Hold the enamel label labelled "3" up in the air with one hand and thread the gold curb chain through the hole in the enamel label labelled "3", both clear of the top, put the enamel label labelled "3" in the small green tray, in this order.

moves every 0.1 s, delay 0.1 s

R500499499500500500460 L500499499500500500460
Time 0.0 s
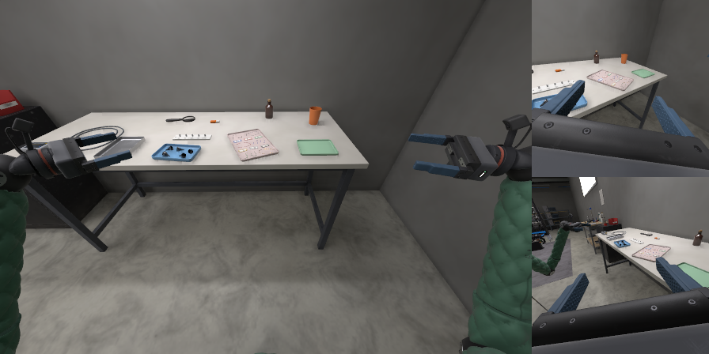C539 R593558350409507541540487591110e640660261 L400561362567508573573511432110e347653244

R496501505499501499460 L503500504499500501460
R490503515498502498460 L506503512498499501460
R483507528497503497460 L511506523496498502460
R476511538495505495461 L515510532494498503460
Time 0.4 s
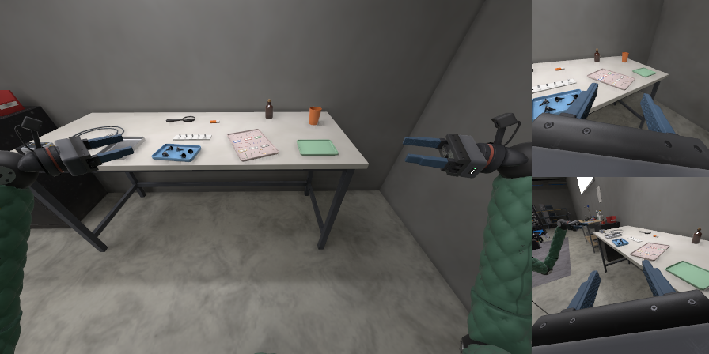C539 R590559354410510543541488590058e641659262 L401562366567511574573510433060e346652245

R471513544494506494500e504488526 L518511537493497504500
R470513545494506494500e501487530 L518511538493497504500
R470512546494506494500e499487533 L518511538493497504500
R470512546494507494500e498486534 L519510538493497504500
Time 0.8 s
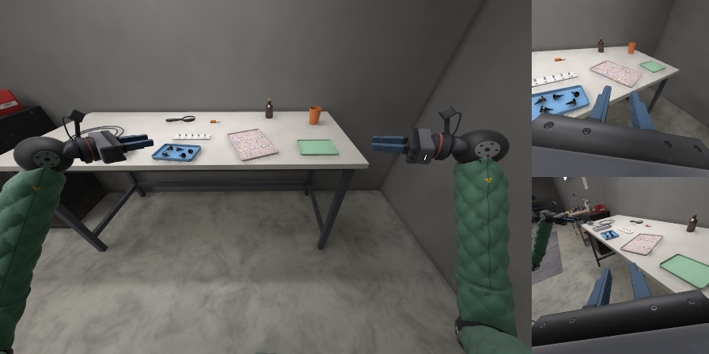C539 R578565373415521548547492588030e643654271 L409567381563522574575507434030e339643255

R471512545494507494500e495487535 L519511537493497505500
R471512544494506494500e491487537 L518511537493497505500e499483542
R471512545494506495500e488487538 L518510537493497504500e505487544
R471513546494507494500e484488539 L519510538492497504500e510489546
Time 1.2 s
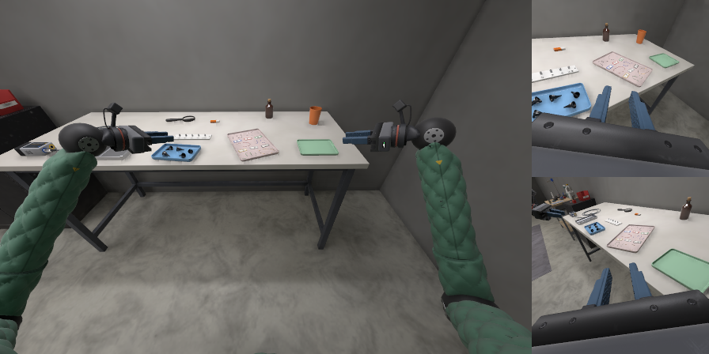C539 R565570392421532552554496584030e641648286 L416573398558533574577505437030e336634270

R472513545494507494500e481488539 L519511537492497504500
R471512544494506494500e479488540 L519510537493497504500
R471512544494506494500e477487540 L519510537493497504500
R471511544494506494500e474486539 L519509537493497504500
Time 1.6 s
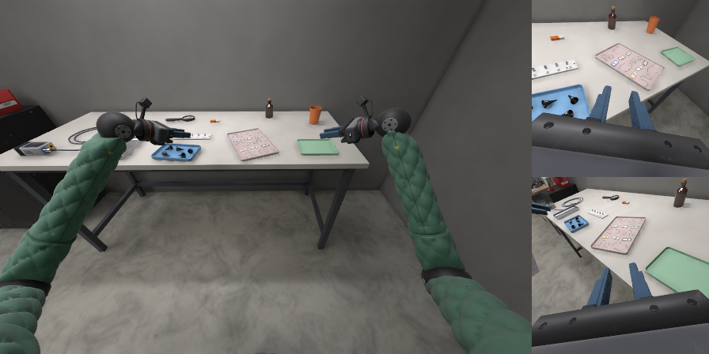C539 R552576411429544555561498579030e634643301 L424578414553544572580503440030e340630287

R472511544494506494500e472486538 L519510536493497504500
R471512545494507494500 L519510537493497504500
R470512545494507494500 L520510537493497504500
R470512545494506494500 L520510538493497504500
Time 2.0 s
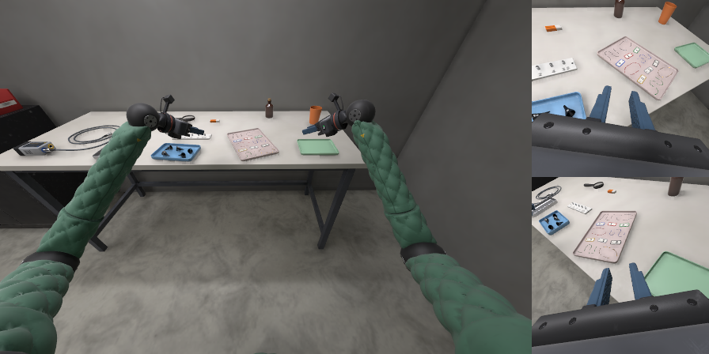C539 R540582430438554557567500574030e624637316 L431583429548555569582501443030e349627304

R471512545494506494500 L519510538493497505500
R472511545494507495500e462481534 L519510537493497504500
R473510542494506495500e462481531 L518508534493497504500
R474509539495505495500e464480529 L517508532494497504500
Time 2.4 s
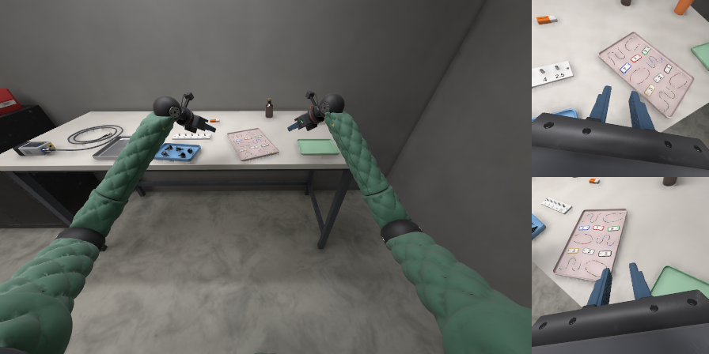C540 R528588449447564556573501568030e611629330 L438589445541564564584500446030e359623319

R479507531496505495500e470482524 L515506526495498503500
R484505524497504496500 L512504520496498502500
R491502514 L507501511
R497499505
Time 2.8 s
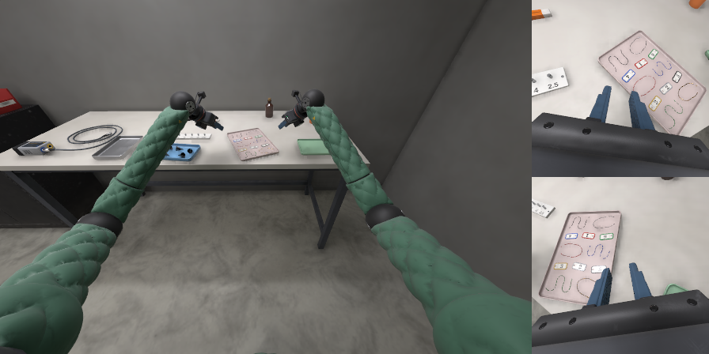C540 R520592461455571554577500564030e600621339 L443592456537571561586499449030e369619329

R500498499500501500500 L501499499
hold
L501499499500500501500
hold
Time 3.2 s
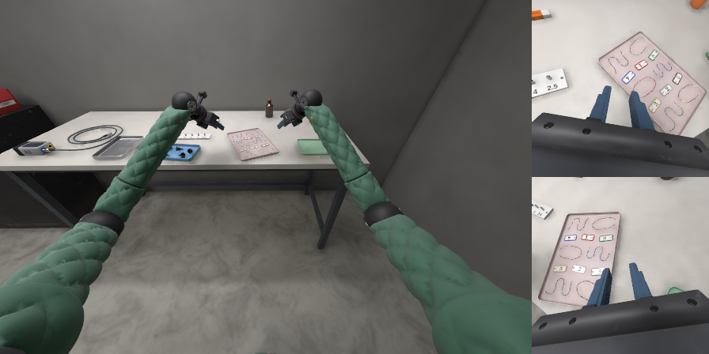C540 R519592462455571555577500563030e599620341 L444592456537570561586500449030e370619330

hold
hold
L500497499
R502497498 L501496498
R502496498
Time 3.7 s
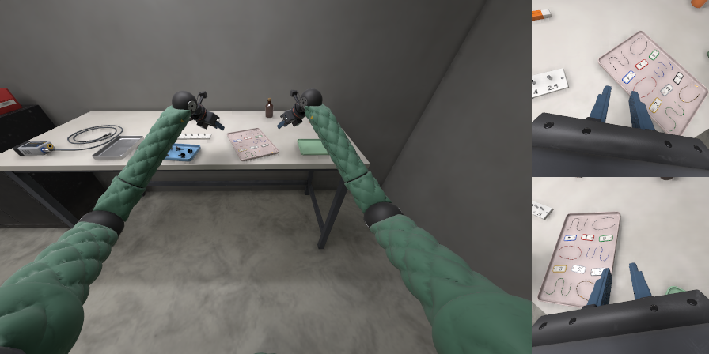C540 R519592462455571555577500563030e599620340 L444592456536571561586500449030e370619330

L502497498
hold
hold
R498499498500497500500 L511501496500498500482e512506504
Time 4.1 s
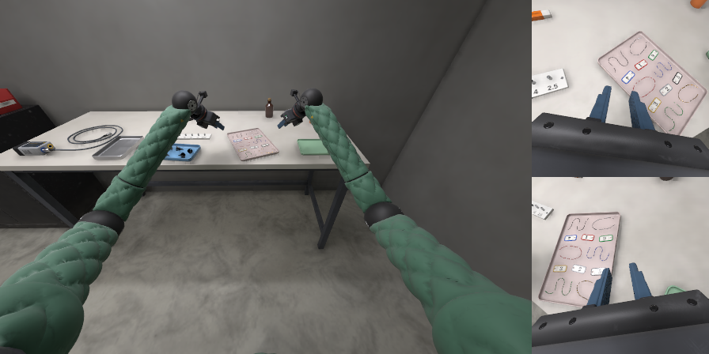C540 R519591462455571555577500563030e599620341 L444591456536571561586500449030e370619331

R495499496500494500500 L523504492499495500500e518509506
R492500494500491500500 L537508488498492501500e524511509
R490500494500489500500 L545510486498490501500e528512511
R489500493500488500500 L549511484498489501500e533512512
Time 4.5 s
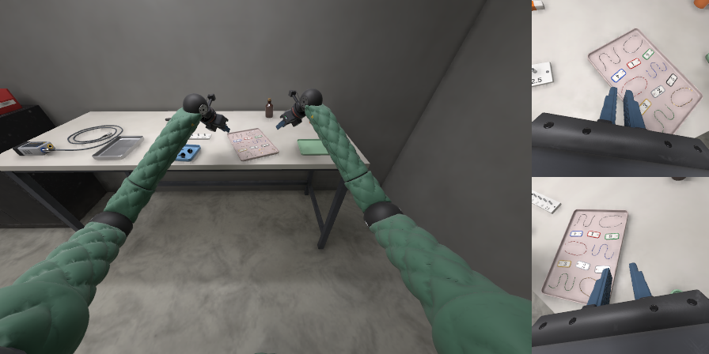C540 R517592460451571550571500570030e599620341 L455594453531572562590500456012e375621332

R488500493500487500500 L551512483497489501500e536512512
R489501493500487500500 L549511483497489501500e537511512
R489501492500487500500 L548512484498489501500
R489500492500488499500 L548513485498489501500e531501514
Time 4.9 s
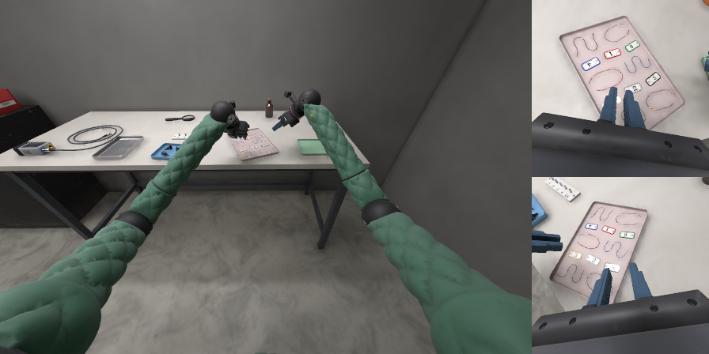C540 R511593458442571540557500582030e597619342 L475600446520575563596499471012e387626336

R489500493500488499500 L544515487498489501500e516486516
R490500494500490500500 L528517495e502482513
R492500495500492500500 L513519501499498500500e499491505
R495499496500495500500 L503517504499500500500
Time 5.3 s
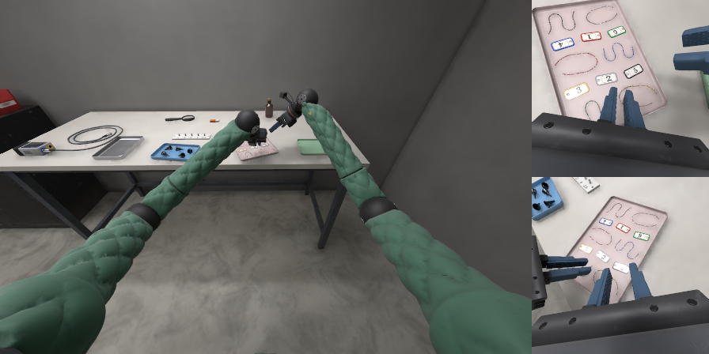C540 R507594455437572531543499590030e594617343 L489607443511576564599500483012e393623342

R497498497500496500500 L502512503
L501507502
hold
hold
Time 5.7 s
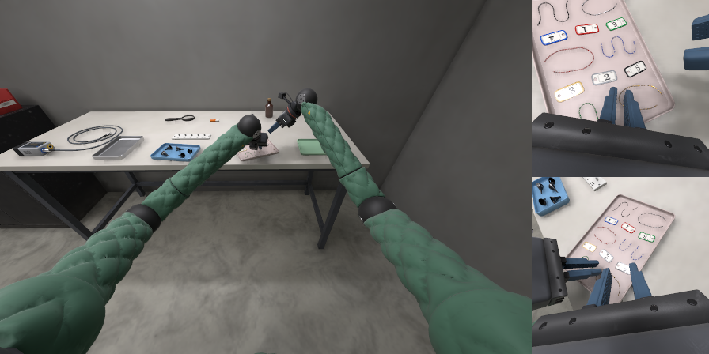C540 R505594455436572527539499592030e594617344 L490613445511577563599500483012e394623341

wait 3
R500498499 L500498499
hold
L500498499
hold
hold
L501499499
L502501498
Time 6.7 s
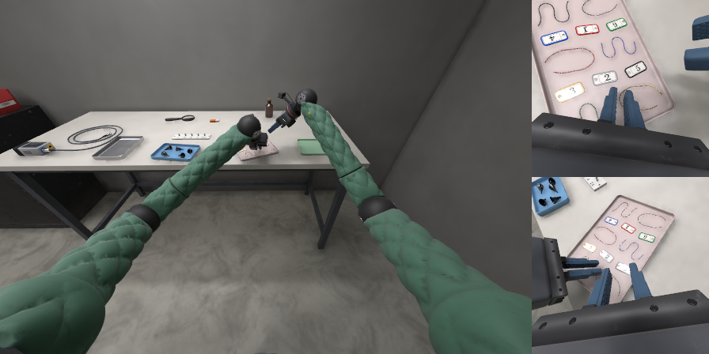C540 R505594455436572528539499592030e594617344 L490613445511577563599500483012e393624341

L502503497
L502503497
L501503498
L501502499
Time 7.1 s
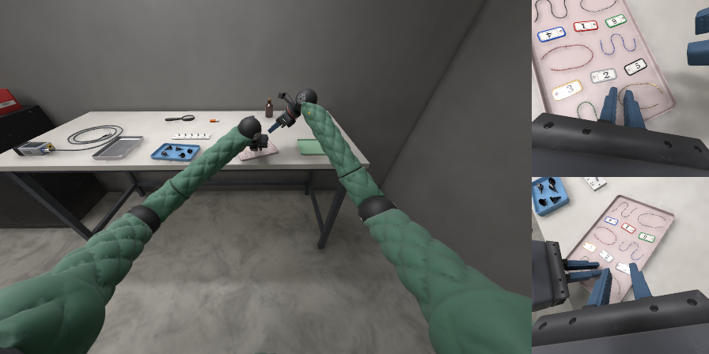C540 R505594455436572528539499592030e594617344 L491614444511577563599500483012e394624341

L500502499
L500501499
L500501499
L500501499
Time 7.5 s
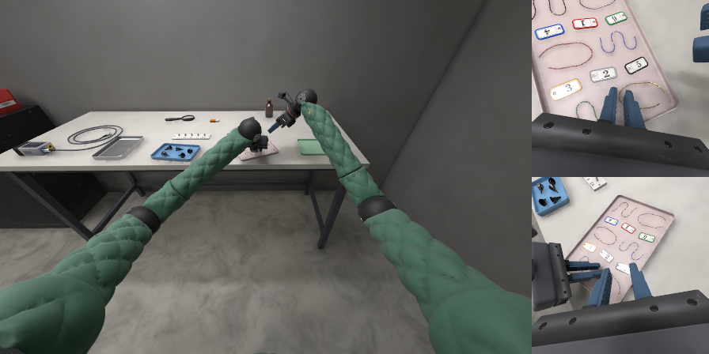C540 R505594455436572528539499592030e594617344 L491616444511577563599500483012e393625340

L500498499
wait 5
L501498499500500500488
L501499499
hold
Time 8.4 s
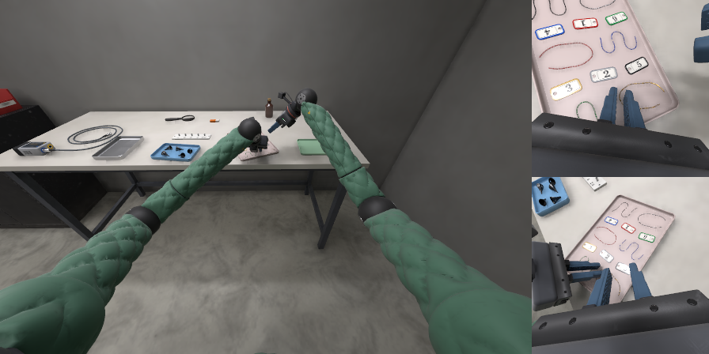C540 R505594455436572528539499592030e594617344 L491616444511577563599500483012e393625340

hold
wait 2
L501497499
L501494499
L502488499
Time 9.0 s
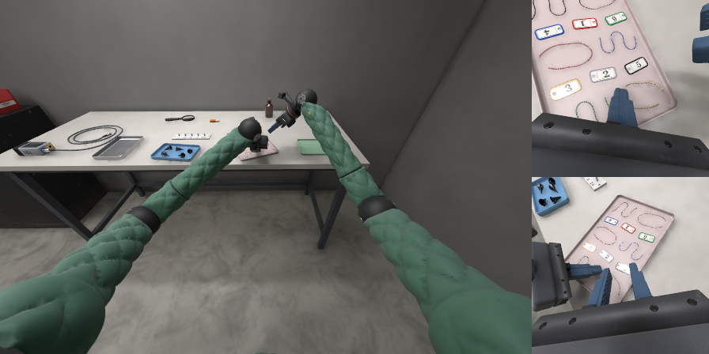C540 R505594455436572528539499592030e594617344 L491615444511577563599500483000e393625340

L503482499
L505476499
L507472499
L509470500
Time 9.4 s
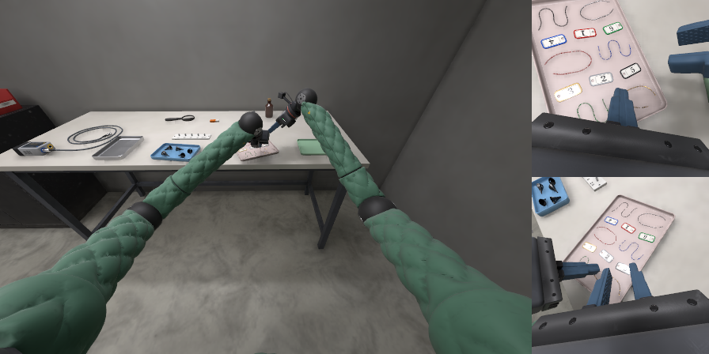C540 R505594455436572528539499592030e594617344 L492608444511577563599500483000e395622343

L510471500
L510474499
L508477499
L505479500e503484509
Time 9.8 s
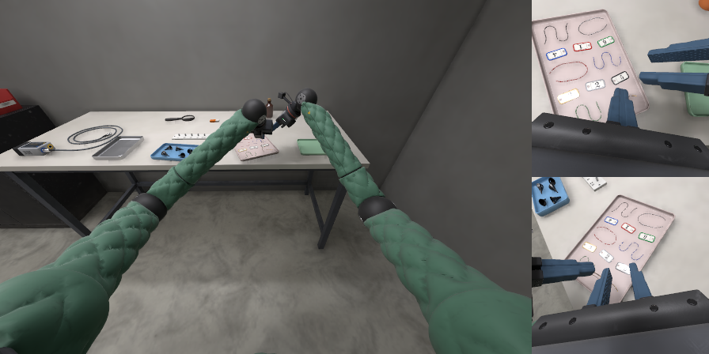C540 R505594455436572528539499592030e594617344 L496597444511577563599500483000e399616347

L503480500e495478509
L499481498501501500500e493481507
L495482497501502499500
L490481496501505499500
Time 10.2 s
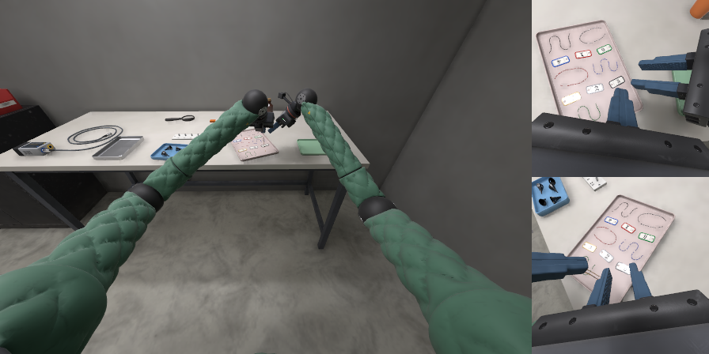C540 R505594455436572528539499592030e594617344 L496590444511576564598500482000e397608351

L484478495502508498500
L477477493504511498500
L473476492505512497500
L470474491505514497500
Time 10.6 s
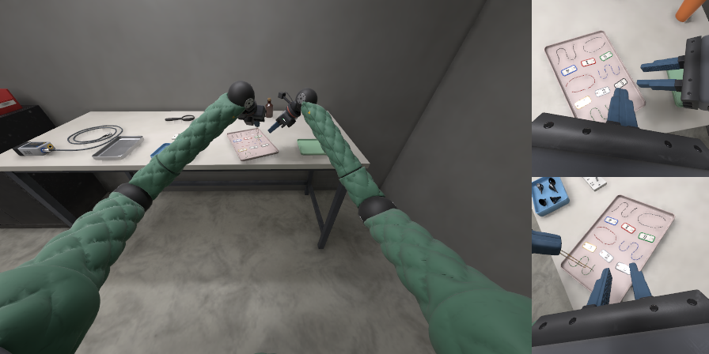C540 R505594455436572528539499592030e594617344 L489581442521573565595499470000e389606349

L468472490505515497500
L468473490505515497500
L468473489505515497500
L468472489505515497500
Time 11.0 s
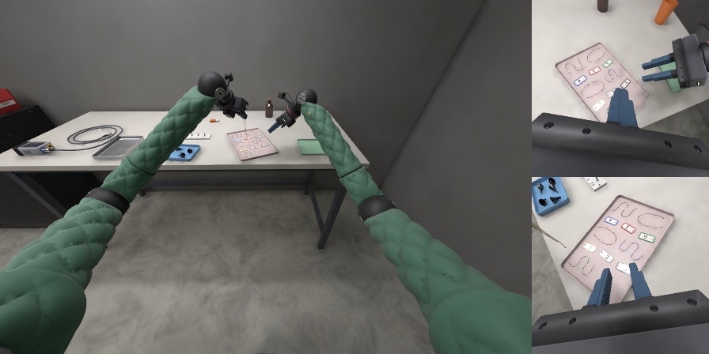C540 R505594455436572528539499592030e594617344 L476571439538567564587498451000e374604342

L468471489505515497500
L471473490504514497500
L472475491504514498500
L478480492504511498500e489500491
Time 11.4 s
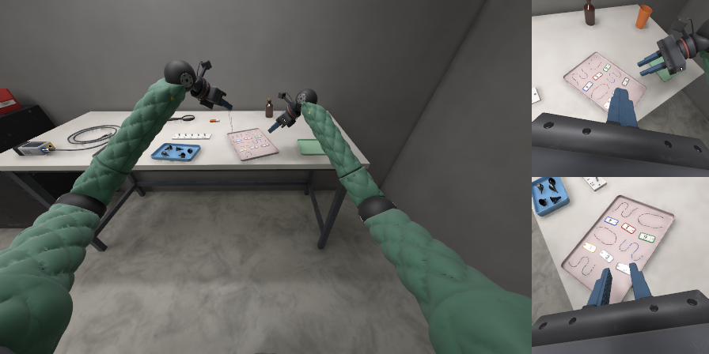C540 R506594455436572528539499592030e594617344 L463560435553561558575498434000e362602334

L481483493503509498500e493503493
L488487494502507499500
L491490496502505499500
L496494497
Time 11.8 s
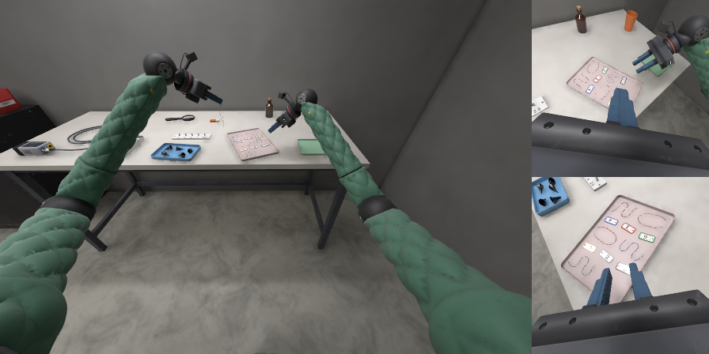C540 R506594455436572528539499592030e594617344 L455554432562558553566500425000e357601330

R500499498 L498496498500501500500
R496500497500496500500 L500497498
R490502496500491500500
R483503495500487500500
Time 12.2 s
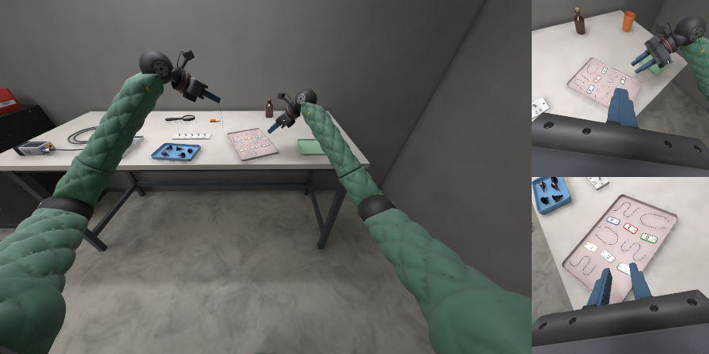C540 R504594455435572525535499594030e594617344 L454553432563557553565500424000e356600330

R478505494500484499500
R475505494500481499500
R476506493500481499500
R477506493500481500500
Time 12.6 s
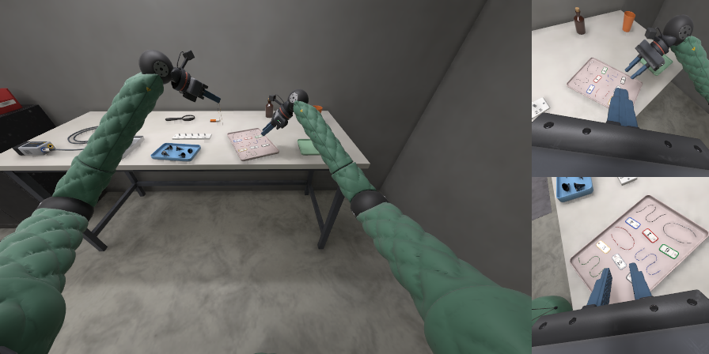C540 R495597453432573509512499599030e588613347 L454553432563557553565499424000e356600330

R477506493500481500500
R477505493500481499500e467484512
R476505493500481499500
R476506493500481499500
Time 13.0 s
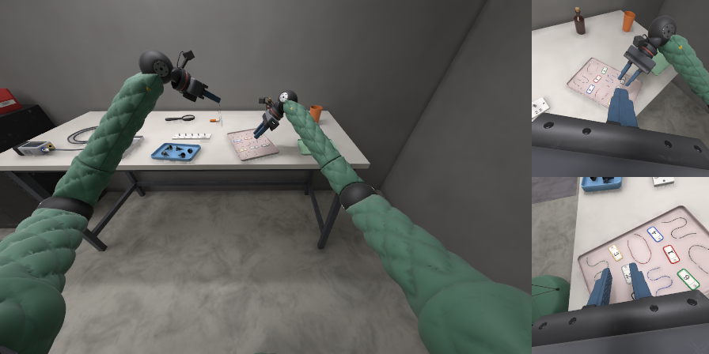C540 R485600450433573490484499599030e578608351 L454553432563558553565500424000e356600330

R479506494500482499500
R478507493500482499500
R480510493500483499500
R485514494500489499500
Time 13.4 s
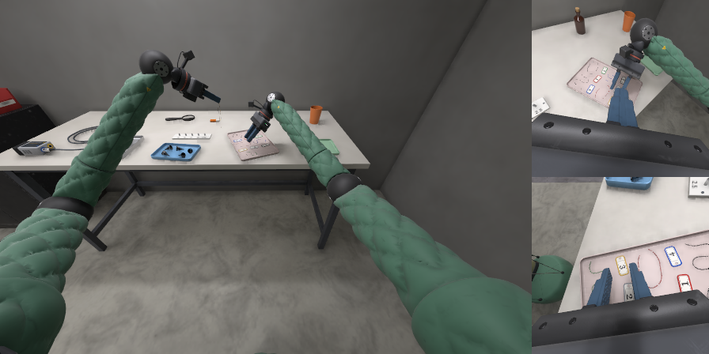C540 R475604448439574472459500591030e567601355 L454553432563557553565500424000e356600330

R489517494
R494516495
R496512496
R498506497
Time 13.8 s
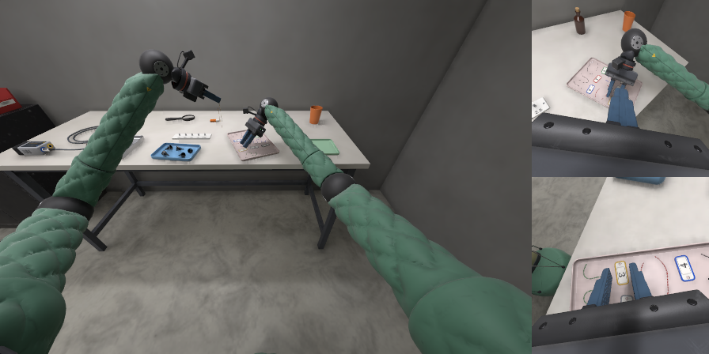C540 R471611446441574468452500588030e562601355 L454553432563557553565500424000e356600330

hold
hold
hold
hold
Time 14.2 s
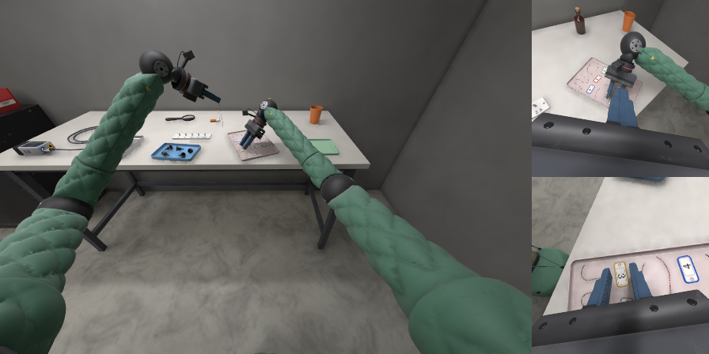C540 R470613446441575468453500588030e562602355 L454553432563557553565500424000e356600330

hold
R502498499 L503498499
hold
R502498499 L503498498
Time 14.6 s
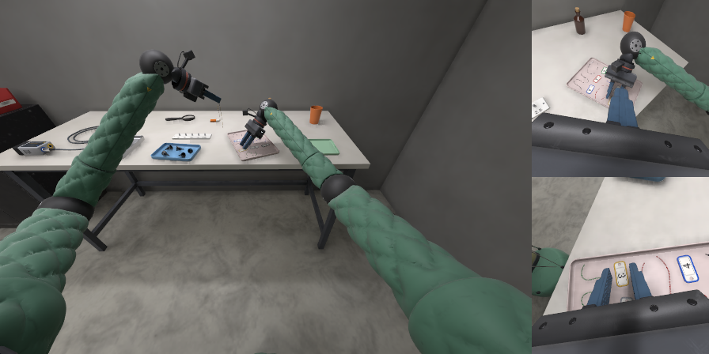C540 R471613446441575468453500588030e562602355 L455553432563557553565499424000e357600330

hold
hold
hold
hold
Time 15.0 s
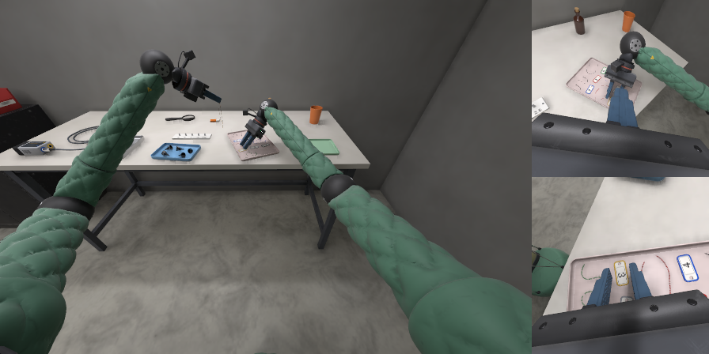C540 R471613446441575468453500588030e562602355 L455553432563557553565500424000e357600330

hold
L501498499
R501499498
R502502497500500501500
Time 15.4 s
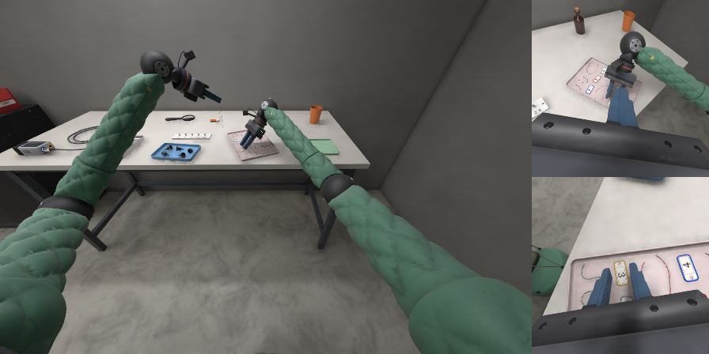C540 R471613446441575468453500588030e562602355 L455553432563557553565500424000e357600330

R502504497
R502504498
R501503499
R501502499
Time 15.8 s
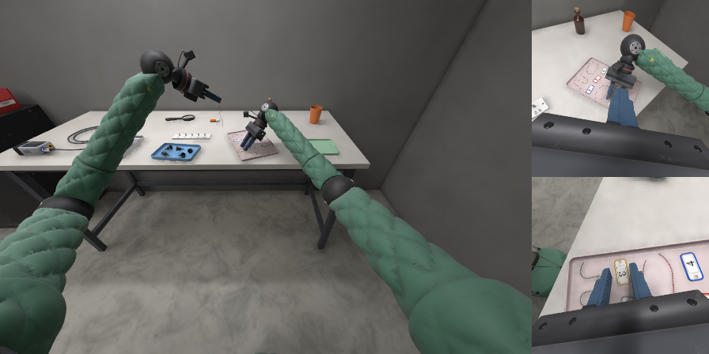C540 R471615445441574468453500588030e563604354 L455553432563557553565500424000e357600330

R501501498
R501501498
hold
hold
hold
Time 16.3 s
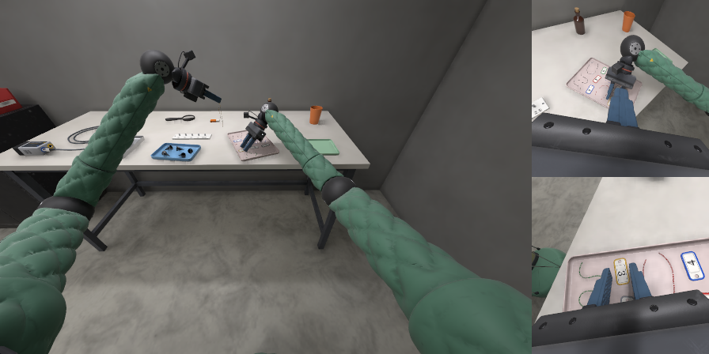C540 R471615446441574468453500588029e563604354 L455553432563557553565500424000e357600330

R501501498500500500496
hold
hold
R500500499500500500496
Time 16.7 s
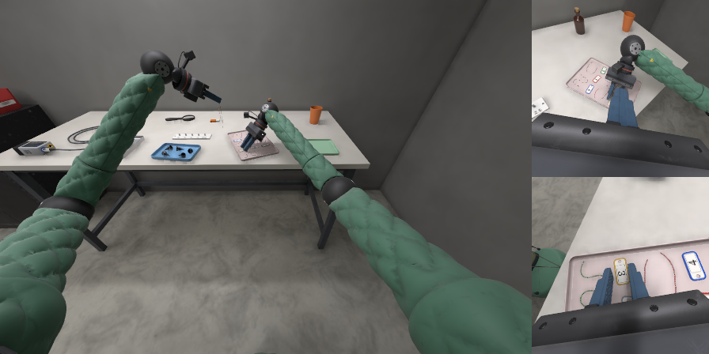C540 R471615446440574468453500588025e563604354 L455553432563557553565500424000e357600330

hold
R500500499501500500496
hold
R501500498500500499496
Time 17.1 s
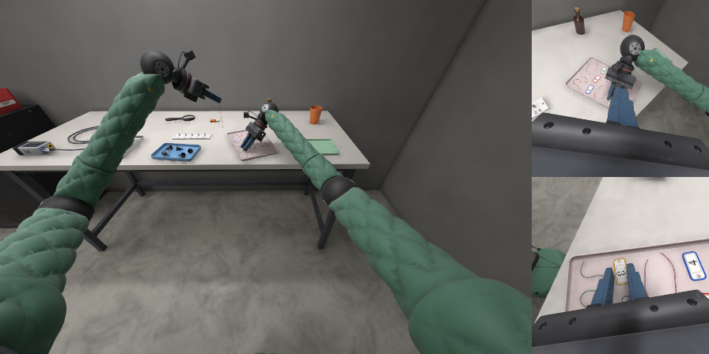C540 R471615446440574468453500588021e563604354 L455553432563557553565500424000e357600330

hold
R501500498500500500500
hold
hold
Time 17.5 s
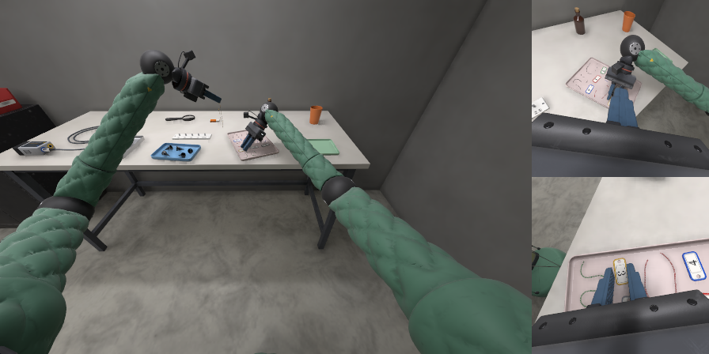C540 R471615446441574468453500588021e563604354 L455553432563557553565500424000e357600330

R501499498501500499500
R501497498502500498500
R500492498503500495500e490490504
R500486498503500493500e490486504
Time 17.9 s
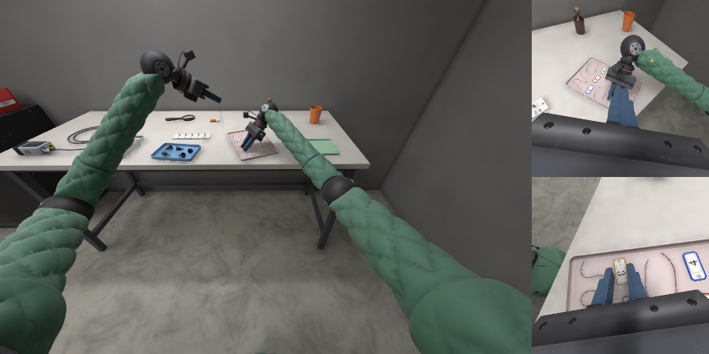C540 R471615445442575469453499588021e563604354 L455553432563557553565500424000e357600330

R500481496504502492500e493485506
R500479494505504491500
R500479492504508493500
R499479490502511495500
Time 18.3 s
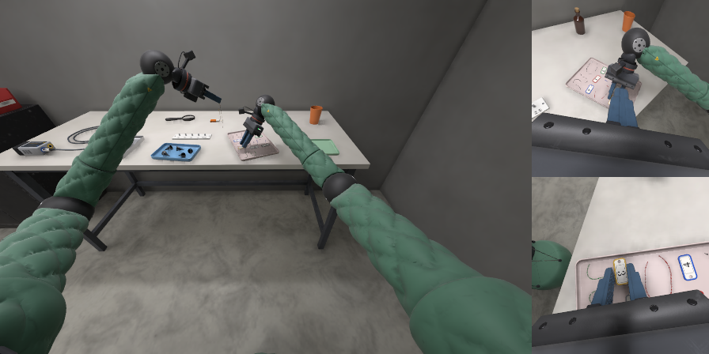C540 R471609444450583475455500589021e564600355 L455553432563557553565500424000e357600330

R499481487501514497500
R498480485500516499500
R499482484500517500500
R499482484500518501500e505513495
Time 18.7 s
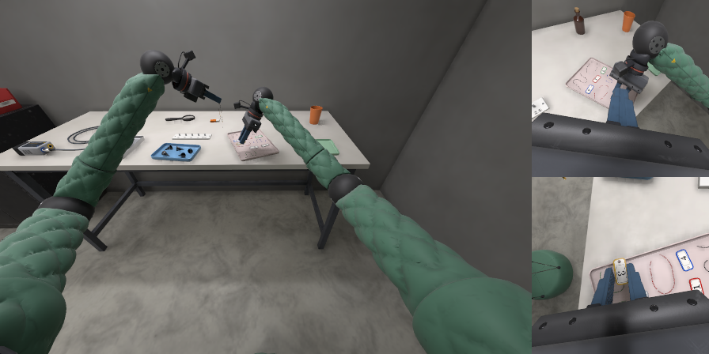C540 R470602440451586487473500596021e569602355 L455553432563557553565500424000e357600330

R498482484500517501500e502512495
R499483484500518500500
R499483485500518500500
R498482485500517500500
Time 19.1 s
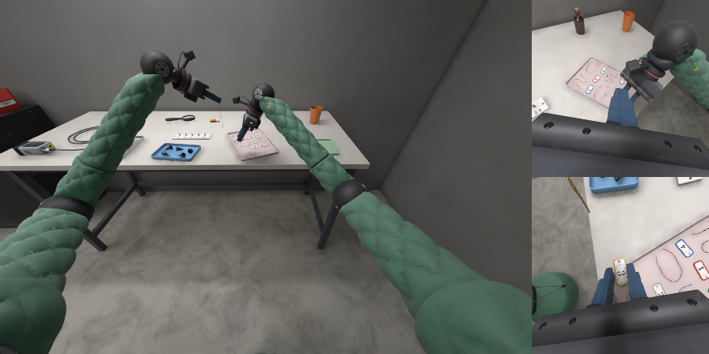C540 R469595433449586500499500600021e573608352 L455553432563557553565499424000e357600330

R496482487500515500500
R495482489500513500500
R494484492499509501500
R494485495500506500500
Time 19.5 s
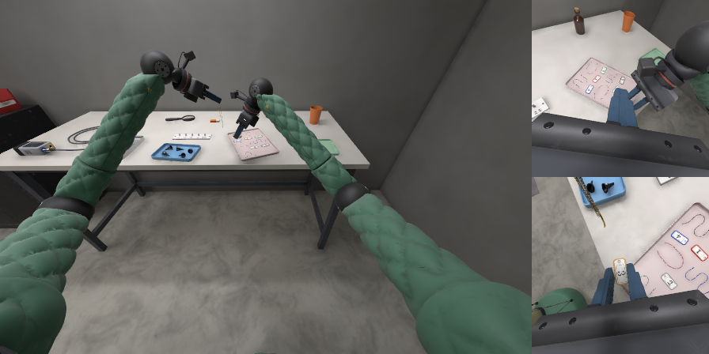C540 R467588429450586511521499598021e574608352 L455553432563557553565500424000e356601330

R495489498500503500500
R496492499
R498496499
R500497499
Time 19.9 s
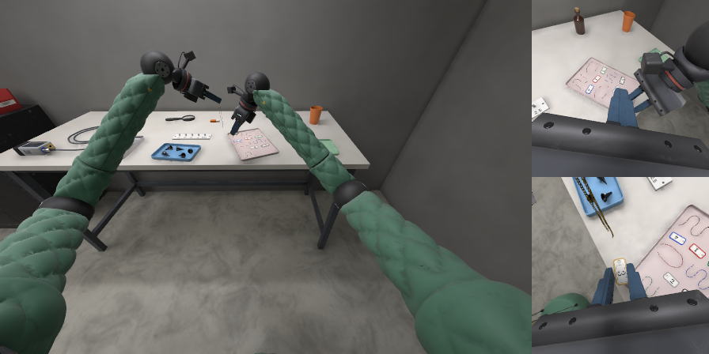C540 R465584428451586514527500596021e573607353 L455553432563557553565499424000e357601330

hold
hold
hold
hold
hold
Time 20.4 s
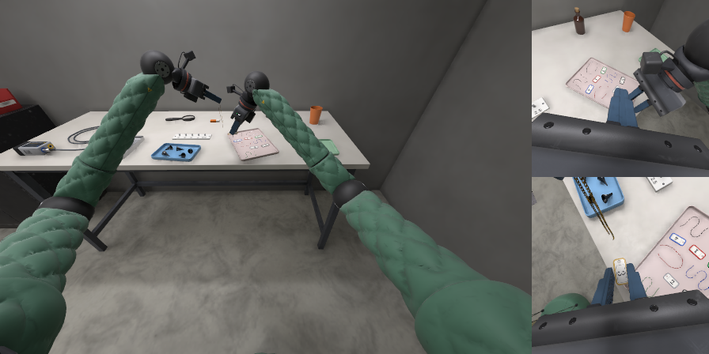C540 R465584428451586514527500596021e572606353 L455553432563557553565500424000e357601330

hold
hold
R499497499
R495497500501500501500e490501501
R491495501e487500501
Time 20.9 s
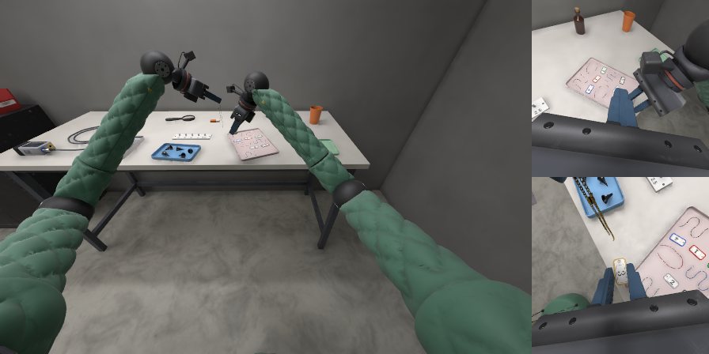C540 R464583428450586514527500596021e572606353 L455553432563557553565500424000e357601330

R488495502501500502500
R487493502
R488494501500501502500
R491493501
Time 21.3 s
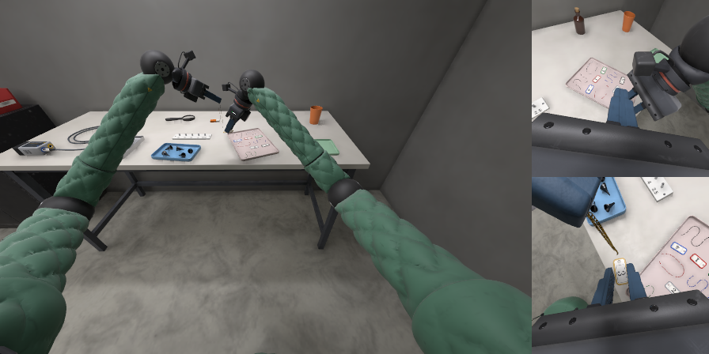C540 R459582429449585515527500596021e568605354 L455553432563557553565499424000e357600330

R494494501501500501500
R498495500501500501500
R500496499
hold
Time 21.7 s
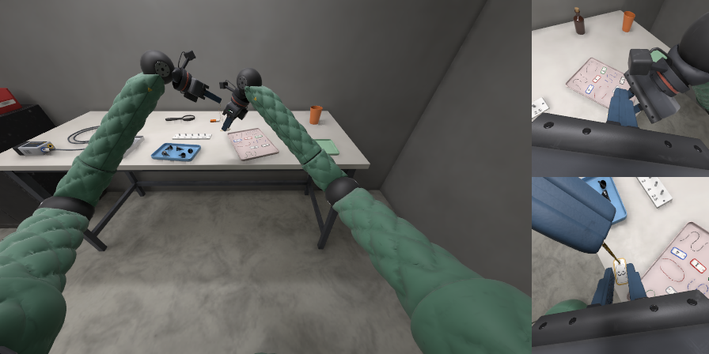C540 R457580430447584515528500596021e566604354 L455553432563557553565500424000e357600330

hold
hold
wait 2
R502498498
R503498498
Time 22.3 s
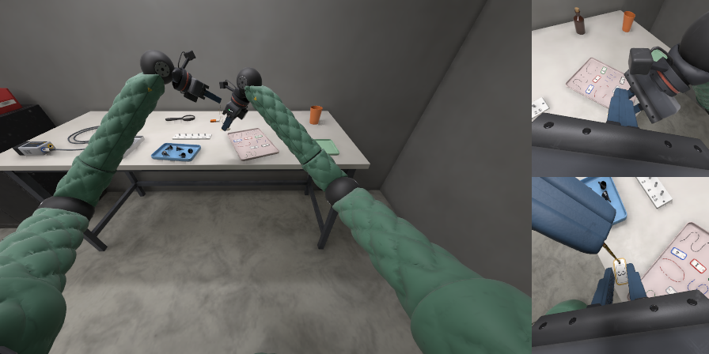C540 R457580430447584515528500596021e566604354 L455553432563557553565500424000e357600330

R504497498
R503496498
R502496498
R502496498
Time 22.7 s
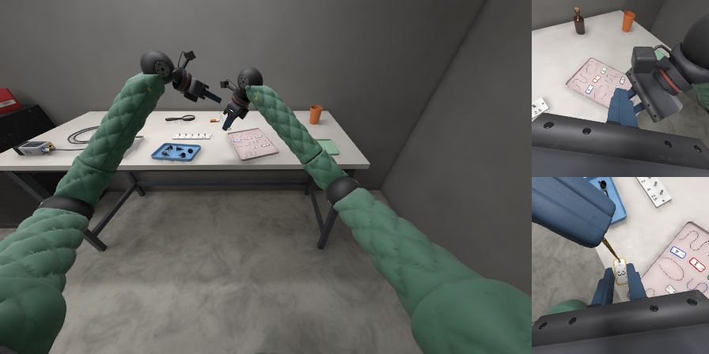C540 R457580429447584515528500596021e567604354 L455553432563557553565500424000e357600330

R502495499
R502495499
R501496499
R501496499
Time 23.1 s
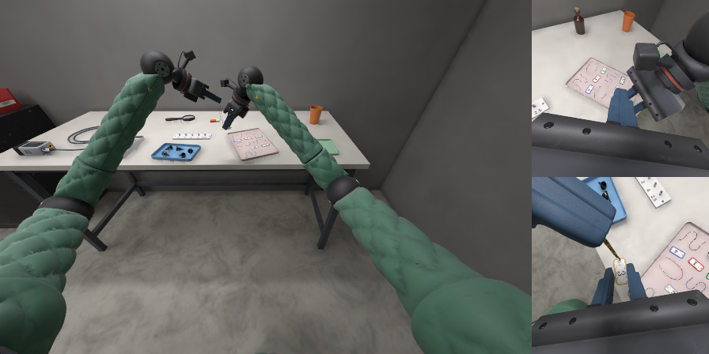C540 R458579429447584515528500596021e567604354 L455553432563557553565500424000e357600330

R501495499
R501495499
R501493499
R501492499
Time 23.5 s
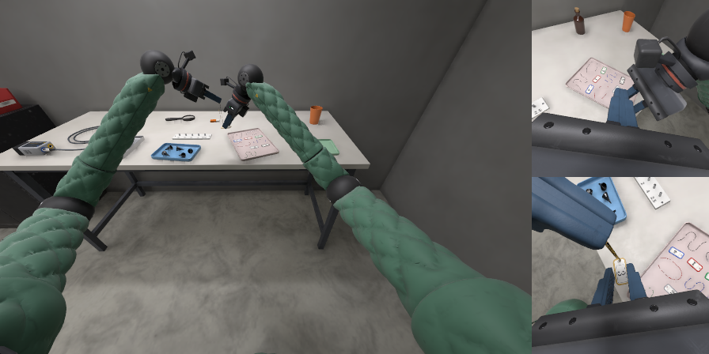C540 R458577430447584515528500596021e567603355 L455553432563557553565500424000e357600330

R504492499
R506494498
R508495497
R508496496
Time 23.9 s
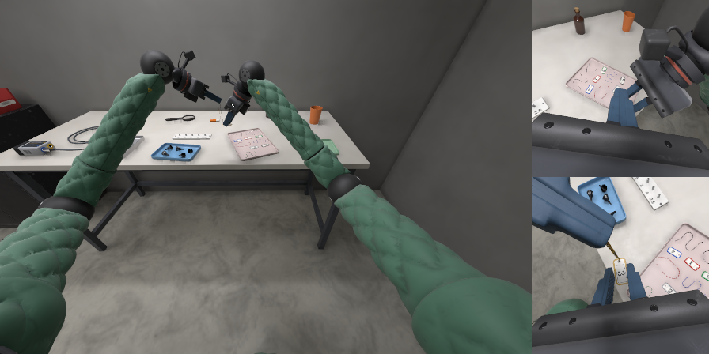C540 R459575429447584515528500596021e567601355 L455553432563557553565500424000e357600330

Re497503499
hold
hold
hold
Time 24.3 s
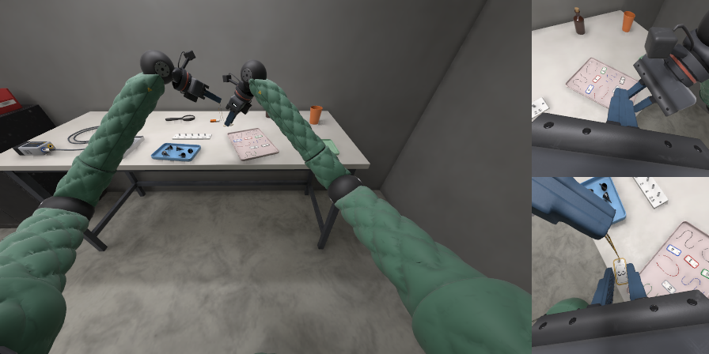C540 R461575429447584515528500596021e568602355 L455553432563557553565500424000e357600330

hold
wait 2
R501498499
hold
hold
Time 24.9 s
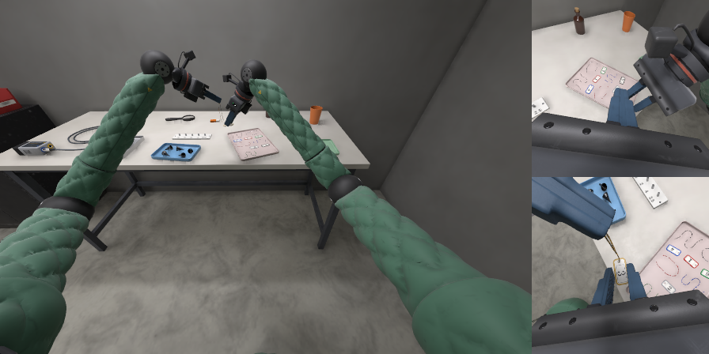C540 R461575429447584515528500596021e568602355 L455553432563557553565500424000e357600330

L501506499
L501513499
L501517498
L502516498
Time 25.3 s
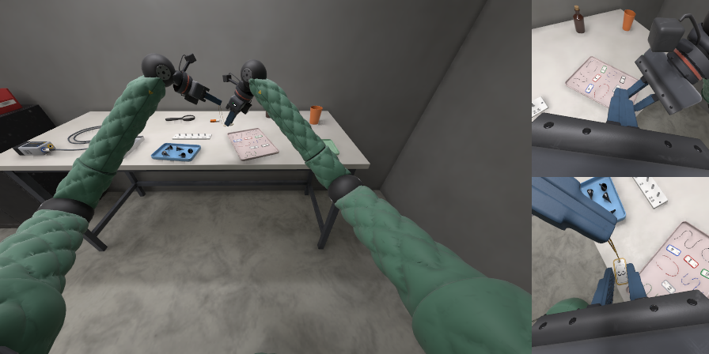C540 R461575429447584515528500596021e568602355 L455556432563557553565500424000e356602329

L503516498
L503516498
L503517498
L503516498
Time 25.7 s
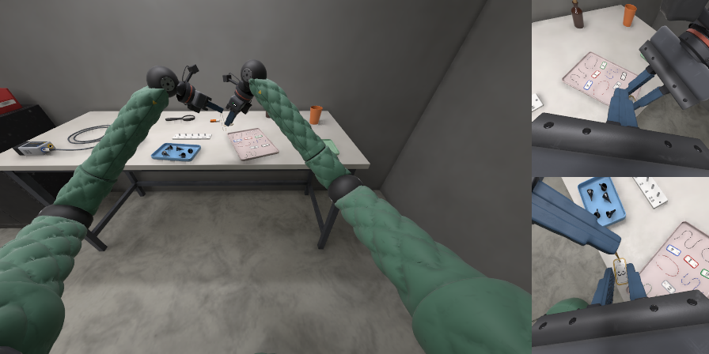C540 R461575429447584515528500596021e568602355 L455564432563557553565500424000e355606326

L503515498
L503512498
L502508498
L502506498
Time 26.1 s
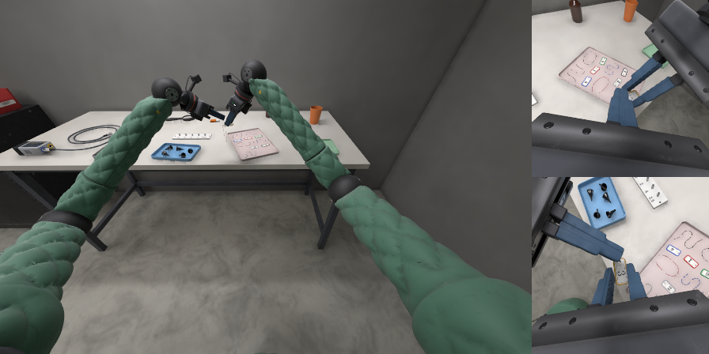C540 R461575429447584515528500596021e568602355 L456570431563557553565499424000e355609324

L501503498
hold
hold
L501497499
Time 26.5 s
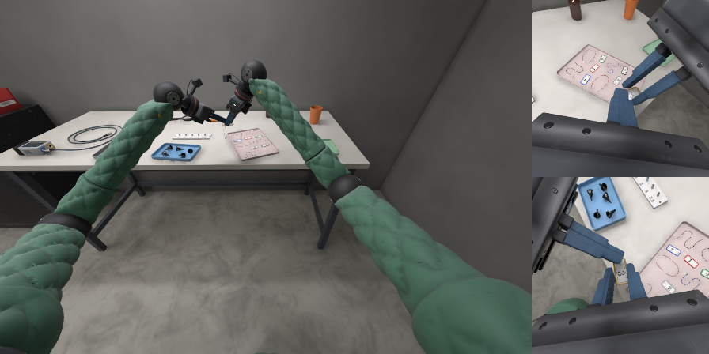C540 R461575429447584515528500596021e568602355 L456573431563557553565499424000e354610323

hold
hold
hold
L500498499
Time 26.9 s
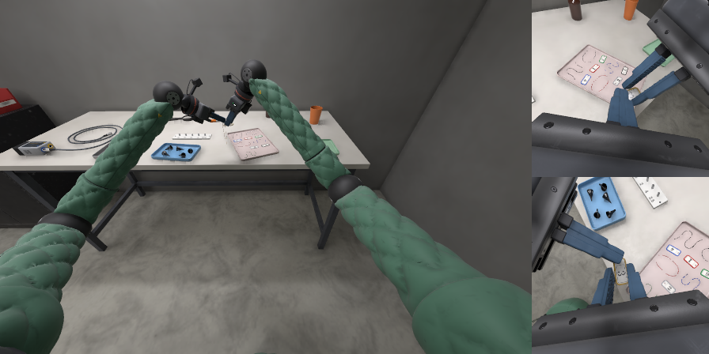C540 R461575429447584515528500596021e568602355 L456573431563557553565500424000e354610323

hold
hold
hold
hold
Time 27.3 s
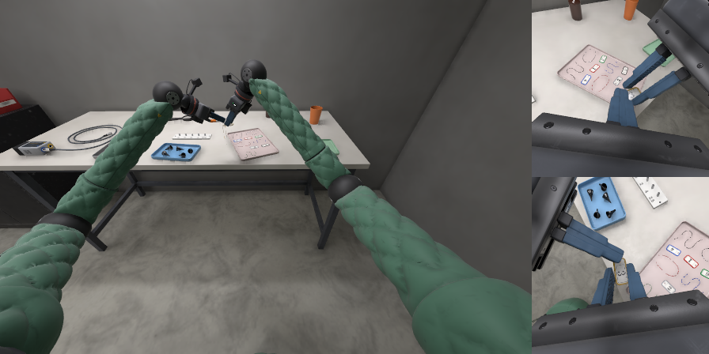C540 R461575429447584515528500596021e568602355 L456572431563557553565499424000e354610323

L501498499501500500513
hold
hold
hold
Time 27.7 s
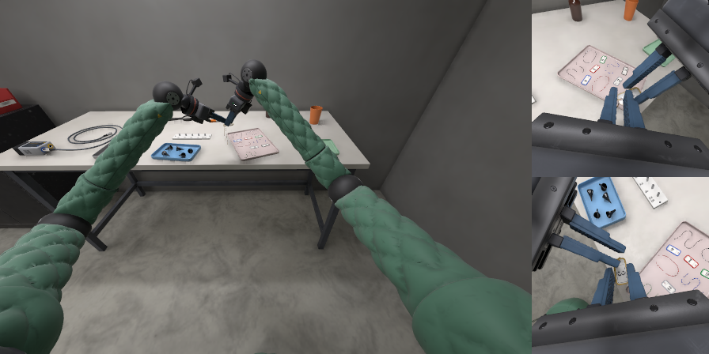C540 R461575429447584515528500596021e568602355 L456572431563557553565500424013e354610322

hold
hold
hold
L500497498500500500527
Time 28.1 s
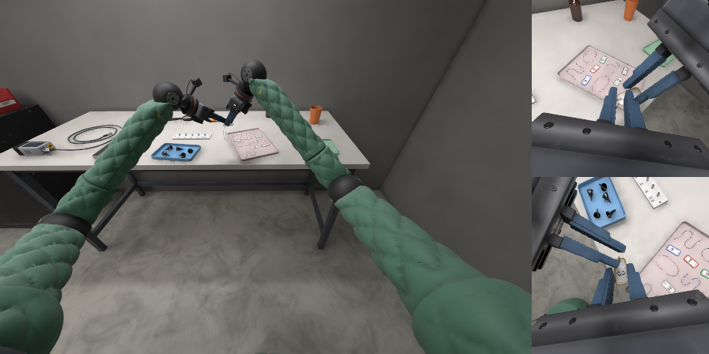C540 R461575429447584515528500596021e568602355 L456572431563557553565500424013e354610322

L496492494499500500500
L489486488
R503498500500501500500 L483481480498500502500
R508499500 L475479476498500503500
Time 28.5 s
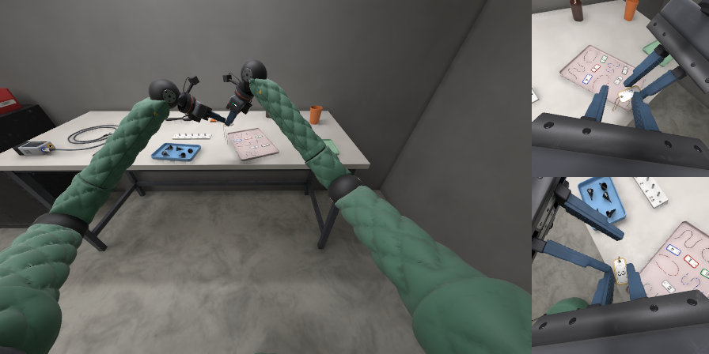C540 R461575429447584515527500596021e568602355 L454570429563557553565499424040e352609321

R517499502500503499500 L473479475497500504500
R525500505499505499500 L474483477497501504500e485490489
R535500508499506498500 L480487481497501503500
R542501510499508498500e521503497 L486491487498500502500
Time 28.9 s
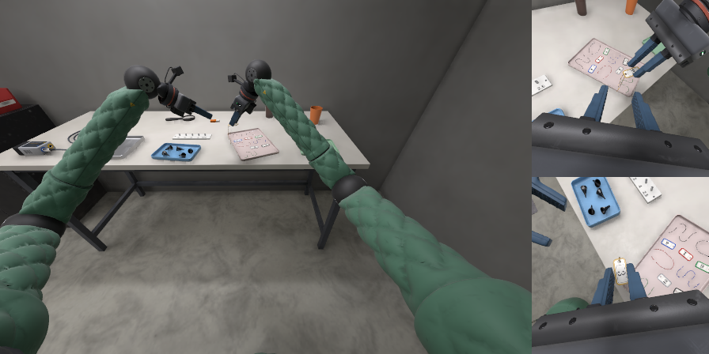C539 R467575431449584517532500595021e572602355 L443563420560562551565500424040e344602316

R548501511499509499500e525504495 L493494492499500502500
R550502511500509499500e526505494
R552501512500510499500e528504493
R552502512500510499500e528505492
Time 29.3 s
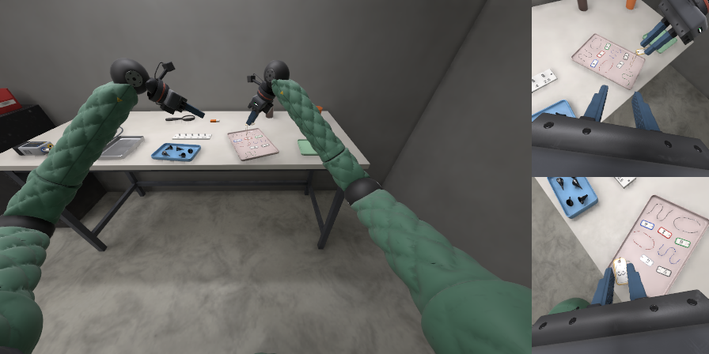C540 R485576435453586522543500590021e584604353 L439560416558565549564500423040e341600314

R551501511500510500500e527504492
R551501511500510500500e526503492
R552501512500510500500e525503491
R552502512500510500500e524502491 L500498499
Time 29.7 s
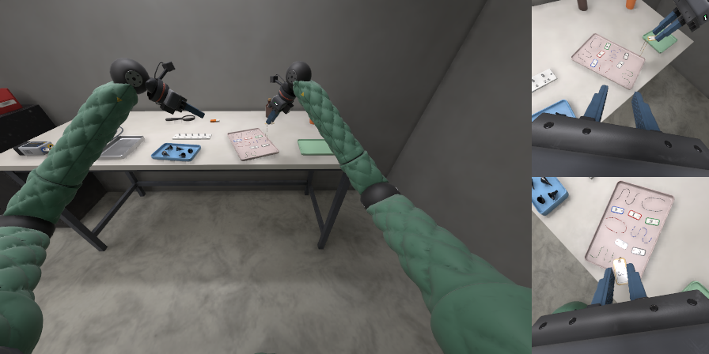C540 R507577441457586529556500583021e597606349 L439560417558565549564500423040e341600314

R553502512500510500500e524501491
R553502511500510500500e523501491
R553502511500510500500e522501491
R552502512500510499500e521500491
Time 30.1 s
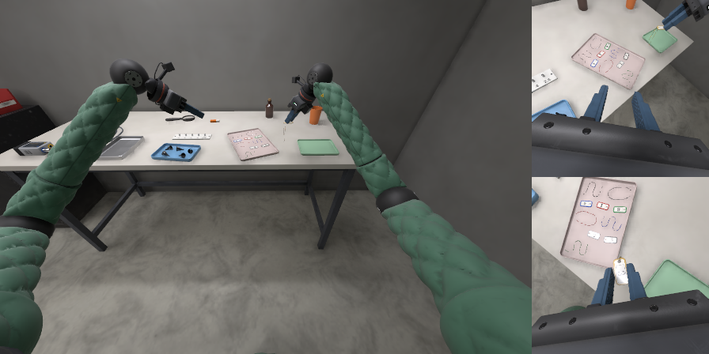C540 R528579446462586534567500574021e608607345 L438561417558565549564500423040e340600314

R552501512500510499500e520498492
R549500511500509500500e518498492 L501498499
R547501509501509500500e516500492
R540501508501508500500
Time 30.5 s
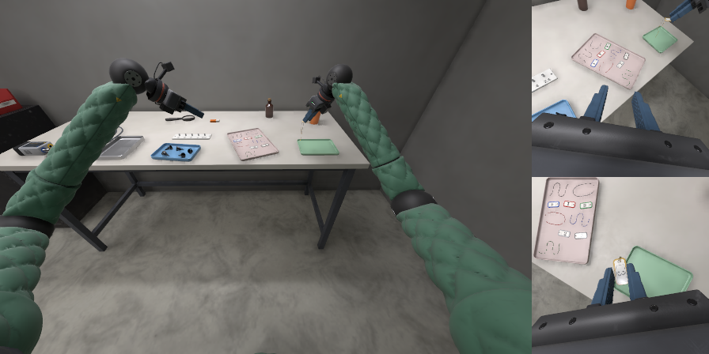C540 R549580451467586539577500564021e618606340 L438560417558565549564500423040e340600314

R533501507500507500500
R525500505500505500500
R516499503
R509498501500501500500
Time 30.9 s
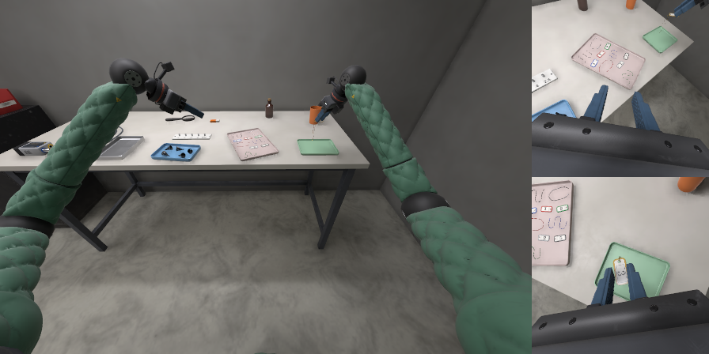C539 R563581455471586542583500556021e623605338 L438560417558565549564500423040e340600314

R504498500500501500500
hold
R501499498
hold
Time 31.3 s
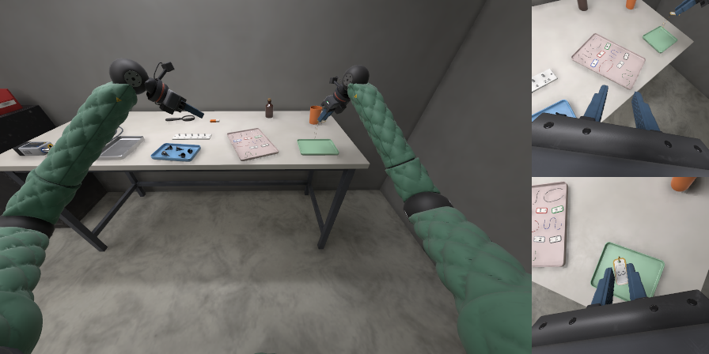C539 R565581456472586543583500555021e624605337 L438560417558565549564500423040e340600314

hold
hold
hold
hold
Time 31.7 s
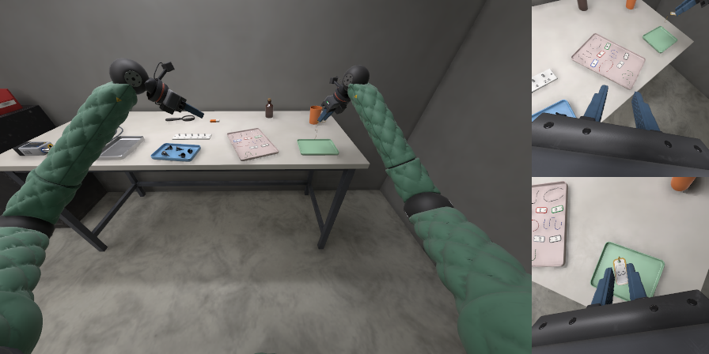C539 R565581455472586543583500555021e624605337 L438560417558565549564500423040e340600314

R501509499
R501520499
R502528497
R504528495e499519491
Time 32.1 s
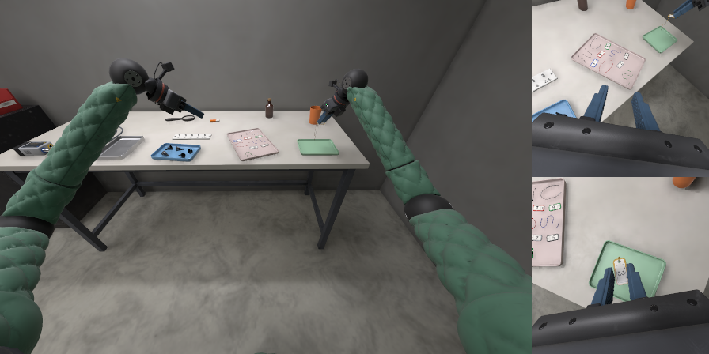C539 R565585455472586543583500555021e625607336 L438560417558565549564500423040e340600314

R506529492
R507528489
R508527488
R508527488
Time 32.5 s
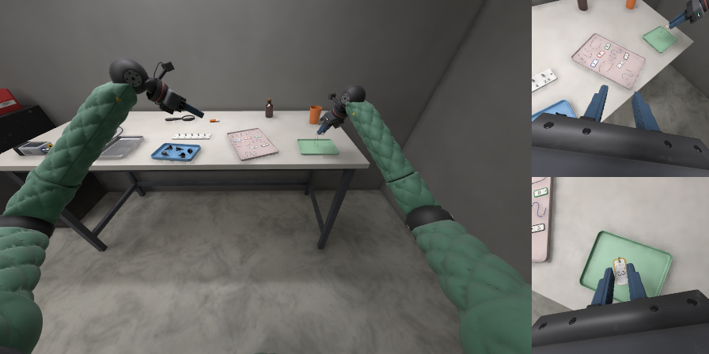C540 R567597453472586543583500555021e627615330 L438560417558565549564500423040e340600314

R508525489
R507523490501500501500e502517487
R504518493504500503500
R503514495507500505500
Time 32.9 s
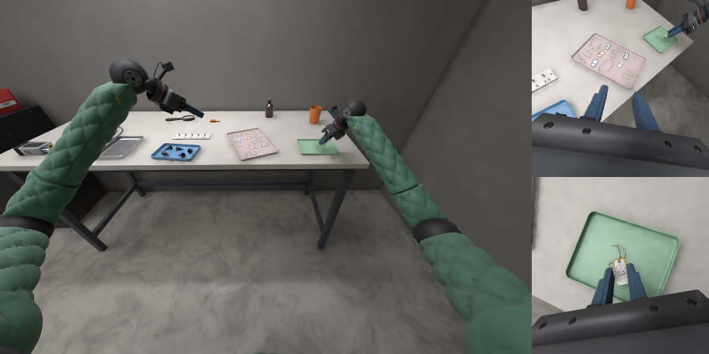C539 R570609449471585543583500555021e631621323 L438560417558565549564500423040e340600314

R502508497507500505500
R502505498506500504500
R501502499504500503500
R501502499503500502500
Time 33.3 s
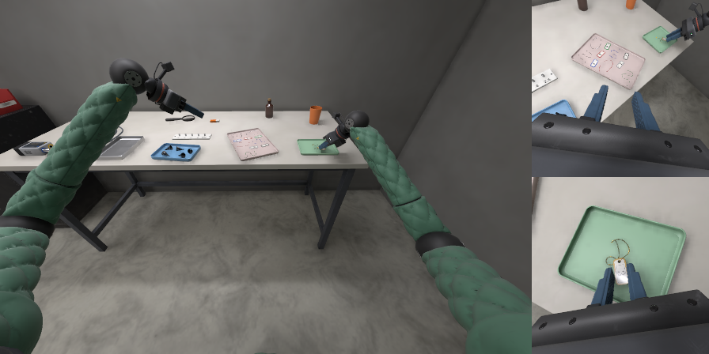C539 R570613448466579551583500555021e633628317 L438560417558565549564500423040e340600314

R500501499502500501500
R501500499502500501500
hold
hold
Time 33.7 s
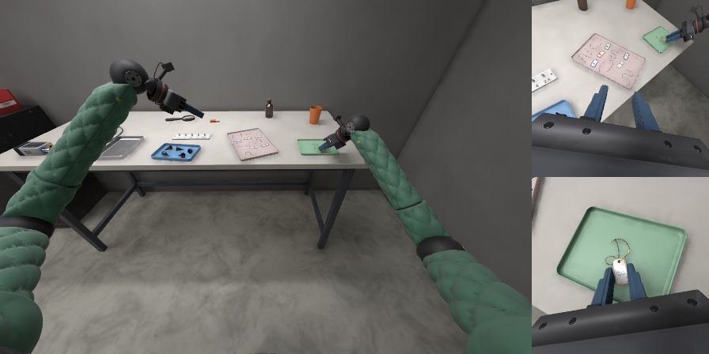C539 R571614448465577553583500555021e633630315 L438560417558565549564500423040e340600314

hold
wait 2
R499499499
hold
hold
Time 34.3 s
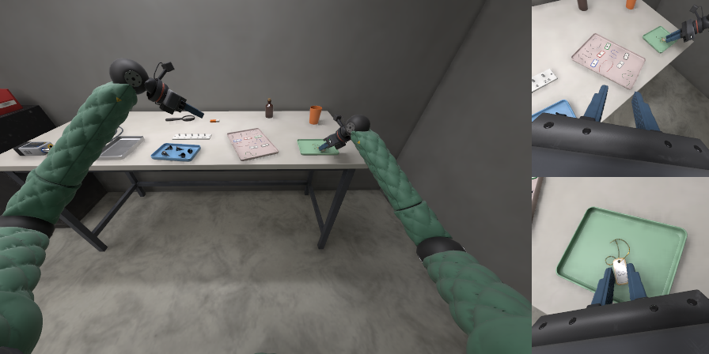C539 R570615448465577554583500555021e633630315 L438560417558565549564500423040e340600314

hold
R501499499500500500511
hold
hold
R501498499
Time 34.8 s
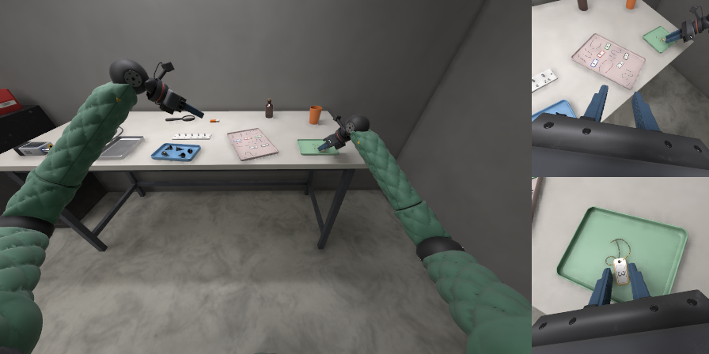C539 R570615448465577554583500555032e633630315 L438560417558565549564500423040e340600314

hold
hold
hold
hold
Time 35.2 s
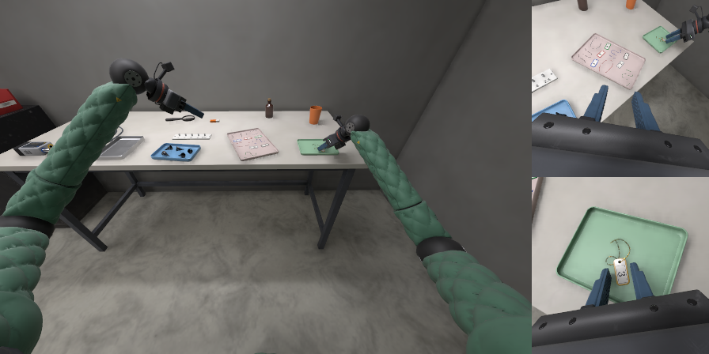C539 R570615448465577554583500555032e633630315 L438560417558565549564500423040e340600314

R501489499500500500518
R502479497
R506468490
R511464482e507490502
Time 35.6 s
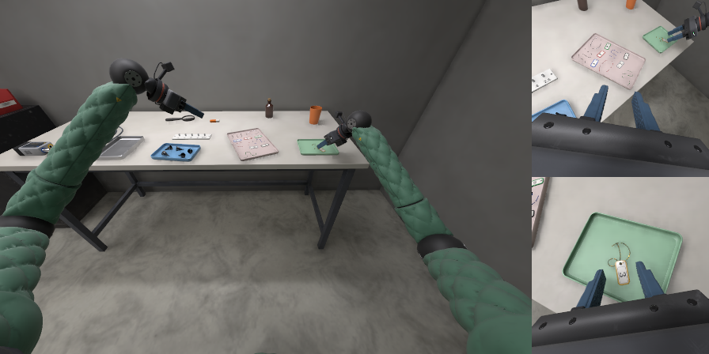C539 R571609447465577554583500555050e634628316 L438560417558565549564500423040e340600314

R515461477e510491499
R516464477e511491498
R514469480
R511474483
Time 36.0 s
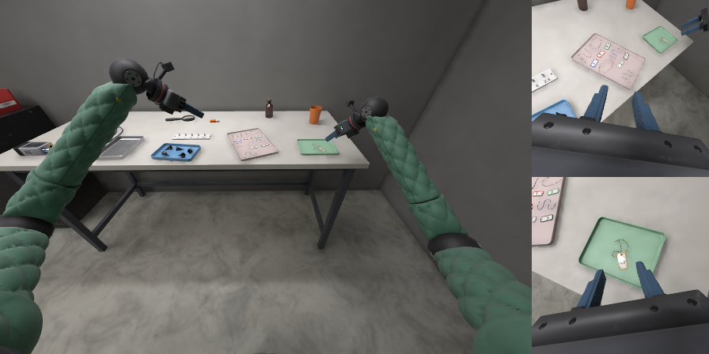C539 R576594438465577554584500555050e639624315 L438560417558565549564500423040e340600314

R507486490
R503494496
hold
hold
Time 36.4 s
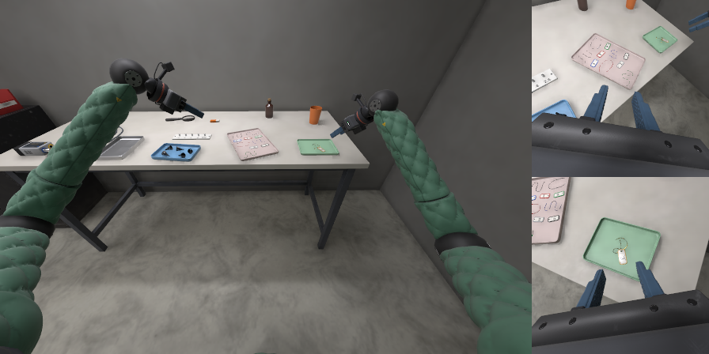C539 R578589435465577554583500555050e642622314 L438560417558565549564500423040e340600314

hold
hold
hold
hold
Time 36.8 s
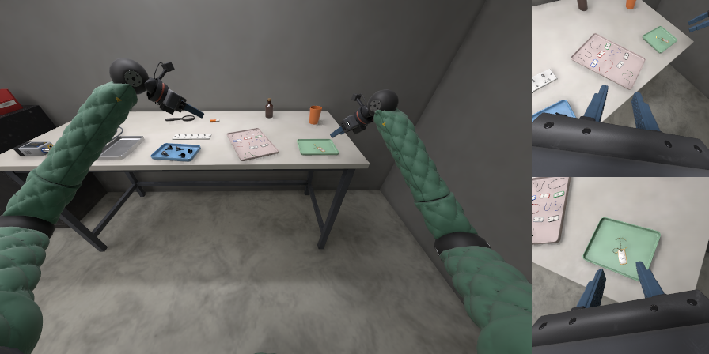C539 R578589435465577553583500555050e642622314 L438560417558565549564500423040e340600314

hold
hold
hold
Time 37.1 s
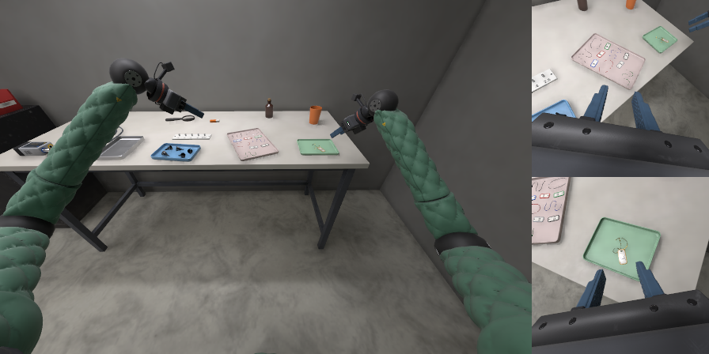C539 R578590435465577553583500555050e642622314 L438560417558565549564500423040e340600314

hold
hold
hold
hold
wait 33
done
